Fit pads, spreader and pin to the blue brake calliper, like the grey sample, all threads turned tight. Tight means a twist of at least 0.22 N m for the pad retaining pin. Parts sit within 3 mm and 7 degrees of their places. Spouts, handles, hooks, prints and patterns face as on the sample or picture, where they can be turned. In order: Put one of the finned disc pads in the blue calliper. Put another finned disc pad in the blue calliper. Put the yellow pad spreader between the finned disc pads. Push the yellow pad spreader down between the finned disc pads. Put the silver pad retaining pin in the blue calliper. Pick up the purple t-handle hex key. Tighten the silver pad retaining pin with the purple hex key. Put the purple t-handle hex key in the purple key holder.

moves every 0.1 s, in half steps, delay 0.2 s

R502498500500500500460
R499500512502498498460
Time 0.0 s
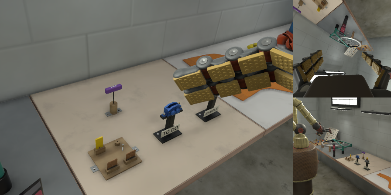C536 R511540286417550523493532405132e597429205

R494502530506496494460
R487504551517486481500
R481508565532472466500
R478508575544458454460
R478506577547450448460
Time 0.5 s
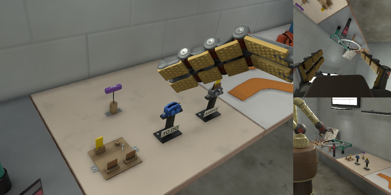C536 R508542295421558521508543410122e593427215

R478504575545446448460e460470582
R478506571541444450460
R481506567536442454460
R481506565530442455460
R481506565526438457464
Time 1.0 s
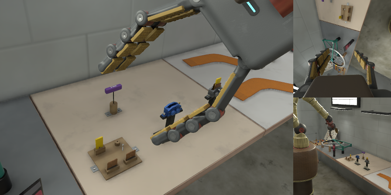C536 R502545315445583514568553450085e581420238

R478506569522432457500
R478508573518428455500
R476508575514424457500
R476510575510422458500
R476510575504426462500
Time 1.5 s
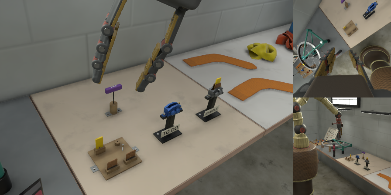C536 R495547334476597505596523513049e563420262

R478510571500436466500
R483508561499458478500
R490506546501478490500
R499500522
R502496504
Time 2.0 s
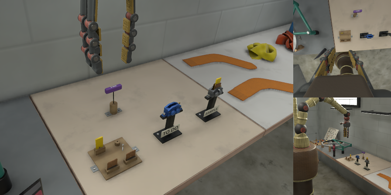C536 R489551352500600499582500557049e547431280

hold
hold
hold
hold
R504494498
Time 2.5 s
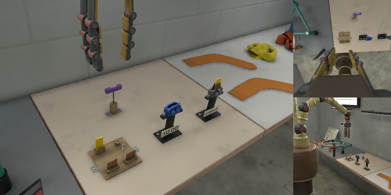C536 R489551352500600500582500557049e547431280

hold
hold
hold
hold
hold
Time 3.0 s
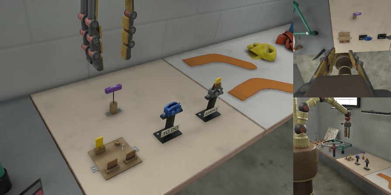C536 R489550352500600500582500557049e547431280

R502502498e496516508
R504512498e496526508
R504526498e494538508
R502534498e494544508
R502544498e492550510
R502550498e491552512
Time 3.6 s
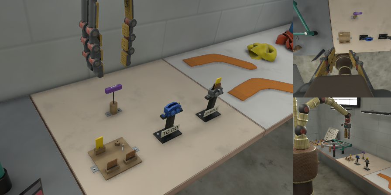C536 R489556352500600500582500557049e547437280

R502544498e493550510
R502538498e494548508
R502532498e496546506
R504536498e496548508
R502536498e496548508
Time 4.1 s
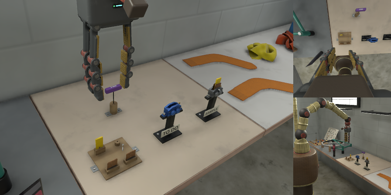C536 R489568352500600500582500557049e547448281

R502538498e494548508
R502536498e494546508
R504536498e494546508
R502532498e496546508
R502536498e494548508
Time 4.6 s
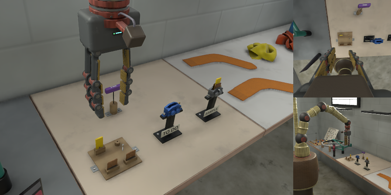C536 R489579352500600500582500557049e547459281

R502538498e494548508
R502538498e494548508
R502536500e494546508
R502534498e494544508
R504532498e496542506
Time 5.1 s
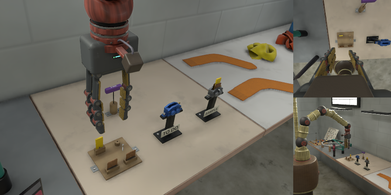C536 R489590352500600500582500557049e547469281

R502532498e496542506
R502532498e494544508
R502530498e494542508
R502524498e496538506
R502512498e498530504
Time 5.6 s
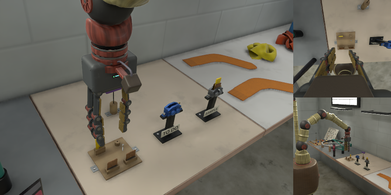C536 R489599352500600500582500557049e547479281

hold
hold
R502496500
hold
hold
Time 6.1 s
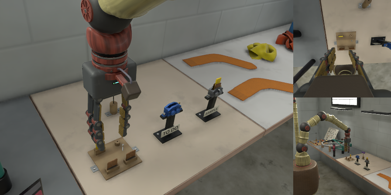C536 R489601352500600500582500557049e547482280

hold
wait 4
R502512496500498500500
R502528494
R505550490
R502560492
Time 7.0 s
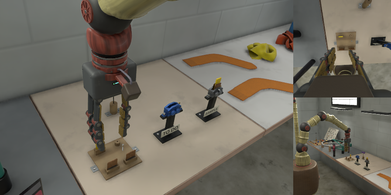C536 R489603352500600500581500558049e546483281

R504556492500498500500
R502542496
R502528498
R502520498
R502510498
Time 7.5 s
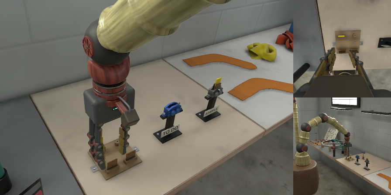C536 R489617351501600500581500559049e543488284

hold
hold
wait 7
R502498500500500500467
hold
R502498500
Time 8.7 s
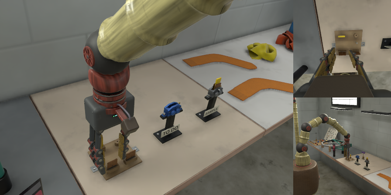C536 R489619351500600500581500559049e543489285

hold
hold
hold
hold
hold
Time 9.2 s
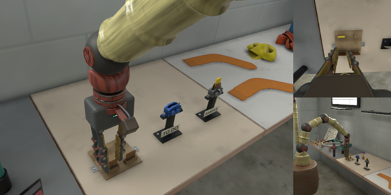C536 R489619351501600500581500559027e543489285

hold
hold
hold
hold
hold
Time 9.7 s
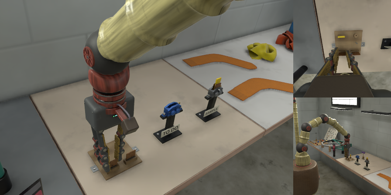C536 R489619351501600500581500559026e543489285

hold
hold
R504496498
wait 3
R502476496
R502452498500504500500
R506424502500524502500
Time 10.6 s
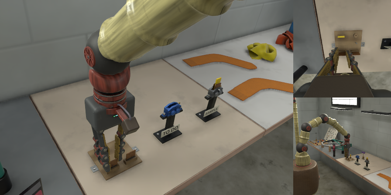C536 R489619351500600500581500559026e543488284

R512412507500548502500
R519420513502570500500
R525434519502584500500
R533448522500592500500
R537450526500594500500
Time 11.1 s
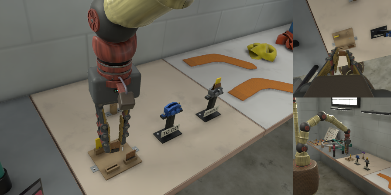C536 R492601353499600501597500523026e549480280

R539454526500594500500
R541456526502592502500
R541458528502592502500
R543460530500594502500
R543466530500594502500
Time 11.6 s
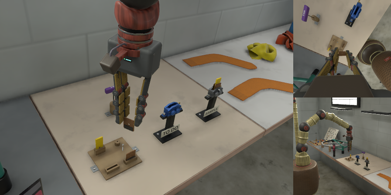C536 R501589360498600501582502443026e556476279

R545472530500594502500
R546474532500594500500
R546478532500594502500
R546486534500592502500
R546492534500592502500
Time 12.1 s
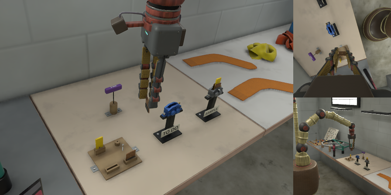C536 R513582368498600502510502401026e561475281

R546496536500594502500
R546500536500592502500
R548510537500578502500
R546520536500560502500
R529528524500534502500
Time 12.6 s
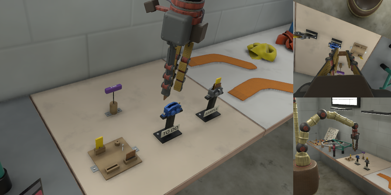C536 R524582378497600503433500425026e565476286

R512530507500514500500
R502520496
hold
hold
hold
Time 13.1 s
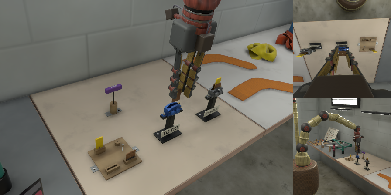C536 R529588382497600503419499442026e565479289

hold
hold
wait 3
R502502502504500502500
R502508504508500504500
R502510502
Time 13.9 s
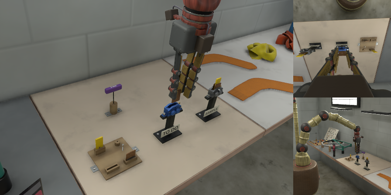C536 R529588382497600503419499442026e565479289

R502508500504500502500
hold
hold
R502496498
hold
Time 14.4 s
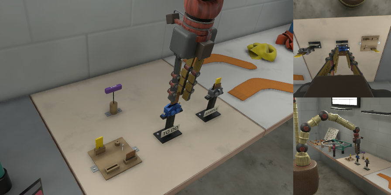C536 R529591383495600507419500441026e566479288

R502498498
R502502498
R502506498
R502508498
R502506498
R502506496
R502508496
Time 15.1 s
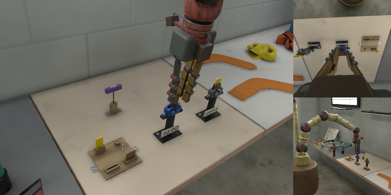C536 R529593383495600507419500441026e566479289

R502508498
R502508500
R502508500
R502508498
R502506498
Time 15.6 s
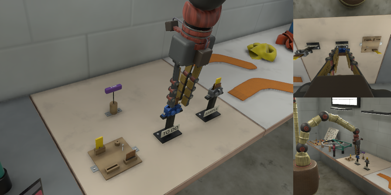C536 R529596383495600507419500441026e565480290

hold
hold
hold
R502496498500500500515
hold
hold
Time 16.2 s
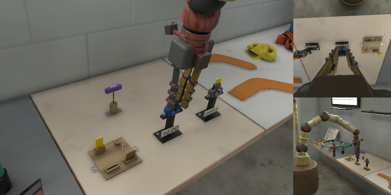C536 R529597383495600507419500441026e565481290

hold
hold
hold
hold
hold
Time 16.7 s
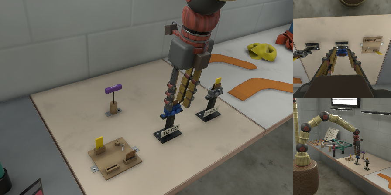C536 R529597383495600507419500441041e565481290

R502478500
R500458498502494500500
R489448487504472500500
R477456473508446498500
R470472468512428499500
R470488466512416497500
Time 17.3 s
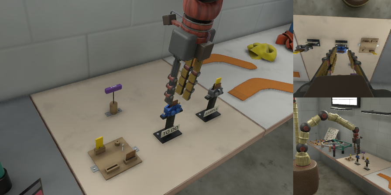C536 R526589381494599509432502427041e566477285

R470500468514412497500
R469502470516410495500
R472502469516412495500
R472502469518412493500
R471506471518412491500e497502478
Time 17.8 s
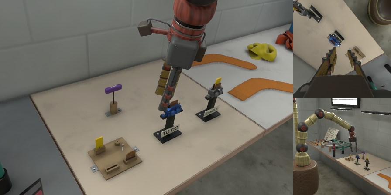C536 R518589373489598516504517401041e565473277

R471508471519412489500
R471510471521412487500
R471510471523414487500
R474514469523414487500
R475518471523414485500
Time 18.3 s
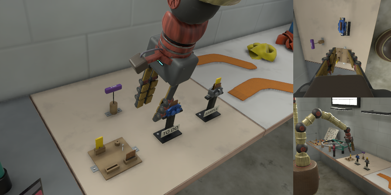C536 R509592365484596524574528439041e565472270

R475518475525414483500
R477524475525416481500
R481528479527416479500
R485536481527418479500
R491544488525424481500
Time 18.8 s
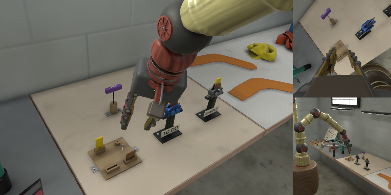C536 R503598359479593531597518514041e564473266

R497552490523434483500
R500550494515458489500
R502542496
R502524498502498500500
hold
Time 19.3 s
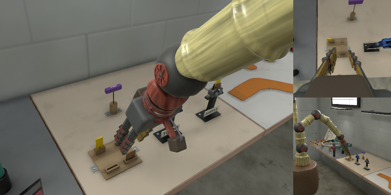C536 R501611357475590535581500558041e561478269

hold
R502496498500500500500
hold
hold
hold
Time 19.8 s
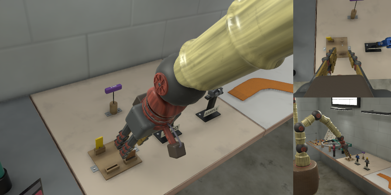C536 R501613357475590535581500558041e561478269

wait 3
R502506500
R502518502
R502524502
R502520500
R504510496
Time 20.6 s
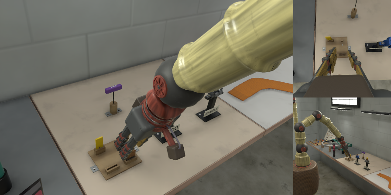C536 R501616357475590535581500558041e560480271

hold
hold
hold
R500498500500500500475
hold
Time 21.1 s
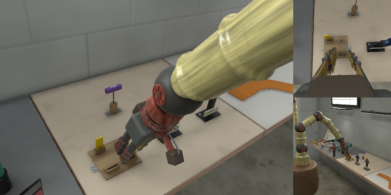C536 R501618357475590535581500558041e559481272

hold
hold
hold
hold
hold
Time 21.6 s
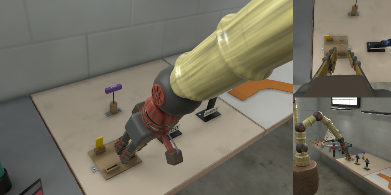C536 R501618357475590535581500558032e559481272

hold
hold
hold
hold
hold
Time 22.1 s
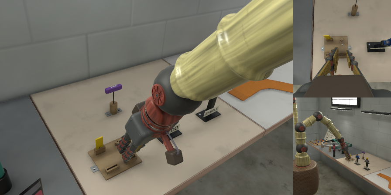C536 R501618357475590535581500558026e559481272

R502476498
R502454500
R506422502
R512400509
R523384525498500498500
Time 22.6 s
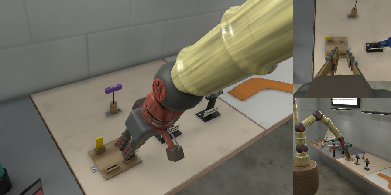C536 R501612357475590535581500558026e562477268

R538386540
R551396557496500498500
R561406567
R572432578498500498500
R580460582
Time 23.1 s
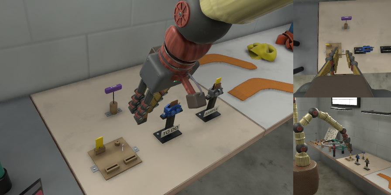C536 R510585367476591533581500559026e570469264

R572496576498500498500
R557518559
R532530532
R514528509
R502518496
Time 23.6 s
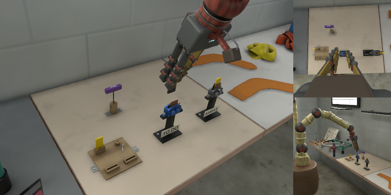C536 R527581386476592531581501559026e573472274

hold
hold
hold
hold
hold
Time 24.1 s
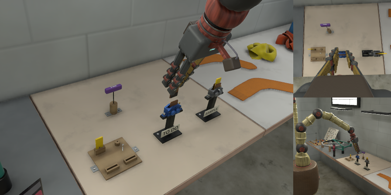C536 R527585386477592532581500559026e572473275

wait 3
R504498498
R504500496502502500500
R504502496504502500500
R504504496
R504506498
R502508500
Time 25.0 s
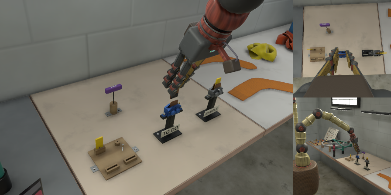C536 R527586385477591534581499558026e572473274

R502510500
R502508498
R502508498
R502508498
R502510498
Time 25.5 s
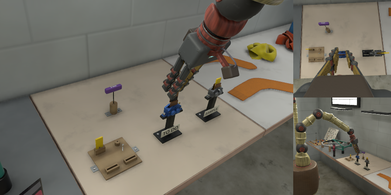C536 R527589385477591534582499558026e572474275

R502508498
R502508498
R500508500
R500508500
R502506498
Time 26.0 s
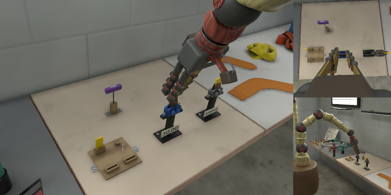C536 R527592385477591534581499558026e571475277

R502508498
R502508498
R502508498
R502508498
R504506498
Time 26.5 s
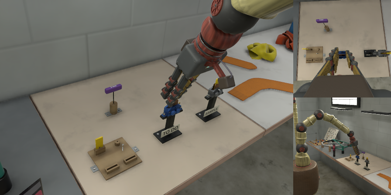C536 R527595386477591534582499558026e571476278

hold
R502498498
hold
hold
hold
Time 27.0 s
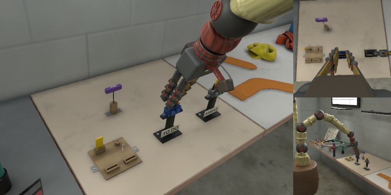C536 R527596386477591534582499558026e571476278

hold
hold
hold
R502500498500500500515
hold
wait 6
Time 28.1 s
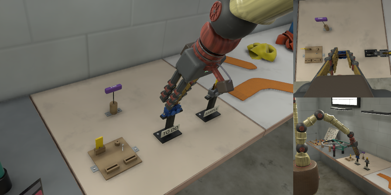C536 R527597385477591534582499558037e571477278

hold
hold
hold
hold
R502494500
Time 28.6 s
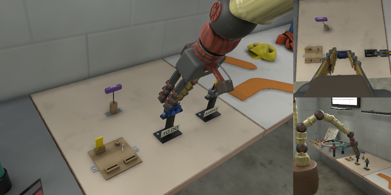C536 R527597385477591534582499558041e571477278

hold
hold
hold
R502478498
R498458496
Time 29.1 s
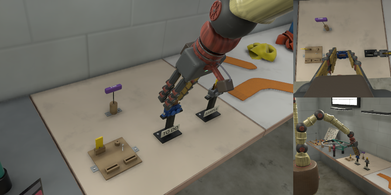C536 R527596386477591534582499558041e571477278

R473448485
R442454469
R412474455
R394492449502500502500
R389510444
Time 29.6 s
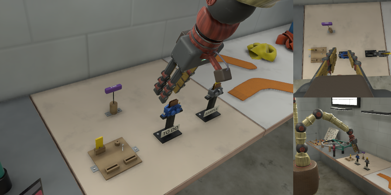C536 R519587381477591534582499558041e568473272

R389514446
R393522446500498502500
R398534449502498504500
R424558460
R453576474
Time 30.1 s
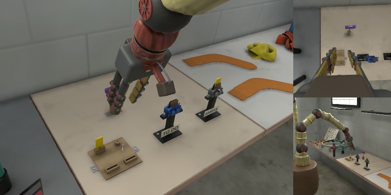C536 R489591368477591535581499558041e557475270

R483572487
R498552494
R506522498
hold
R502496500
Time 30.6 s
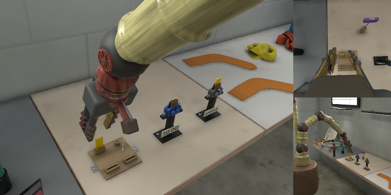C536 R480608363476590535581499558041e550481275

R502498500
hold
hold
hold
hold
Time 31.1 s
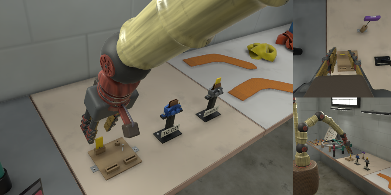C536 R480608363475590535581500558041e550481275

hold
R502504498500500500494
R502514498
R500518500
R500516500
R502514498
R504514498
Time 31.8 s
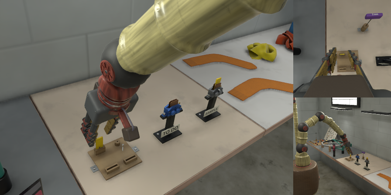C536 R480612363475590535581499558041e549483276

hold
hold
hold
R502496498
R502496498500500502475
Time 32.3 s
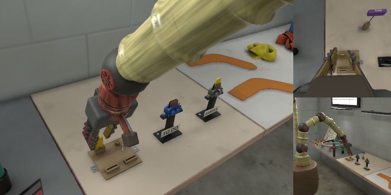C536 R480614363475590535581499558035e549484277

hold
hold
hold
hold
hold
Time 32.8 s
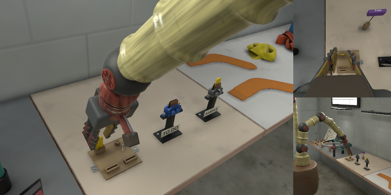C536 R480614363475590535581500558034e549484277

hold
hold
hold
hold
hold
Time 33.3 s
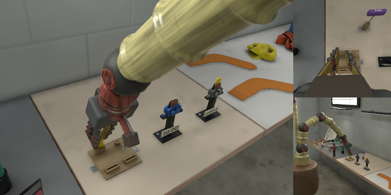C536 R480614363475590535581500558020e549484277

hold
hold
hold
R500478498
R502456500
R506424502
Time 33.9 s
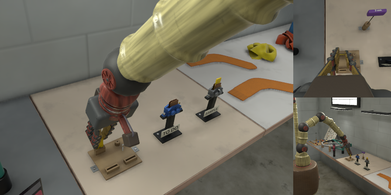C536 R480614363475590535581500558019e549484277

R516404505
R535392514502500500500
R559394525
R576402534
R586412538
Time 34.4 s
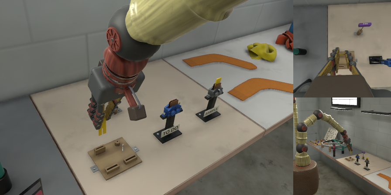C536 R485593365474590536581500559019e558474269

R596432543500502500500
R604446547
R612470550502500500500
R612486550
R598508541
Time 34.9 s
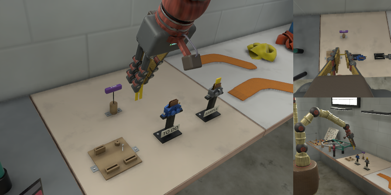C536 R509575376474589536581500558019e570468266

R575522530
R541532514
R514530503
R502518498
hold
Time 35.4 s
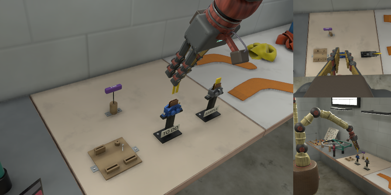C536 R528579385474589537581500558019e574470270

hold
hold
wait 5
R502498498
R502502500
R500504500
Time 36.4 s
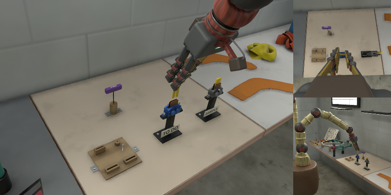C536 R528581385474589537581499558019e574471271

R500506500
R502508498
R504508498
R504508498
R502506498
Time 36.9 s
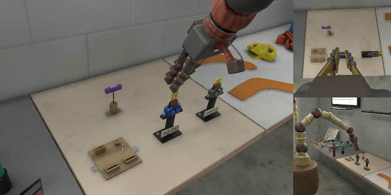C536 R528583385474589537581499558019e574471272

hold
hold
R502500498
R502506496
R504512494
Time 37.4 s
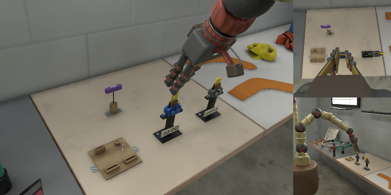C536 R528585385474589537581499558019e573472272

R504516494
R504514496
R502510500
R498506506
hold
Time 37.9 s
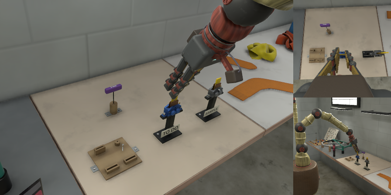C536 R528588385474589537581499558019e573473273

hold
R502500498
R504502496
hold
R504504496
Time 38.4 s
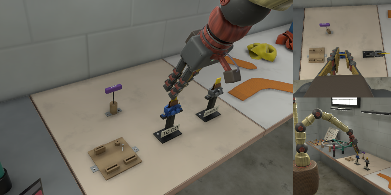C536 R528588385474589537581499558019e573473274

R502506496
R502512496
R504518494
R504526494
R504534492
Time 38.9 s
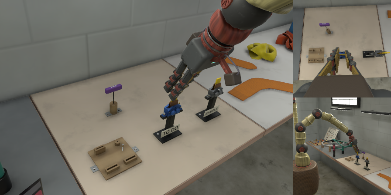C536 R528589385474589538581499558019e573473274

R504544492
R506552492
R507554490
R507552490494500498500
hold
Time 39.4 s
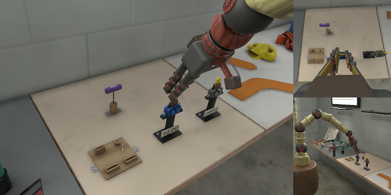C536 R528590385473588540581499558020e573474274

hold
R507558490
R507564490
R507570490
R507576490
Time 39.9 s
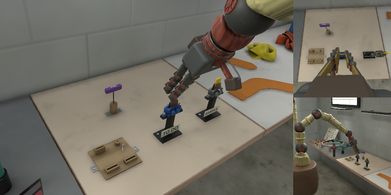C536 R528590385472587540581499558019e573474274

hold
hold
R504560492
hold
hold
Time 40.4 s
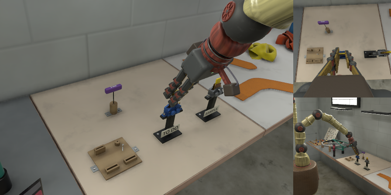C536 R528594385472588539581500558020e573475276

R502536494
R502526496
R500516498
R500508500
R500502500
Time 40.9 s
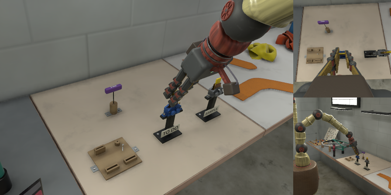C536 R528594385473589538581500558019e573475276

R500498500
R500496500
hold
hold
hold
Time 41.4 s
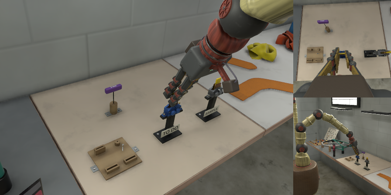C536 R528594385474589537581500558019e573475276

hold
hold
hold
hold
R502494498504500502500
R504492496508500504500
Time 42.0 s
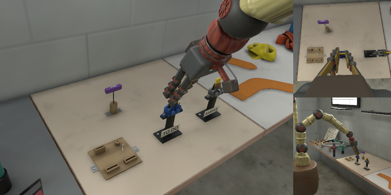C536 R528594385474589537581500558019e573475276

R504490494
R504492494
R504496496
R504498496
hold
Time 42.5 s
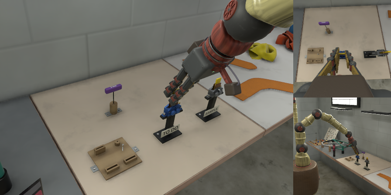C536 R528593384472587540581499558019e573474273

hold
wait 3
R502498500
R500498502
R498498504
R498496504
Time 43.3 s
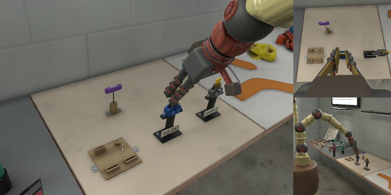C536 R528593384472588540581499558019e573474273

R498496502
hold
R500496502
hold
hold
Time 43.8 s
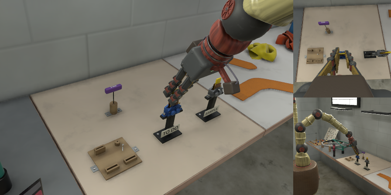C536 R528593385473588539581499558019e573474274

R500498500
R502500500
R502502498
hold
R500500500
hold
R502498498
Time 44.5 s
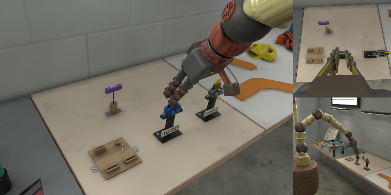C536 R528594385473588540581499558019e573474274

hold
hold
R502498498500500500510
R502498498500500500509
hold
hold
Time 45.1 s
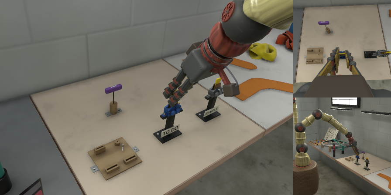C536 R528594385472588540581499558019e573474274

hold
R502496500
hold
hold
hold
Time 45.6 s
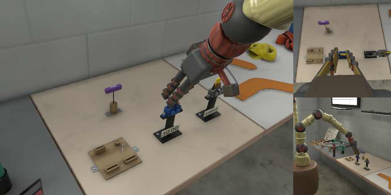C536 R528594385473588540581499558028e573475274

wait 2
R502490498
R502482498
R504476498
R504480496
R502486498
hold
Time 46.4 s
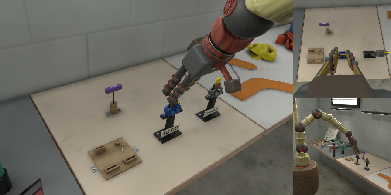C536 R528590384473587540581499558028e574473273

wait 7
R502496498500500500481
hold
hold
R504496498
hold
hold
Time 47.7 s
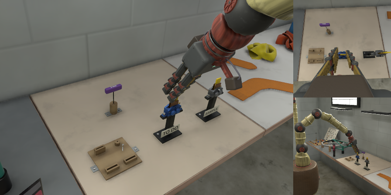C536 R528590384473588540581499558026e574473272

hold
hold
hold
hold
hold
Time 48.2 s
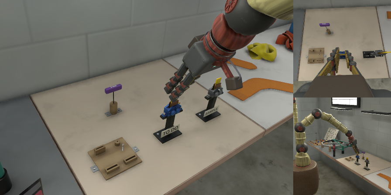C536 R528590384473588540581499558020e574473272

hold
R500496500498498498500
R500496502498494496500
R500496502496492496500
R500498502496492496500
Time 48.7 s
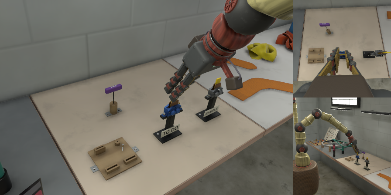C536 R528590385473588539581499559019e573473273

hold
R502502500
R502506498
R504510498
R502512496
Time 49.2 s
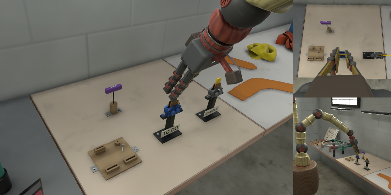C536 R528590385474590536578498563019e573474275

R504514496
hold
hold
hold
R502506496
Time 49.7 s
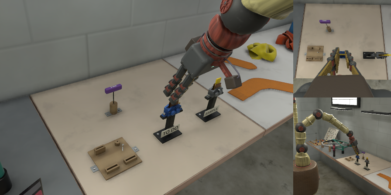C536 R528592385474589536578498563019e573474275

R500512496
R500516496
R502514496
R504518494
R504522494
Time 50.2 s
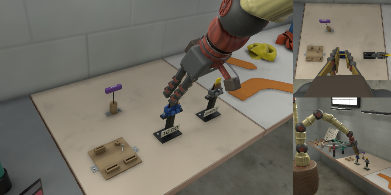C536 R528593385474589536578498563019e573475276

hold
hold
hold
R502516494
R502508496
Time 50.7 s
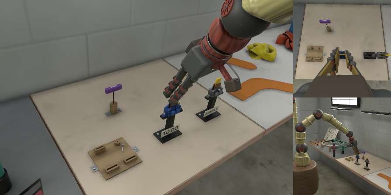C536 R528593385473589537578498563019e573475276

R500502496
R500498496
R502496496
hold
hold
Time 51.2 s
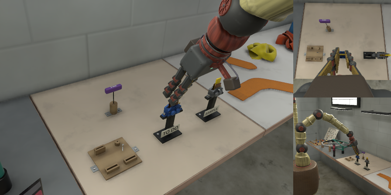C536 R528593385474590536578498563019e573475276

R502496498
hold
R502496498500500500515
hold
hold
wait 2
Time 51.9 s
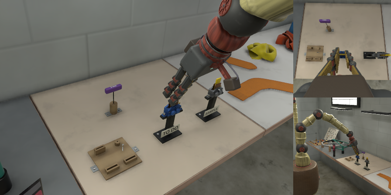C536 R528593385474589536578498563020e573474276

hold
hold
hold
hold
hold
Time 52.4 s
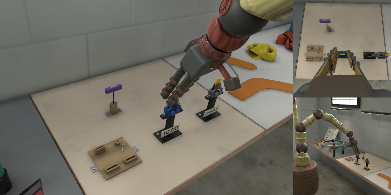C536 R528593385474590536578498563034e573474276

R502476498
R496456496
R467448478502502502500
R436462457504502504500
R409490441508504506500
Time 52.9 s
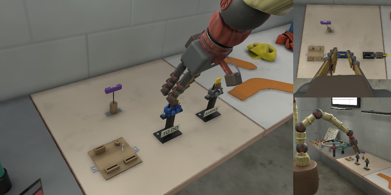C536 R527588384474589536578498562034e573472272

R399524435508504506500
R403558437508504508500
R417580446508504508500
R444600457506502508500
R465602472504502508500
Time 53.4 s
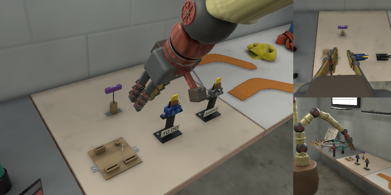C536 R503593369470585543581498559034e565473267

R487584487
R496558494502500502500
R502528498
hold
hold
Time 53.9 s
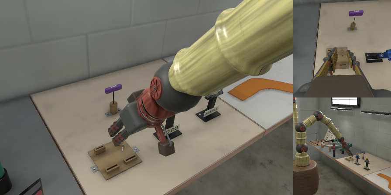C536 R496614365468583546581500558034e558481273

hold
hold
hold
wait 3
R502508500500500500480
R504520502
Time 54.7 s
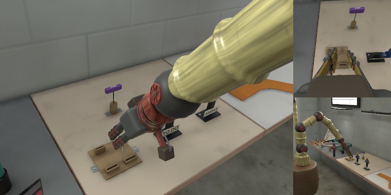C536 R496615365468583546581500558034e558482273

R504524500
R504520500
R502510498
hold
hold
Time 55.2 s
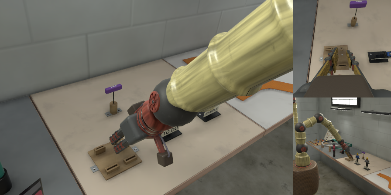C536 R496620365468583546581499558023e558486274

hold
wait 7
R504496498500500502486
hold
hold
hold
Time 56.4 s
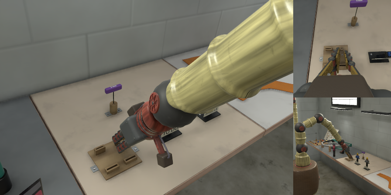C536 R496620365467583546581500558014e559488273

hold
R502496498
hold
hold
hold
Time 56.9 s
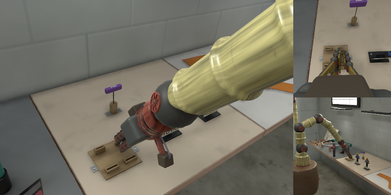C536 R496620365467583546581500558004e559487273

R502476500
R504454500500504502500
R510430501495520514500
R520426499489540525500
R532430500482558539500
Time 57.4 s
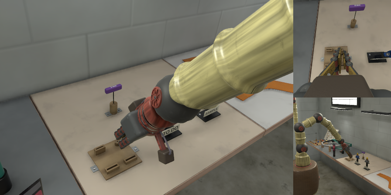C536 R496614365467582546583502556003e561482271

R542448500478570547500
R548462498475574553500
R552470497475572553500
R556476493475570555500
R559478491473570555500
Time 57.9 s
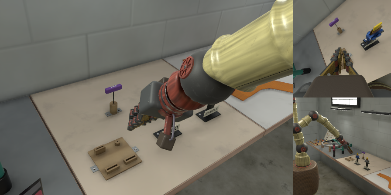C536 R506600365463577551590543500003e572480258

R559482491473568557500
R557486491471568557500
R555488491471566559500
R552488493469564558500
R550490497469564560500
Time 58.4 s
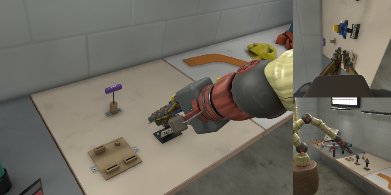C536 R521596363458570558539571442003e581486244

R548492502469562562500
R544496506467560562500
R542498510467558564500e503498510
R537502516465558564500e501496520
R535504522467554564500e501502526
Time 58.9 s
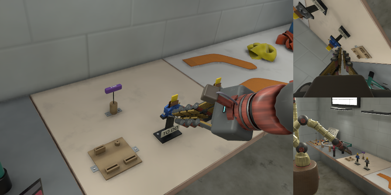C536 R533595363454563563462550422003e584488240

R523514529471546555500e498510538
R508520536478534541500e494516548
R494524534487518523500e493514552
R489518523
R493506510502502500500
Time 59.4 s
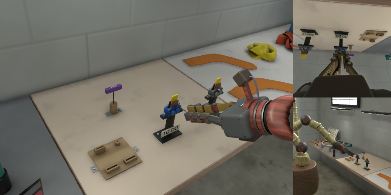C536 R538599371451557566420501439003e583490250

R500498502
hold
hold
hold
R500498498
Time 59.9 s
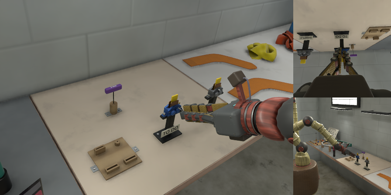C536 R537601373451556567419500441003e583491251

hold
hold
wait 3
R502498500500500502500
R500500504502500502500
R498502508504500502500
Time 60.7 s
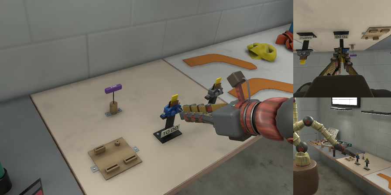C536 R536601373451556567420500441003e583491252

R498500508506500504500
R498502506
R498504506
R498506504
R498502504
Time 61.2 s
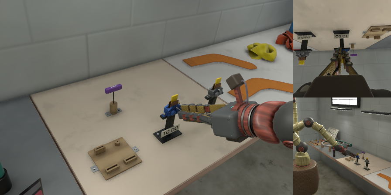C536 R535602375450553568420500440003e583495253

R498496504
R496496506
R496496508
R496496508
R496496508
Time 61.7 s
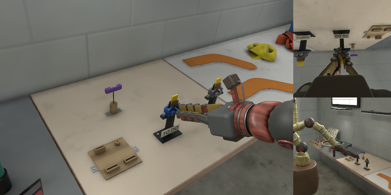C536 R534603377450553568420500441003e582495255

R496496506
hold
hold
hold
hold
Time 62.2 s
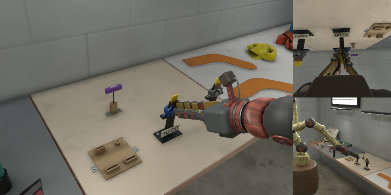C536 R533603379450553568420500441003e582496256

hold
hold
hold
R502496498500500500514
hold
hold
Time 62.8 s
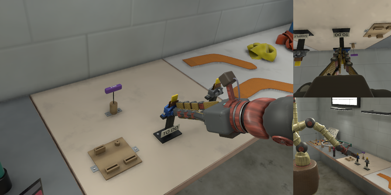C536 R533603379450553568420500441003e582496256

hold
hold
hold
hold
hold
R511488487500500500540
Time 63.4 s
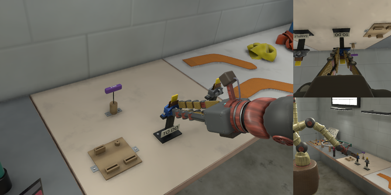C536 R533603379450553568420500441019e582496256

R517474473500498498540
R506450462505488484540
R488436459510476466540
R470436466515464449540
R459446478515454437540
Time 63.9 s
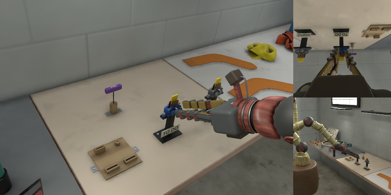C536 R534596373450555567423507436023e583488248

R456456494513450439535
R460466504511452446500
R463474510510456452500
R463478514510456458500
R465482518508458462500
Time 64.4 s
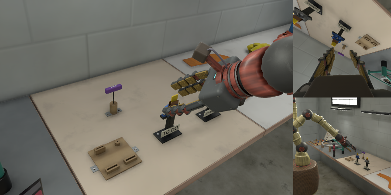C536 R524585370458571556467546417061e578469254

R467486522506456462500
R462488530506450458500e467490560
R462490538506442454500e463510556
R462490544506436452500
R461492548504430452500
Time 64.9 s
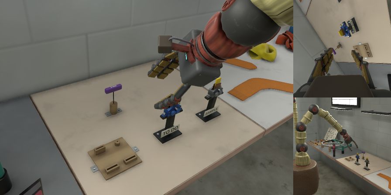C536 R514583376466583545521553418069e570463269

R458496548502426454500
R458496548500424458500
R456494548498422462500
R456496548496422466500
R456496548494422468500
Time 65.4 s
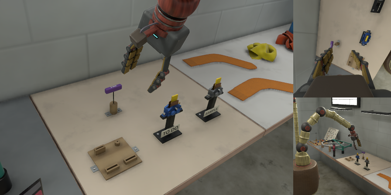C536 R502582389479594528584532456069e558472287

R458500548491420472500
R458504546489420475500
R460512544485422477500
R466534536487430481500
R477560527487440487500
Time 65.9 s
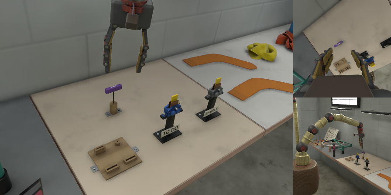C536 R490583402493599509597505524069e544494308

R489564511492462494500
R498550504498484498500
R502524496
R502508496
R502500498
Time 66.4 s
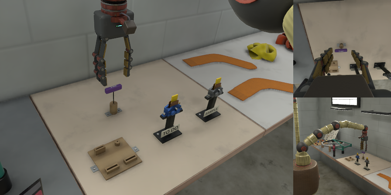C536 R485596407501600500582499558069e538510316

hold
hold
hold
hold
hold
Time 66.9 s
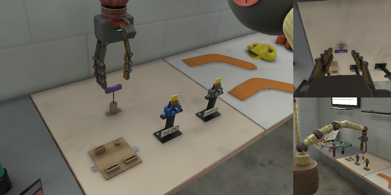C536 R485597407500600500582499557069e538510316

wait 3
R500508494
R500522492500498502500
R500530492
R502530494
R502526496
R502520496
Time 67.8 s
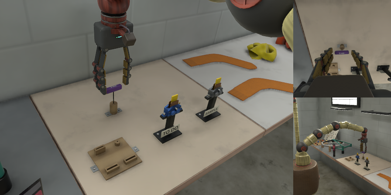C536 R485603406500600500582500558069e537511317

R502508498500500500500
hold
hold
R502496498500500500475
R502496498
hold
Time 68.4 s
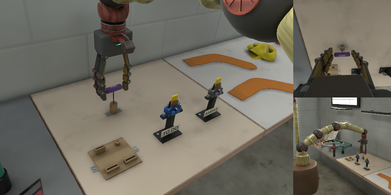C536 R485607406500600500582500558069e537512317

hold
hold
hold
hold
hold
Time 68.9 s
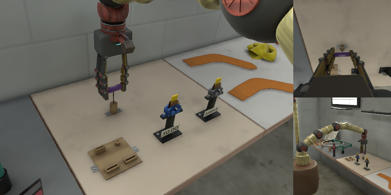C536 R485607406500600500582500558054e537512317

hold
hold
hold
hold
R502476498
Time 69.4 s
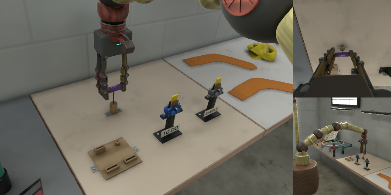C536 R485607406500600500582500558053e537512317

R502452496502502502500
R509422488506510504500
R515410479510522507500
R526426467513538513500
R534460458515548517500
R539482450517554521500
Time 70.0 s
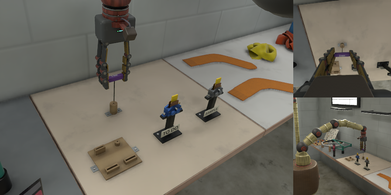C536 R486591403497600506587500548053e542496308

R543486446519560527500
R549490438518566535500
R553496435516570541500
R553498435514570545500
R547502440510564545500
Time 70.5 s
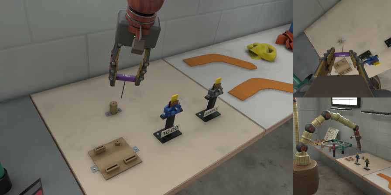C536 R497588389480594528598521498053e557473285

R541502448506556542500
R536502458504548538500
R532500468502536532500
R527500473501528528500
R523500475501526526500
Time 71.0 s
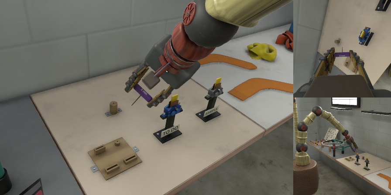C536 R508589376467581549569556455053e568467268

R523502473501526526500
R523502473501524526500
R525504475501522528500
R525506477500522530500e529552447
R523506475500522530500
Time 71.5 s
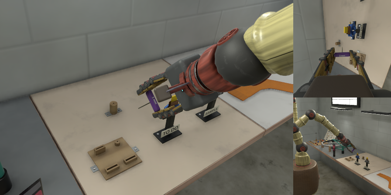C536 R514590370460571558542570442053e577480251

R525506475498524530500
R525502477498524532500
R525506477498522534500e518540459
R525508477498520534500e511516477
R527506479498520536500e507502482
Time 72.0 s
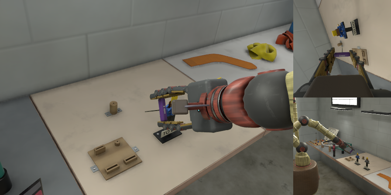C536 R520592364455560566509577437053e584494236

R531508476496522544500e507504486
R544512468493528560500
R554516463492532576500
R558520465490530584500
R558520471488526583500
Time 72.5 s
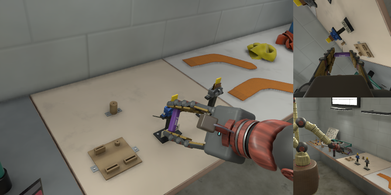C536 R529595357448541574464568437053e586495233

R553520475488518581500
R551520481490512578500
R544522506491508568500e503542632
R536522534491504556500e510552627
R522518543494500536500e509542599
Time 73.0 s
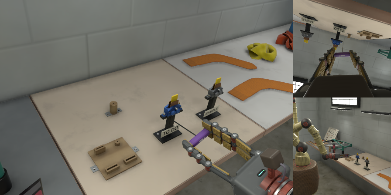C536 R543601351444510582420519443053e585500257

R512512537e505526564
R503500520e500508534
Re497502514
hold
hold
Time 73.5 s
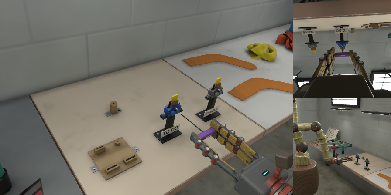C536 R547605359443500582418500443053e587505272

hold
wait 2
R500496500
hold
hold
R502498498
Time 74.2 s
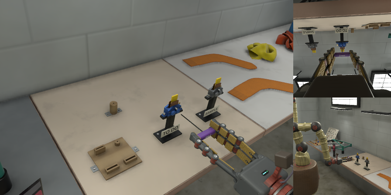C536 R547605359443500582418500443053e586505272

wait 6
R500496500
R498494504500500504500
R496492506
R496492506502500504500
R496490506502500504500
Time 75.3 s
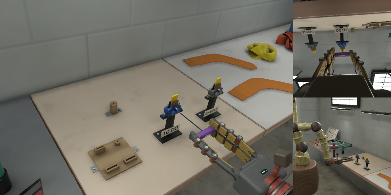C536 R546604360443499582418499443053e586505272

R496492508500500504500
R495494510
R496498508
R496500508
R496500506
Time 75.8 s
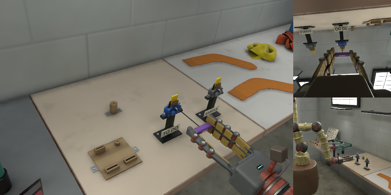C536 R544603363443498582418497443053e585506274

R502496498
hold
hold
hold
hold
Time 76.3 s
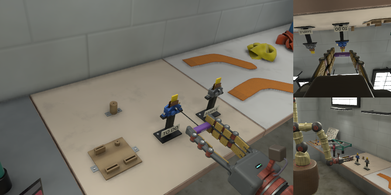C536 R544604363443498582418497443053e585506274

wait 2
R502498496
R502500496
R500500498
R498500502
R498498504
Re496494544
R500496500e498494544
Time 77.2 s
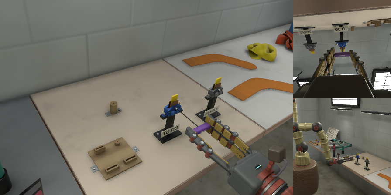C536 R544604363443498582418497443053e585507274

Re496496530
R500498500
hold
R500496500496500508500
R500496500472500539500
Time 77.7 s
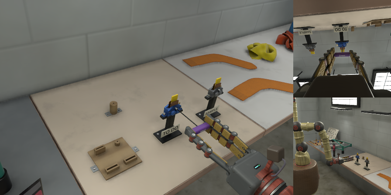C536 R544604363443498582418497443053e585505279

R500496500448500571500
R500496500435500589500
R500496500433500593500
R500496500431500595500
R500496500431500595500
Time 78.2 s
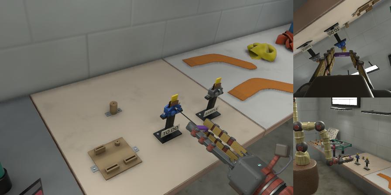C536 R544604363444499583435438455053e584503283

R500496500431500593500
R500496500431500593500e500494508
R500496500431500595500
R500496500433500595500
R500496500433500593500
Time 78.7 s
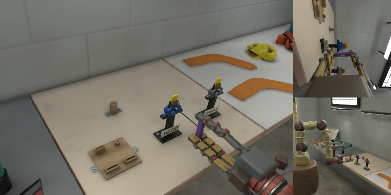C536 R544604363443502582520403516053e584500286

R500496500437500587500
R500496500459500556500
hold
hold
hold
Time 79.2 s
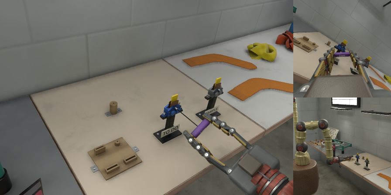C536 R544604363442503581567444549053e585499291

R502498496507500490500
R504498492517498475500
R504498492539498446500
R504496496558500421500
R502496498567500409500
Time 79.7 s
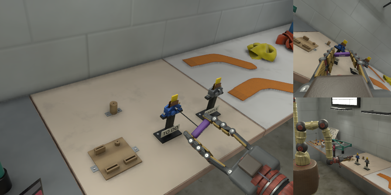C536 R544604362442503581558432544053e585499289

R502496498569500405500
R502498498569500405500
R500498498569500405500
R500498498569500405500
R502496500569500405500
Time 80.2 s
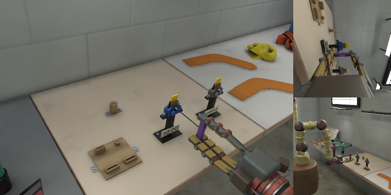C536 R545604362444501583483402490053e585502285

R502496498569500405500
R500496498569500405500
R500496498567500407500
R500496498565500409500
R502496498567500407500e504508500
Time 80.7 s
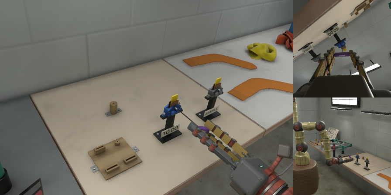C536 R544604362444498583421470446053e585504281

R502498498569500405500
R502498500569500405500
R502498498569500405500
R502496498567500405500
R500496498567500405500
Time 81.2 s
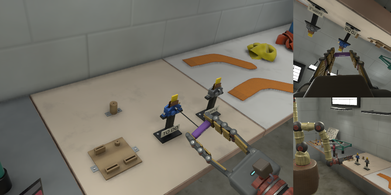C536 R545604362442497581439568459053e586506279

R500496498567500405500
R500498498567500407500
R502496500565498409500
R502498498565500409500
R502496498567500409500
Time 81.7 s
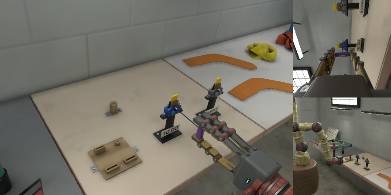C536 R544604362440499580517598514053e587507272

R500496498567500407500
R502498500554500425500
R500498500535500452500
R500498502517500477500
R498496504
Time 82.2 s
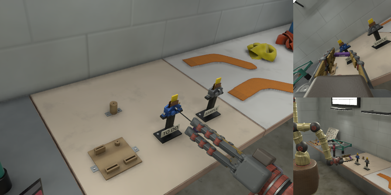C536 R544604362440502580573542554053e587506269

R498496504502500498500
hold
hold
R500496500
R504496496
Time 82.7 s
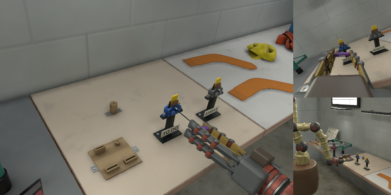C536 R544604363440502580576533556053e586506270

R504494496
R502494498
R500494502
R498496504
R498498504
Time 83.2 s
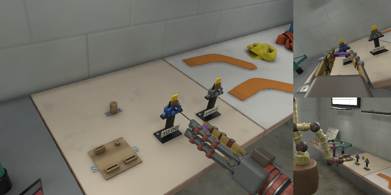C536 R544604363440502580576534556053e586506269

hold
hold
R500496500472500541500
R500496498442500579500
R500496498429500598500
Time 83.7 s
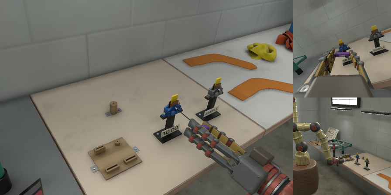C536 R544604363440501580572545553053e586506271

R500496498429500600500
R500496498429500600500
R500496500429498600500
R500496500429500600500
R500496500429500600500
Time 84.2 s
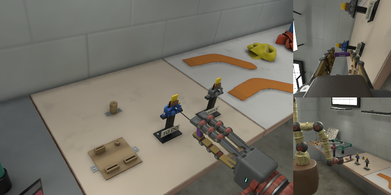C536 R544604363440499580499600501053e586505279

R500496500429500598500
R500496500429500598500
R500496500429502600500
R500496500429502600500
R500496500429500600500
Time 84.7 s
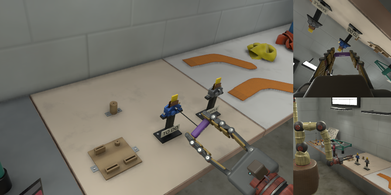C536 R544604363442498582426543449053e585504286

R500496500429500600500
R500496500429500598500
R500496500429500598500
R500496500429500600500
R500496500431502597500
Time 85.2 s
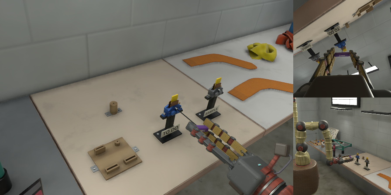C536 R544604363444499583435439455053e584502291

R500496500448500573500
R502496500465500548500
R502496500474500535500
R500496500476500533500
R500498500476500533500
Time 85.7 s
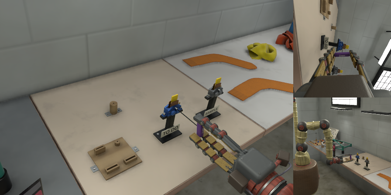C536 R544604363444502583486401492053e584500294

R500498500474500537500
R500496500457500558500
R500498500440500583500
R500498500431500597500
R500498500433500593500
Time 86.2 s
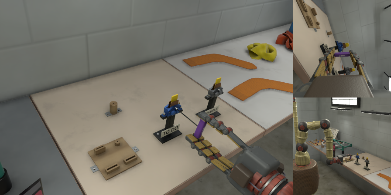C536 R544604363443503582533409526053e584499296

R500496500457500560500
R500496500483500523500
hold
hold
R502498496509500488500
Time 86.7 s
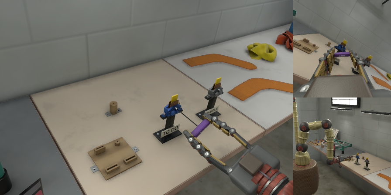C536 R544604363442503581567445550053e585498299

R504498492519500475500
R504498492539500446500
R504496494556500421500
R502496498567500407500e494506500
R502496500569500405500
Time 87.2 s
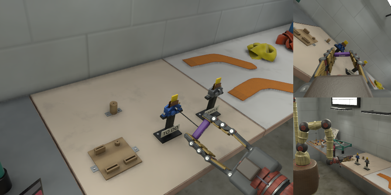C536 R544604362443503582541414531053e585499297

R500498500569500405500
R500498498569500405500
R502496496569500405500
R502496498569500405500
R502496498569500405500
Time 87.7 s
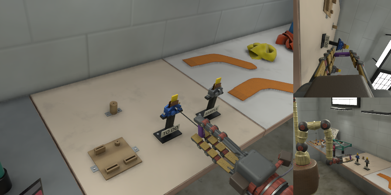C536 R545604362444500583458413472053e584501295

R500496498569500405500
R500496498567500405500
R500498498567500405500
R502496500569500403500
R502498498569500403500
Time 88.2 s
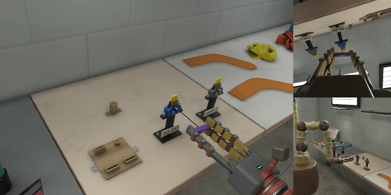C536 R544604362443497582417501444053e585503291

R502496498569498405500
R500496498569498405500
R500496500569500405500
R500498498567500405500
R502496498569500405500
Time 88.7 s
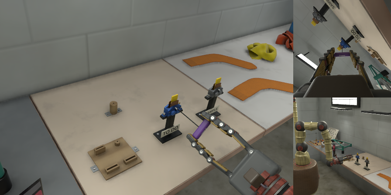C536 R544604362441497580461588474053e586504287

R502498498569500405500
R502498498567500407500
R500496500565500407500
R500496498565500409500
R500498498565500411500
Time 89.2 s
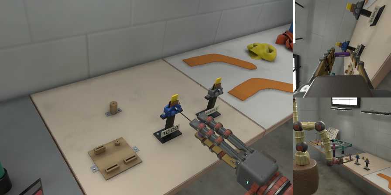C536 R544604362439500579542585532053e587504280

R502498498552500431500
R502496500532500456500
R500496504515500479500
R496496506506500492500
hold
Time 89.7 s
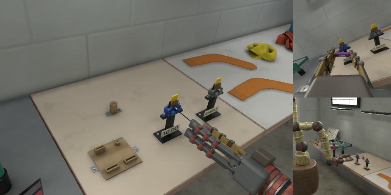C536 R544604363440502580575535556053e586504276

hold
R500496500
R502496496
R504496496
R504496498
R500496502
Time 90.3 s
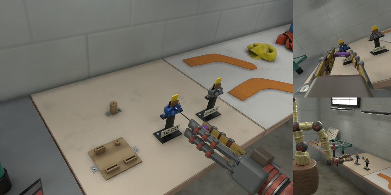C536 R544604363440502580575534556053e587504276

R498496506
hold
hold
R498496498472500541500
R498496498442500579500
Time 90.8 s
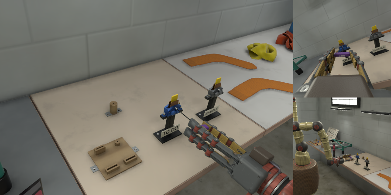C536 R544604363440502580575534556053e586504276

R498496498429500598500
R500496498429500600500
R500496498429500600500
R500496500431500601500
R500496500431500601500
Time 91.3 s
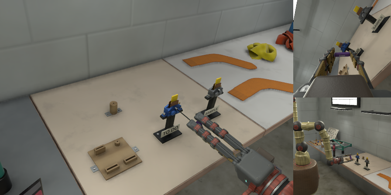C536 R544604363440500580525595519053e586503283

R500496500429500600500
R500494500429500600500
R500496500429500600500
R500496500431500601500
R502496500429500598500
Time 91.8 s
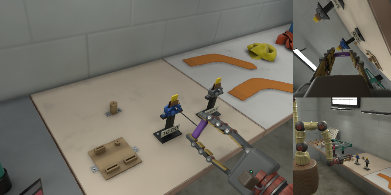C536 R544604363442498581441570460053e585503290

R502496500429500598500
R502496500429502600500
R500496500429502600500
R502496500429502598500
R502496500429500598500
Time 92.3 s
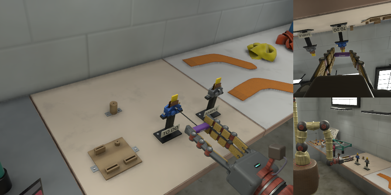C536 R544604363444498583422467446053e584502295

R502496500431500597500
R500496500446502573500
R500496500465502548500
R500498500474500535500
R502498500476500533500
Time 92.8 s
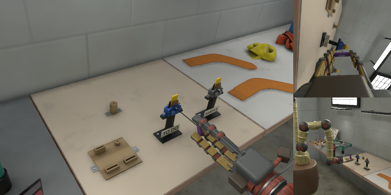C536 R544604363444501583476404486053e583500298

R500498500476500533500
R500498500474502537500
R500498500457500560500
R500496500440500583500
R500496500429500597500
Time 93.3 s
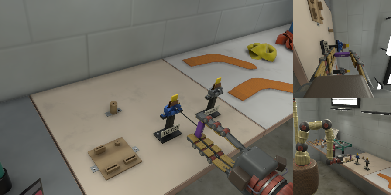C536 R544604363444502583510401509053e584499300

R500496500433500593500
R500496500457500560500
hold
hold
hold
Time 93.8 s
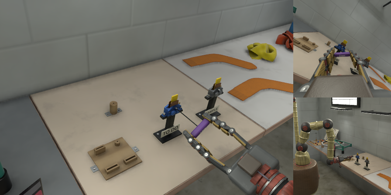C536 R544604363442503581567444550053e585498303

R502498496508500490500
R504498492519500475500
R506498492539500446500
R504496496556498421500
R502496498567500407500
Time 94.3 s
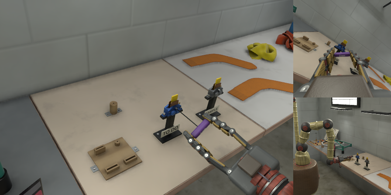C536 R544604363442503582559432544053e585499302

R500496498569500405500
R500496498569500405500
R502496500569500405500
R502496498569500405500
R502498498569500405500
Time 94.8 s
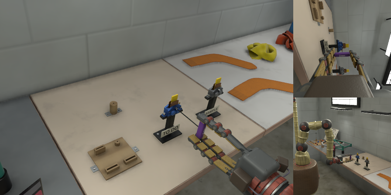C536 R544604363444501583483402489053e584500298

R500498498569500405500
R500496500569500405500
R502496498567500405500
R502496498567500405500
R502496498569500405500
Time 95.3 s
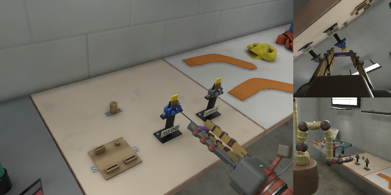C536 R544604363444498583421470446053e584502295

R500496498569500403500
R500498498569500403500
R500496498569498405500
R502496498569498405500
R502496498569500405500
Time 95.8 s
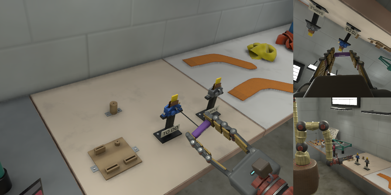C536 R544604363442497581440569460053e586503290

R500498498569500405500
R500498498567500405500
R502496500569500405500
R502498498569500403500
R500498498569500403500
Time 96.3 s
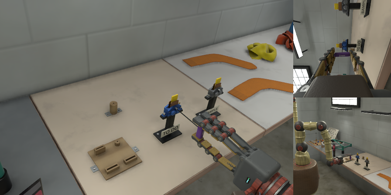C536 R544604363439499579519597516053e587503284

R500496498565500409500
R500496498547500434500e496500494
R500496500530500459500
R498498504513500481500
R498498506504500494500
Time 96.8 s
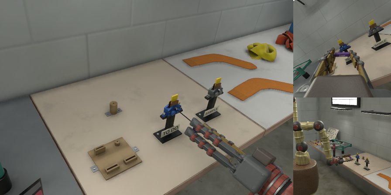C536 R544604362440502580573540555053e587502280

hold
hold
R502496500
R504496496
hold
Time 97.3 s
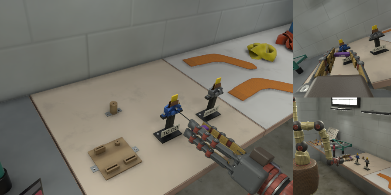C536 R544604363439502580575534556053e586503280

R502494498
R500494504
R498496506
hold
hold
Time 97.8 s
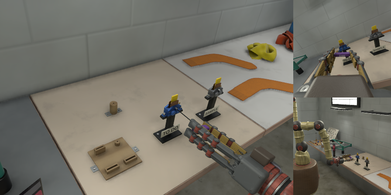C536 R544604363440502580575534556053e586503280

R498496500478500529500
R498498498457500560500
R498498498448500575500
R500498498446500575500
R500496500446500575500
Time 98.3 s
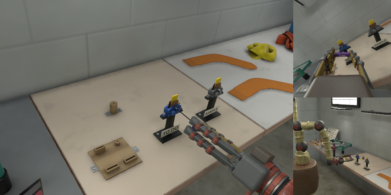C536 R544604363440501580562563546053e586503283

R500496500446500575500
R500496500448500575500
R500494500446500573500
R500494500446500573500
R500496500448500575500
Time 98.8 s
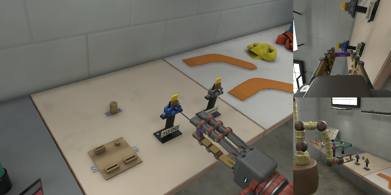C536 R544604363440498580503600504053e586503288

R500496500448500575500
R500496500448500575500
R500494500446500575500
R500496500446502575500
R500496500446500573500
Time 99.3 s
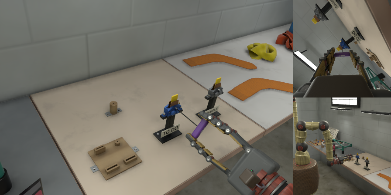C536 R544604363441497581442571460053e585503293

R502496500448500575500
R502496500448500575500
R502496500446502573500
R500496500446502573500
R500496500448502571500
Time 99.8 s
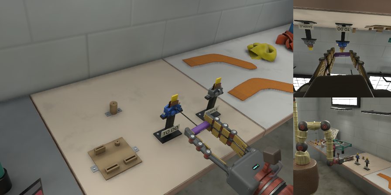C536 R544604363443498582418495443053e584502297

R502498500461502556500
R502496500474500537500
R502496500481500525500
R502496500483500523500
R500498500483502525500
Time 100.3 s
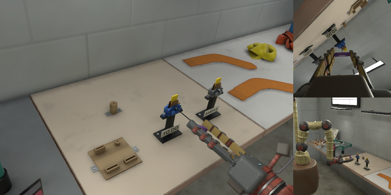C536 R544604363444499583435438455053e584501298

R500498500483502525500
R502498500483502523500
R502496500483500523500
R502498500483500525500
R500496500481502525500
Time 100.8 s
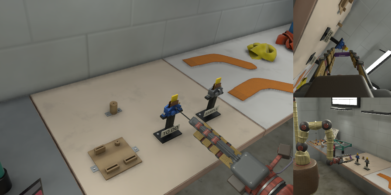C536 R544604363444500583451419467053e584501300

R500498500483502523500
R500498500481500527500
R502498500468500544500
R502496500455500560500
R500496500461502552500
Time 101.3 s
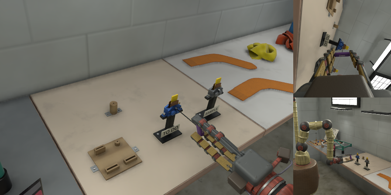C536 R544604363444500583474405482053e584500301

R500498500474502535500
R500498500481500525500
R500498500483500523500
R500498500483500523500
R500498500479500527500
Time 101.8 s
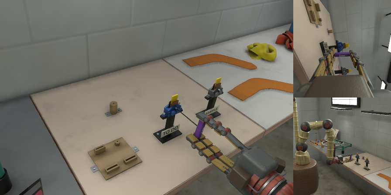C536 R544604363443502582511401510053e584499302

R500496500466500544500
R500498500457500560500
R500498500461500552500
R500498500474500535500
R500496500481500525500
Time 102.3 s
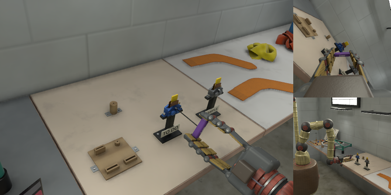C536 R544604364443502582547419535053e584499304

R500496500481500523500
R500496500481500523500
R500498498483500523500
R500498498491500516500
hold
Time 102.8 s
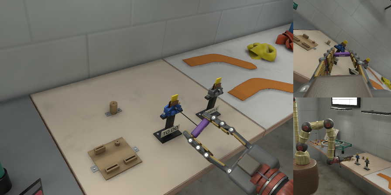C536 R544604364442503581564440548053e585498305

hold
R502496496507500488500
R504498492517500475500
R504498492539500446500
R504496496558500421500
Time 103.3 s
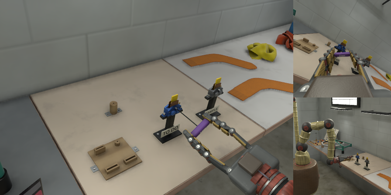C536 R544604363442503581564439547053e585498304

R502496498567500409500
R500498498567500405500
R500496500569500405500
R502496500569500405500
R502498498569500405500
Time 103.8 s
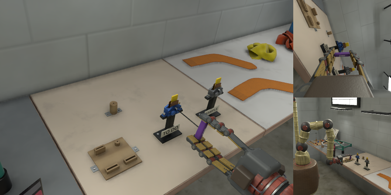C536 R544604363444501583491400496053e584499301

R502496498569500405500
R500496498569500405500
R500496498567500405500
R500496498567500403500
R502496498569498403500
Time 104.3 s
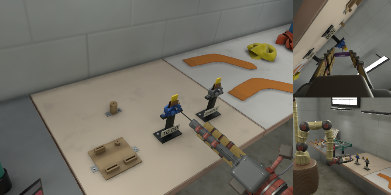C536 R544604363444498583428451451053e584502298

R502496498569498405500
R502498498569500405500
R502496500569500405500
R502496500569500405500
R500496498569500405500
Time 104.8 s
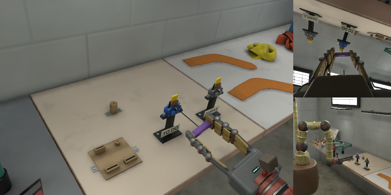C536 R544604363442497581430552452053e586503294

R500498498567500405500
R500498498567500403500
R500496498569500403500
R500496498569500405500
R502496498569500405500
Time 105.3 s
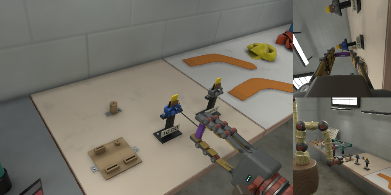C536 R544604363440499580503600504053e587503288

R502498498569500405500
R502498498565500409500
R500498500548500432500
R500496502530500459500
R498498502513500481500
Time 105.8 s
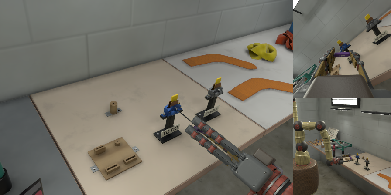C536 R544604363440501580570548552053e587502282

R498496504504500494500
hold
R498496504
hold
hold
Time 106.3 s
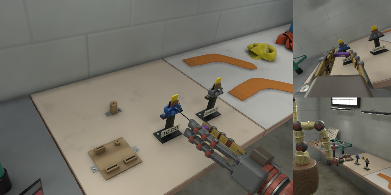C536 R544604363440502580576534556053e586502281

R500496498
R502496496
R502494496
hold
R500494502
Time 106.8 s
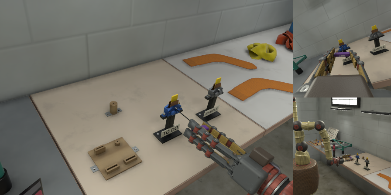C536 R544604363440502580576534556053e586502281

R498496504
hold
hold
R502498500
R504498496
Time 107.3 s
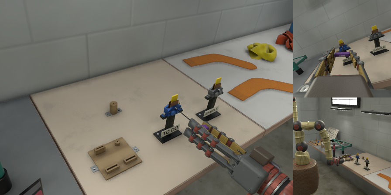C536 R544604363440502580575534556053e586502281

hold
R502496496
R498496502
R496496504
R498496504
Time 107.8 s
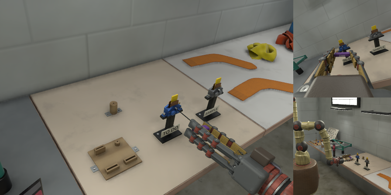C536 R544604363440502580575534556053e586502281

hold
hold
R500498500480500529500
R500498498459500560500
R500498498448500575500
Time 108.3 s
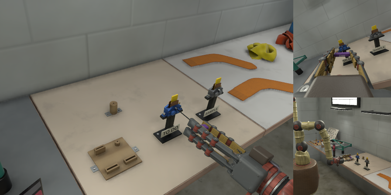C536 R544604364440502580573542554053e586502282

R500496498446500575500
R500496500446500573500
R500496500446500573500
R500496500448500575500
R500496500448500575500
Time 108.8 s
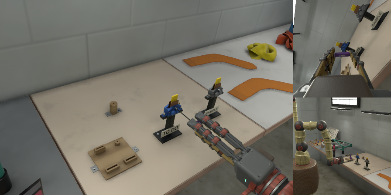C536 R544604364440500580524595518053e586502287

R500496500446500575500
R500496500446500575500
R500496500448500575500
R502496500448500573500
R502496500446500573500
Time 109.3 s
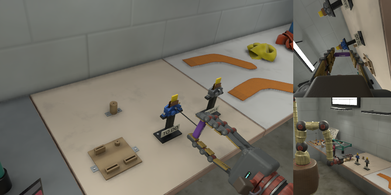C536 R544604364441497581458586472053e586503293

R502496500446502575500
R500496500446502575500
R502496500446502575500
R502496500446500573500
R502498500448502573500
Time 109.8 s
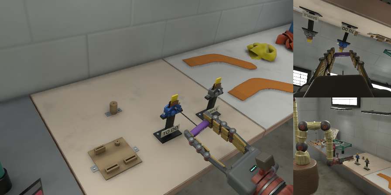C536 R544604364443498582419520444053e584502296

R502498500446502575500
R502498500446502575500
R502496500446502573500
R502498500448502569500
R502498500459500554500
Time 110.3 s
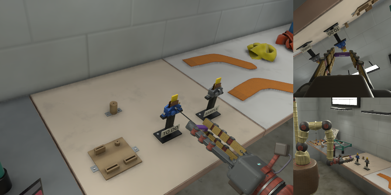C536 R544604364444499583434441454053e584501300

R502498500474500537500
R500498500481502525500
R500496500481502523500
R500496500481502523500
R502498500481500523500
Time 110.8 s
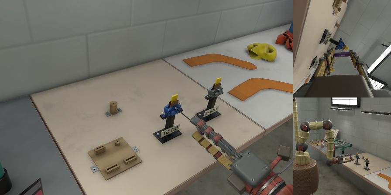C536 R544604364444500583461412473053e583500301

R502498500483500525500
R502498500483500525500
R500498500481502523500
R500496500481502523500
R500498500481502523500
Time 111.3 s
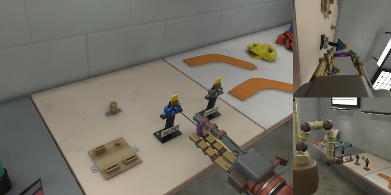C536 R544604364444501583482402488053e584500302

R502498498502500498500
hold
hold
R500496498
hold
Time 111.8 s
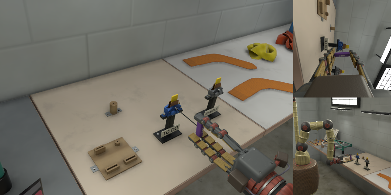C536 R544604364444501583486401491053e584500302

hold
R502496500489500515500
R502496500476500531500
R500496500481500527500
hold
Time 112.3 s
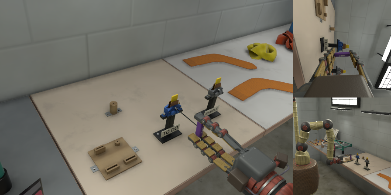C536 R544604364444501583496400499053e584499302

hold
hold
R502496500496500506500
R500496500492500510500
R500498500494500508500
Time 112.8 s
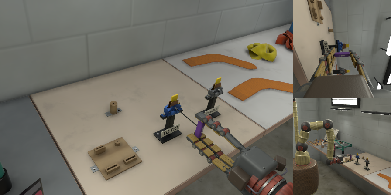C536 R544604364444502583502400503053e584499302

R500498500
hold
hold
R500498500494500508500
R500498500491500512500
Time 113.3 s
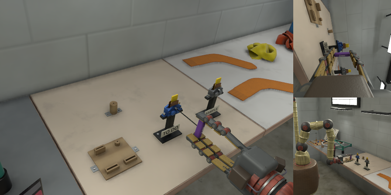C536 R544604364444502582505400506053e584499303

R500498500493500510500
hold
hold
R500496500494500506500
R500496500489500511500
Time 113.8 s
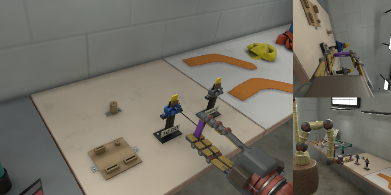C536 R544604364443502582511401510053e584499303

R500498500492500510500
hold
hold
hold
R500498500494500508500
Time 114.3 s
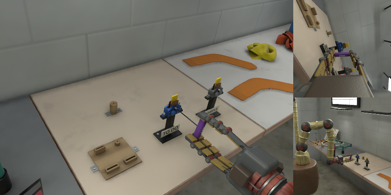C536 R544604364443502582516402514053e584499303

R500498500491500514500
R500498500493500510500
R500496500496500504500
R500496500
hold
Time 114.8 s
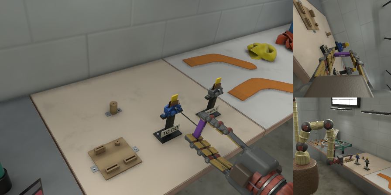C536 R544604364443502582522404517053e584499303

hold
hold
R500498500509500486500
R502498498519500473500
R504498496515500477500
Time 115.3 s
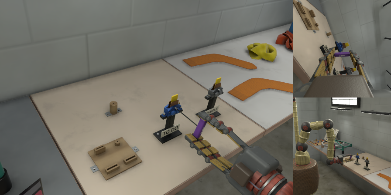C536 R544604364443502582518403514053e584499303

R507498490
R511496475500502496500
R510494462502500492500
R496488462512494471500
R479484471519490445500
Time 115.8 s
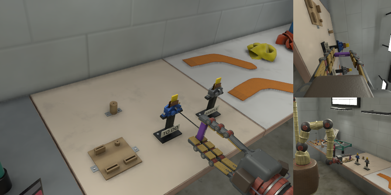C536 R545604359444503583506400508053e585498301

R470480490524484427500
R468478504526480421500
R469476512528474419500
R469476514528470419500
R469476516528466421500
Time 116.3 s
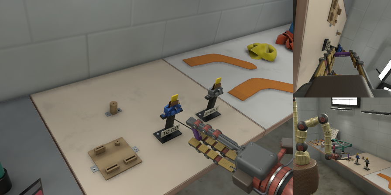C536 R538600357440523577447417483053e582482287

R467478516528464423500
R467478518528460425500
R465478522528456427500
R465478526528452429500
R465480528527450433500
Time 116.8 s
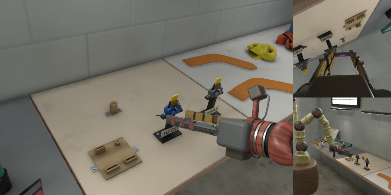C536 R529595363440547565421476444053e579469272

R467480528527448435500
R467482528525444437500
R464482530525440439500
R466484534523440443500
R468486532521442449500
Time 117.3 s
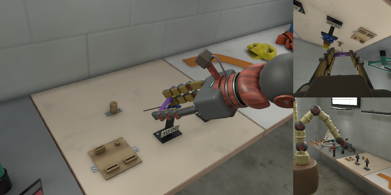C536 R519590371446568550460532414053e575464271

R471486529518444453500
R473488525516444457500
R473488525514444461500
R475490527512444463500
R472492533512438461500
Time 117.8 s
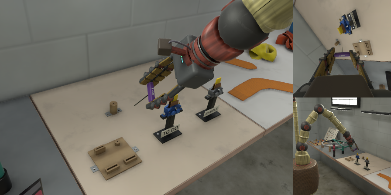C536 R510588379456582537524550417053e568462280

R468490536512430457500
R468490538510424456500
R466490538508422458500
R466492538506420462500
R466492538504420466500
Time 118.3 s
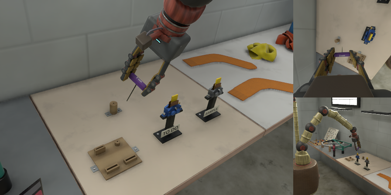C536 R501586389472594521583535456053e559469291

R466494540500420470500
R464494540495418472500
R462498542493416474500
R460504544491420476500
R464524538491438482500
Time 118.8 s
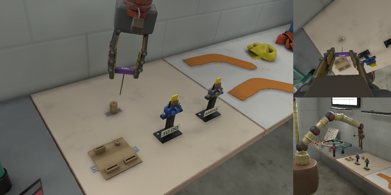C536 R491585400490599504596508528053e546488307

R472542531495458490500
R485546517498478498500
R496534504
R502518496
hold
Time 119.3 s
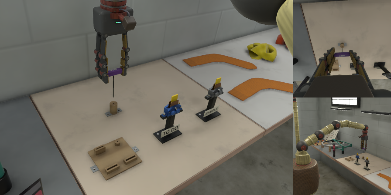C536 R484595407500600498581502558053e537508318

hold
hold
hold
R502496498
R502496498500500500500
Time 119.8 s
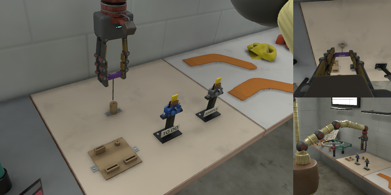C536 R484596407499600498581502558053e537508318

hold
hold
hold
R504502496
R506506494
R506508494
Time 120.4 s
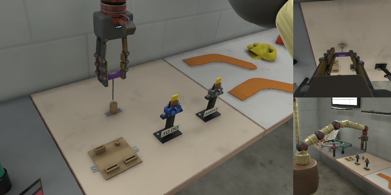C536 R484596407500600498581502558053e537508318

R504506496500500500500
R502508498
R500508500
R500508500
R500506500
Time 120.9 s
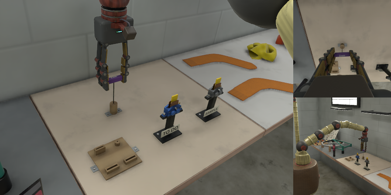C536 R485599406500600498581502558053e537509318

R502508498
R502504498
hold
hold
hold
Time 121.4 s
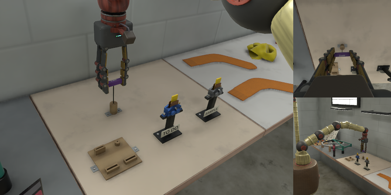C536 R485602407500600497581501558053e537510319

R502508498
R502520498
R502524498
R502516498
hold
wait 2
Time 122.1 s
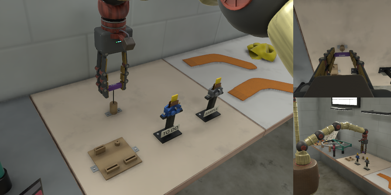C536 R485606407500600498581502558053e536512319

hold
hold
R504496496
hold
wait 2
R504494496498500500518
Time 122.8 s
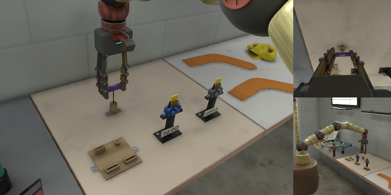C536 R485606407500600498581501558053e536511319

hold
hold
hold
R502496498
hold
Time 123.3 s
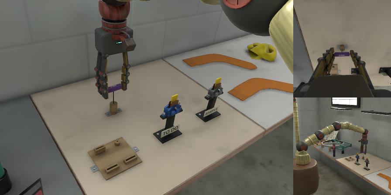C536 R485606406500600497581502558066e537511319

hold
hold
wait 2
R502484498
R502470498
R502448498502500500500
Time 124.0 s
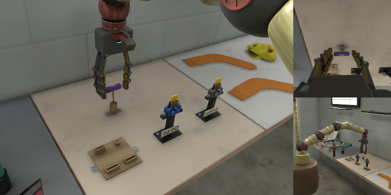C536 R485606406500600497581502558071e536512319

R506434492
R519430475506500504500
R532438458510500508500
R541454444513500511500
R541470444514500509500
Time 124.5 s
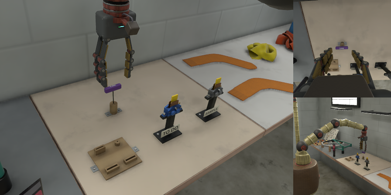C536 R488592402497600501581502558071e541496312

R532486456510500507500
R522490471506500504500
R513494485
hold
hold
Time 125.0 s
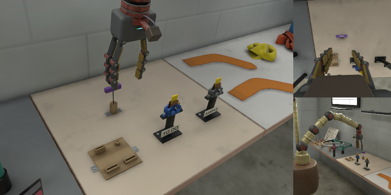C536 R495587392491599510581501558071e549480300

hold
R502496498
hold
hold
hold
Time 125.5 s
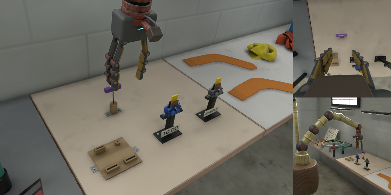C536 R495587392492599509581501558071e549480300

hold
hold
hold
hold
hold
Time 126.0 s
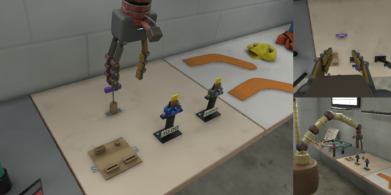C536 R495587392492599509581501558071e548480300

done
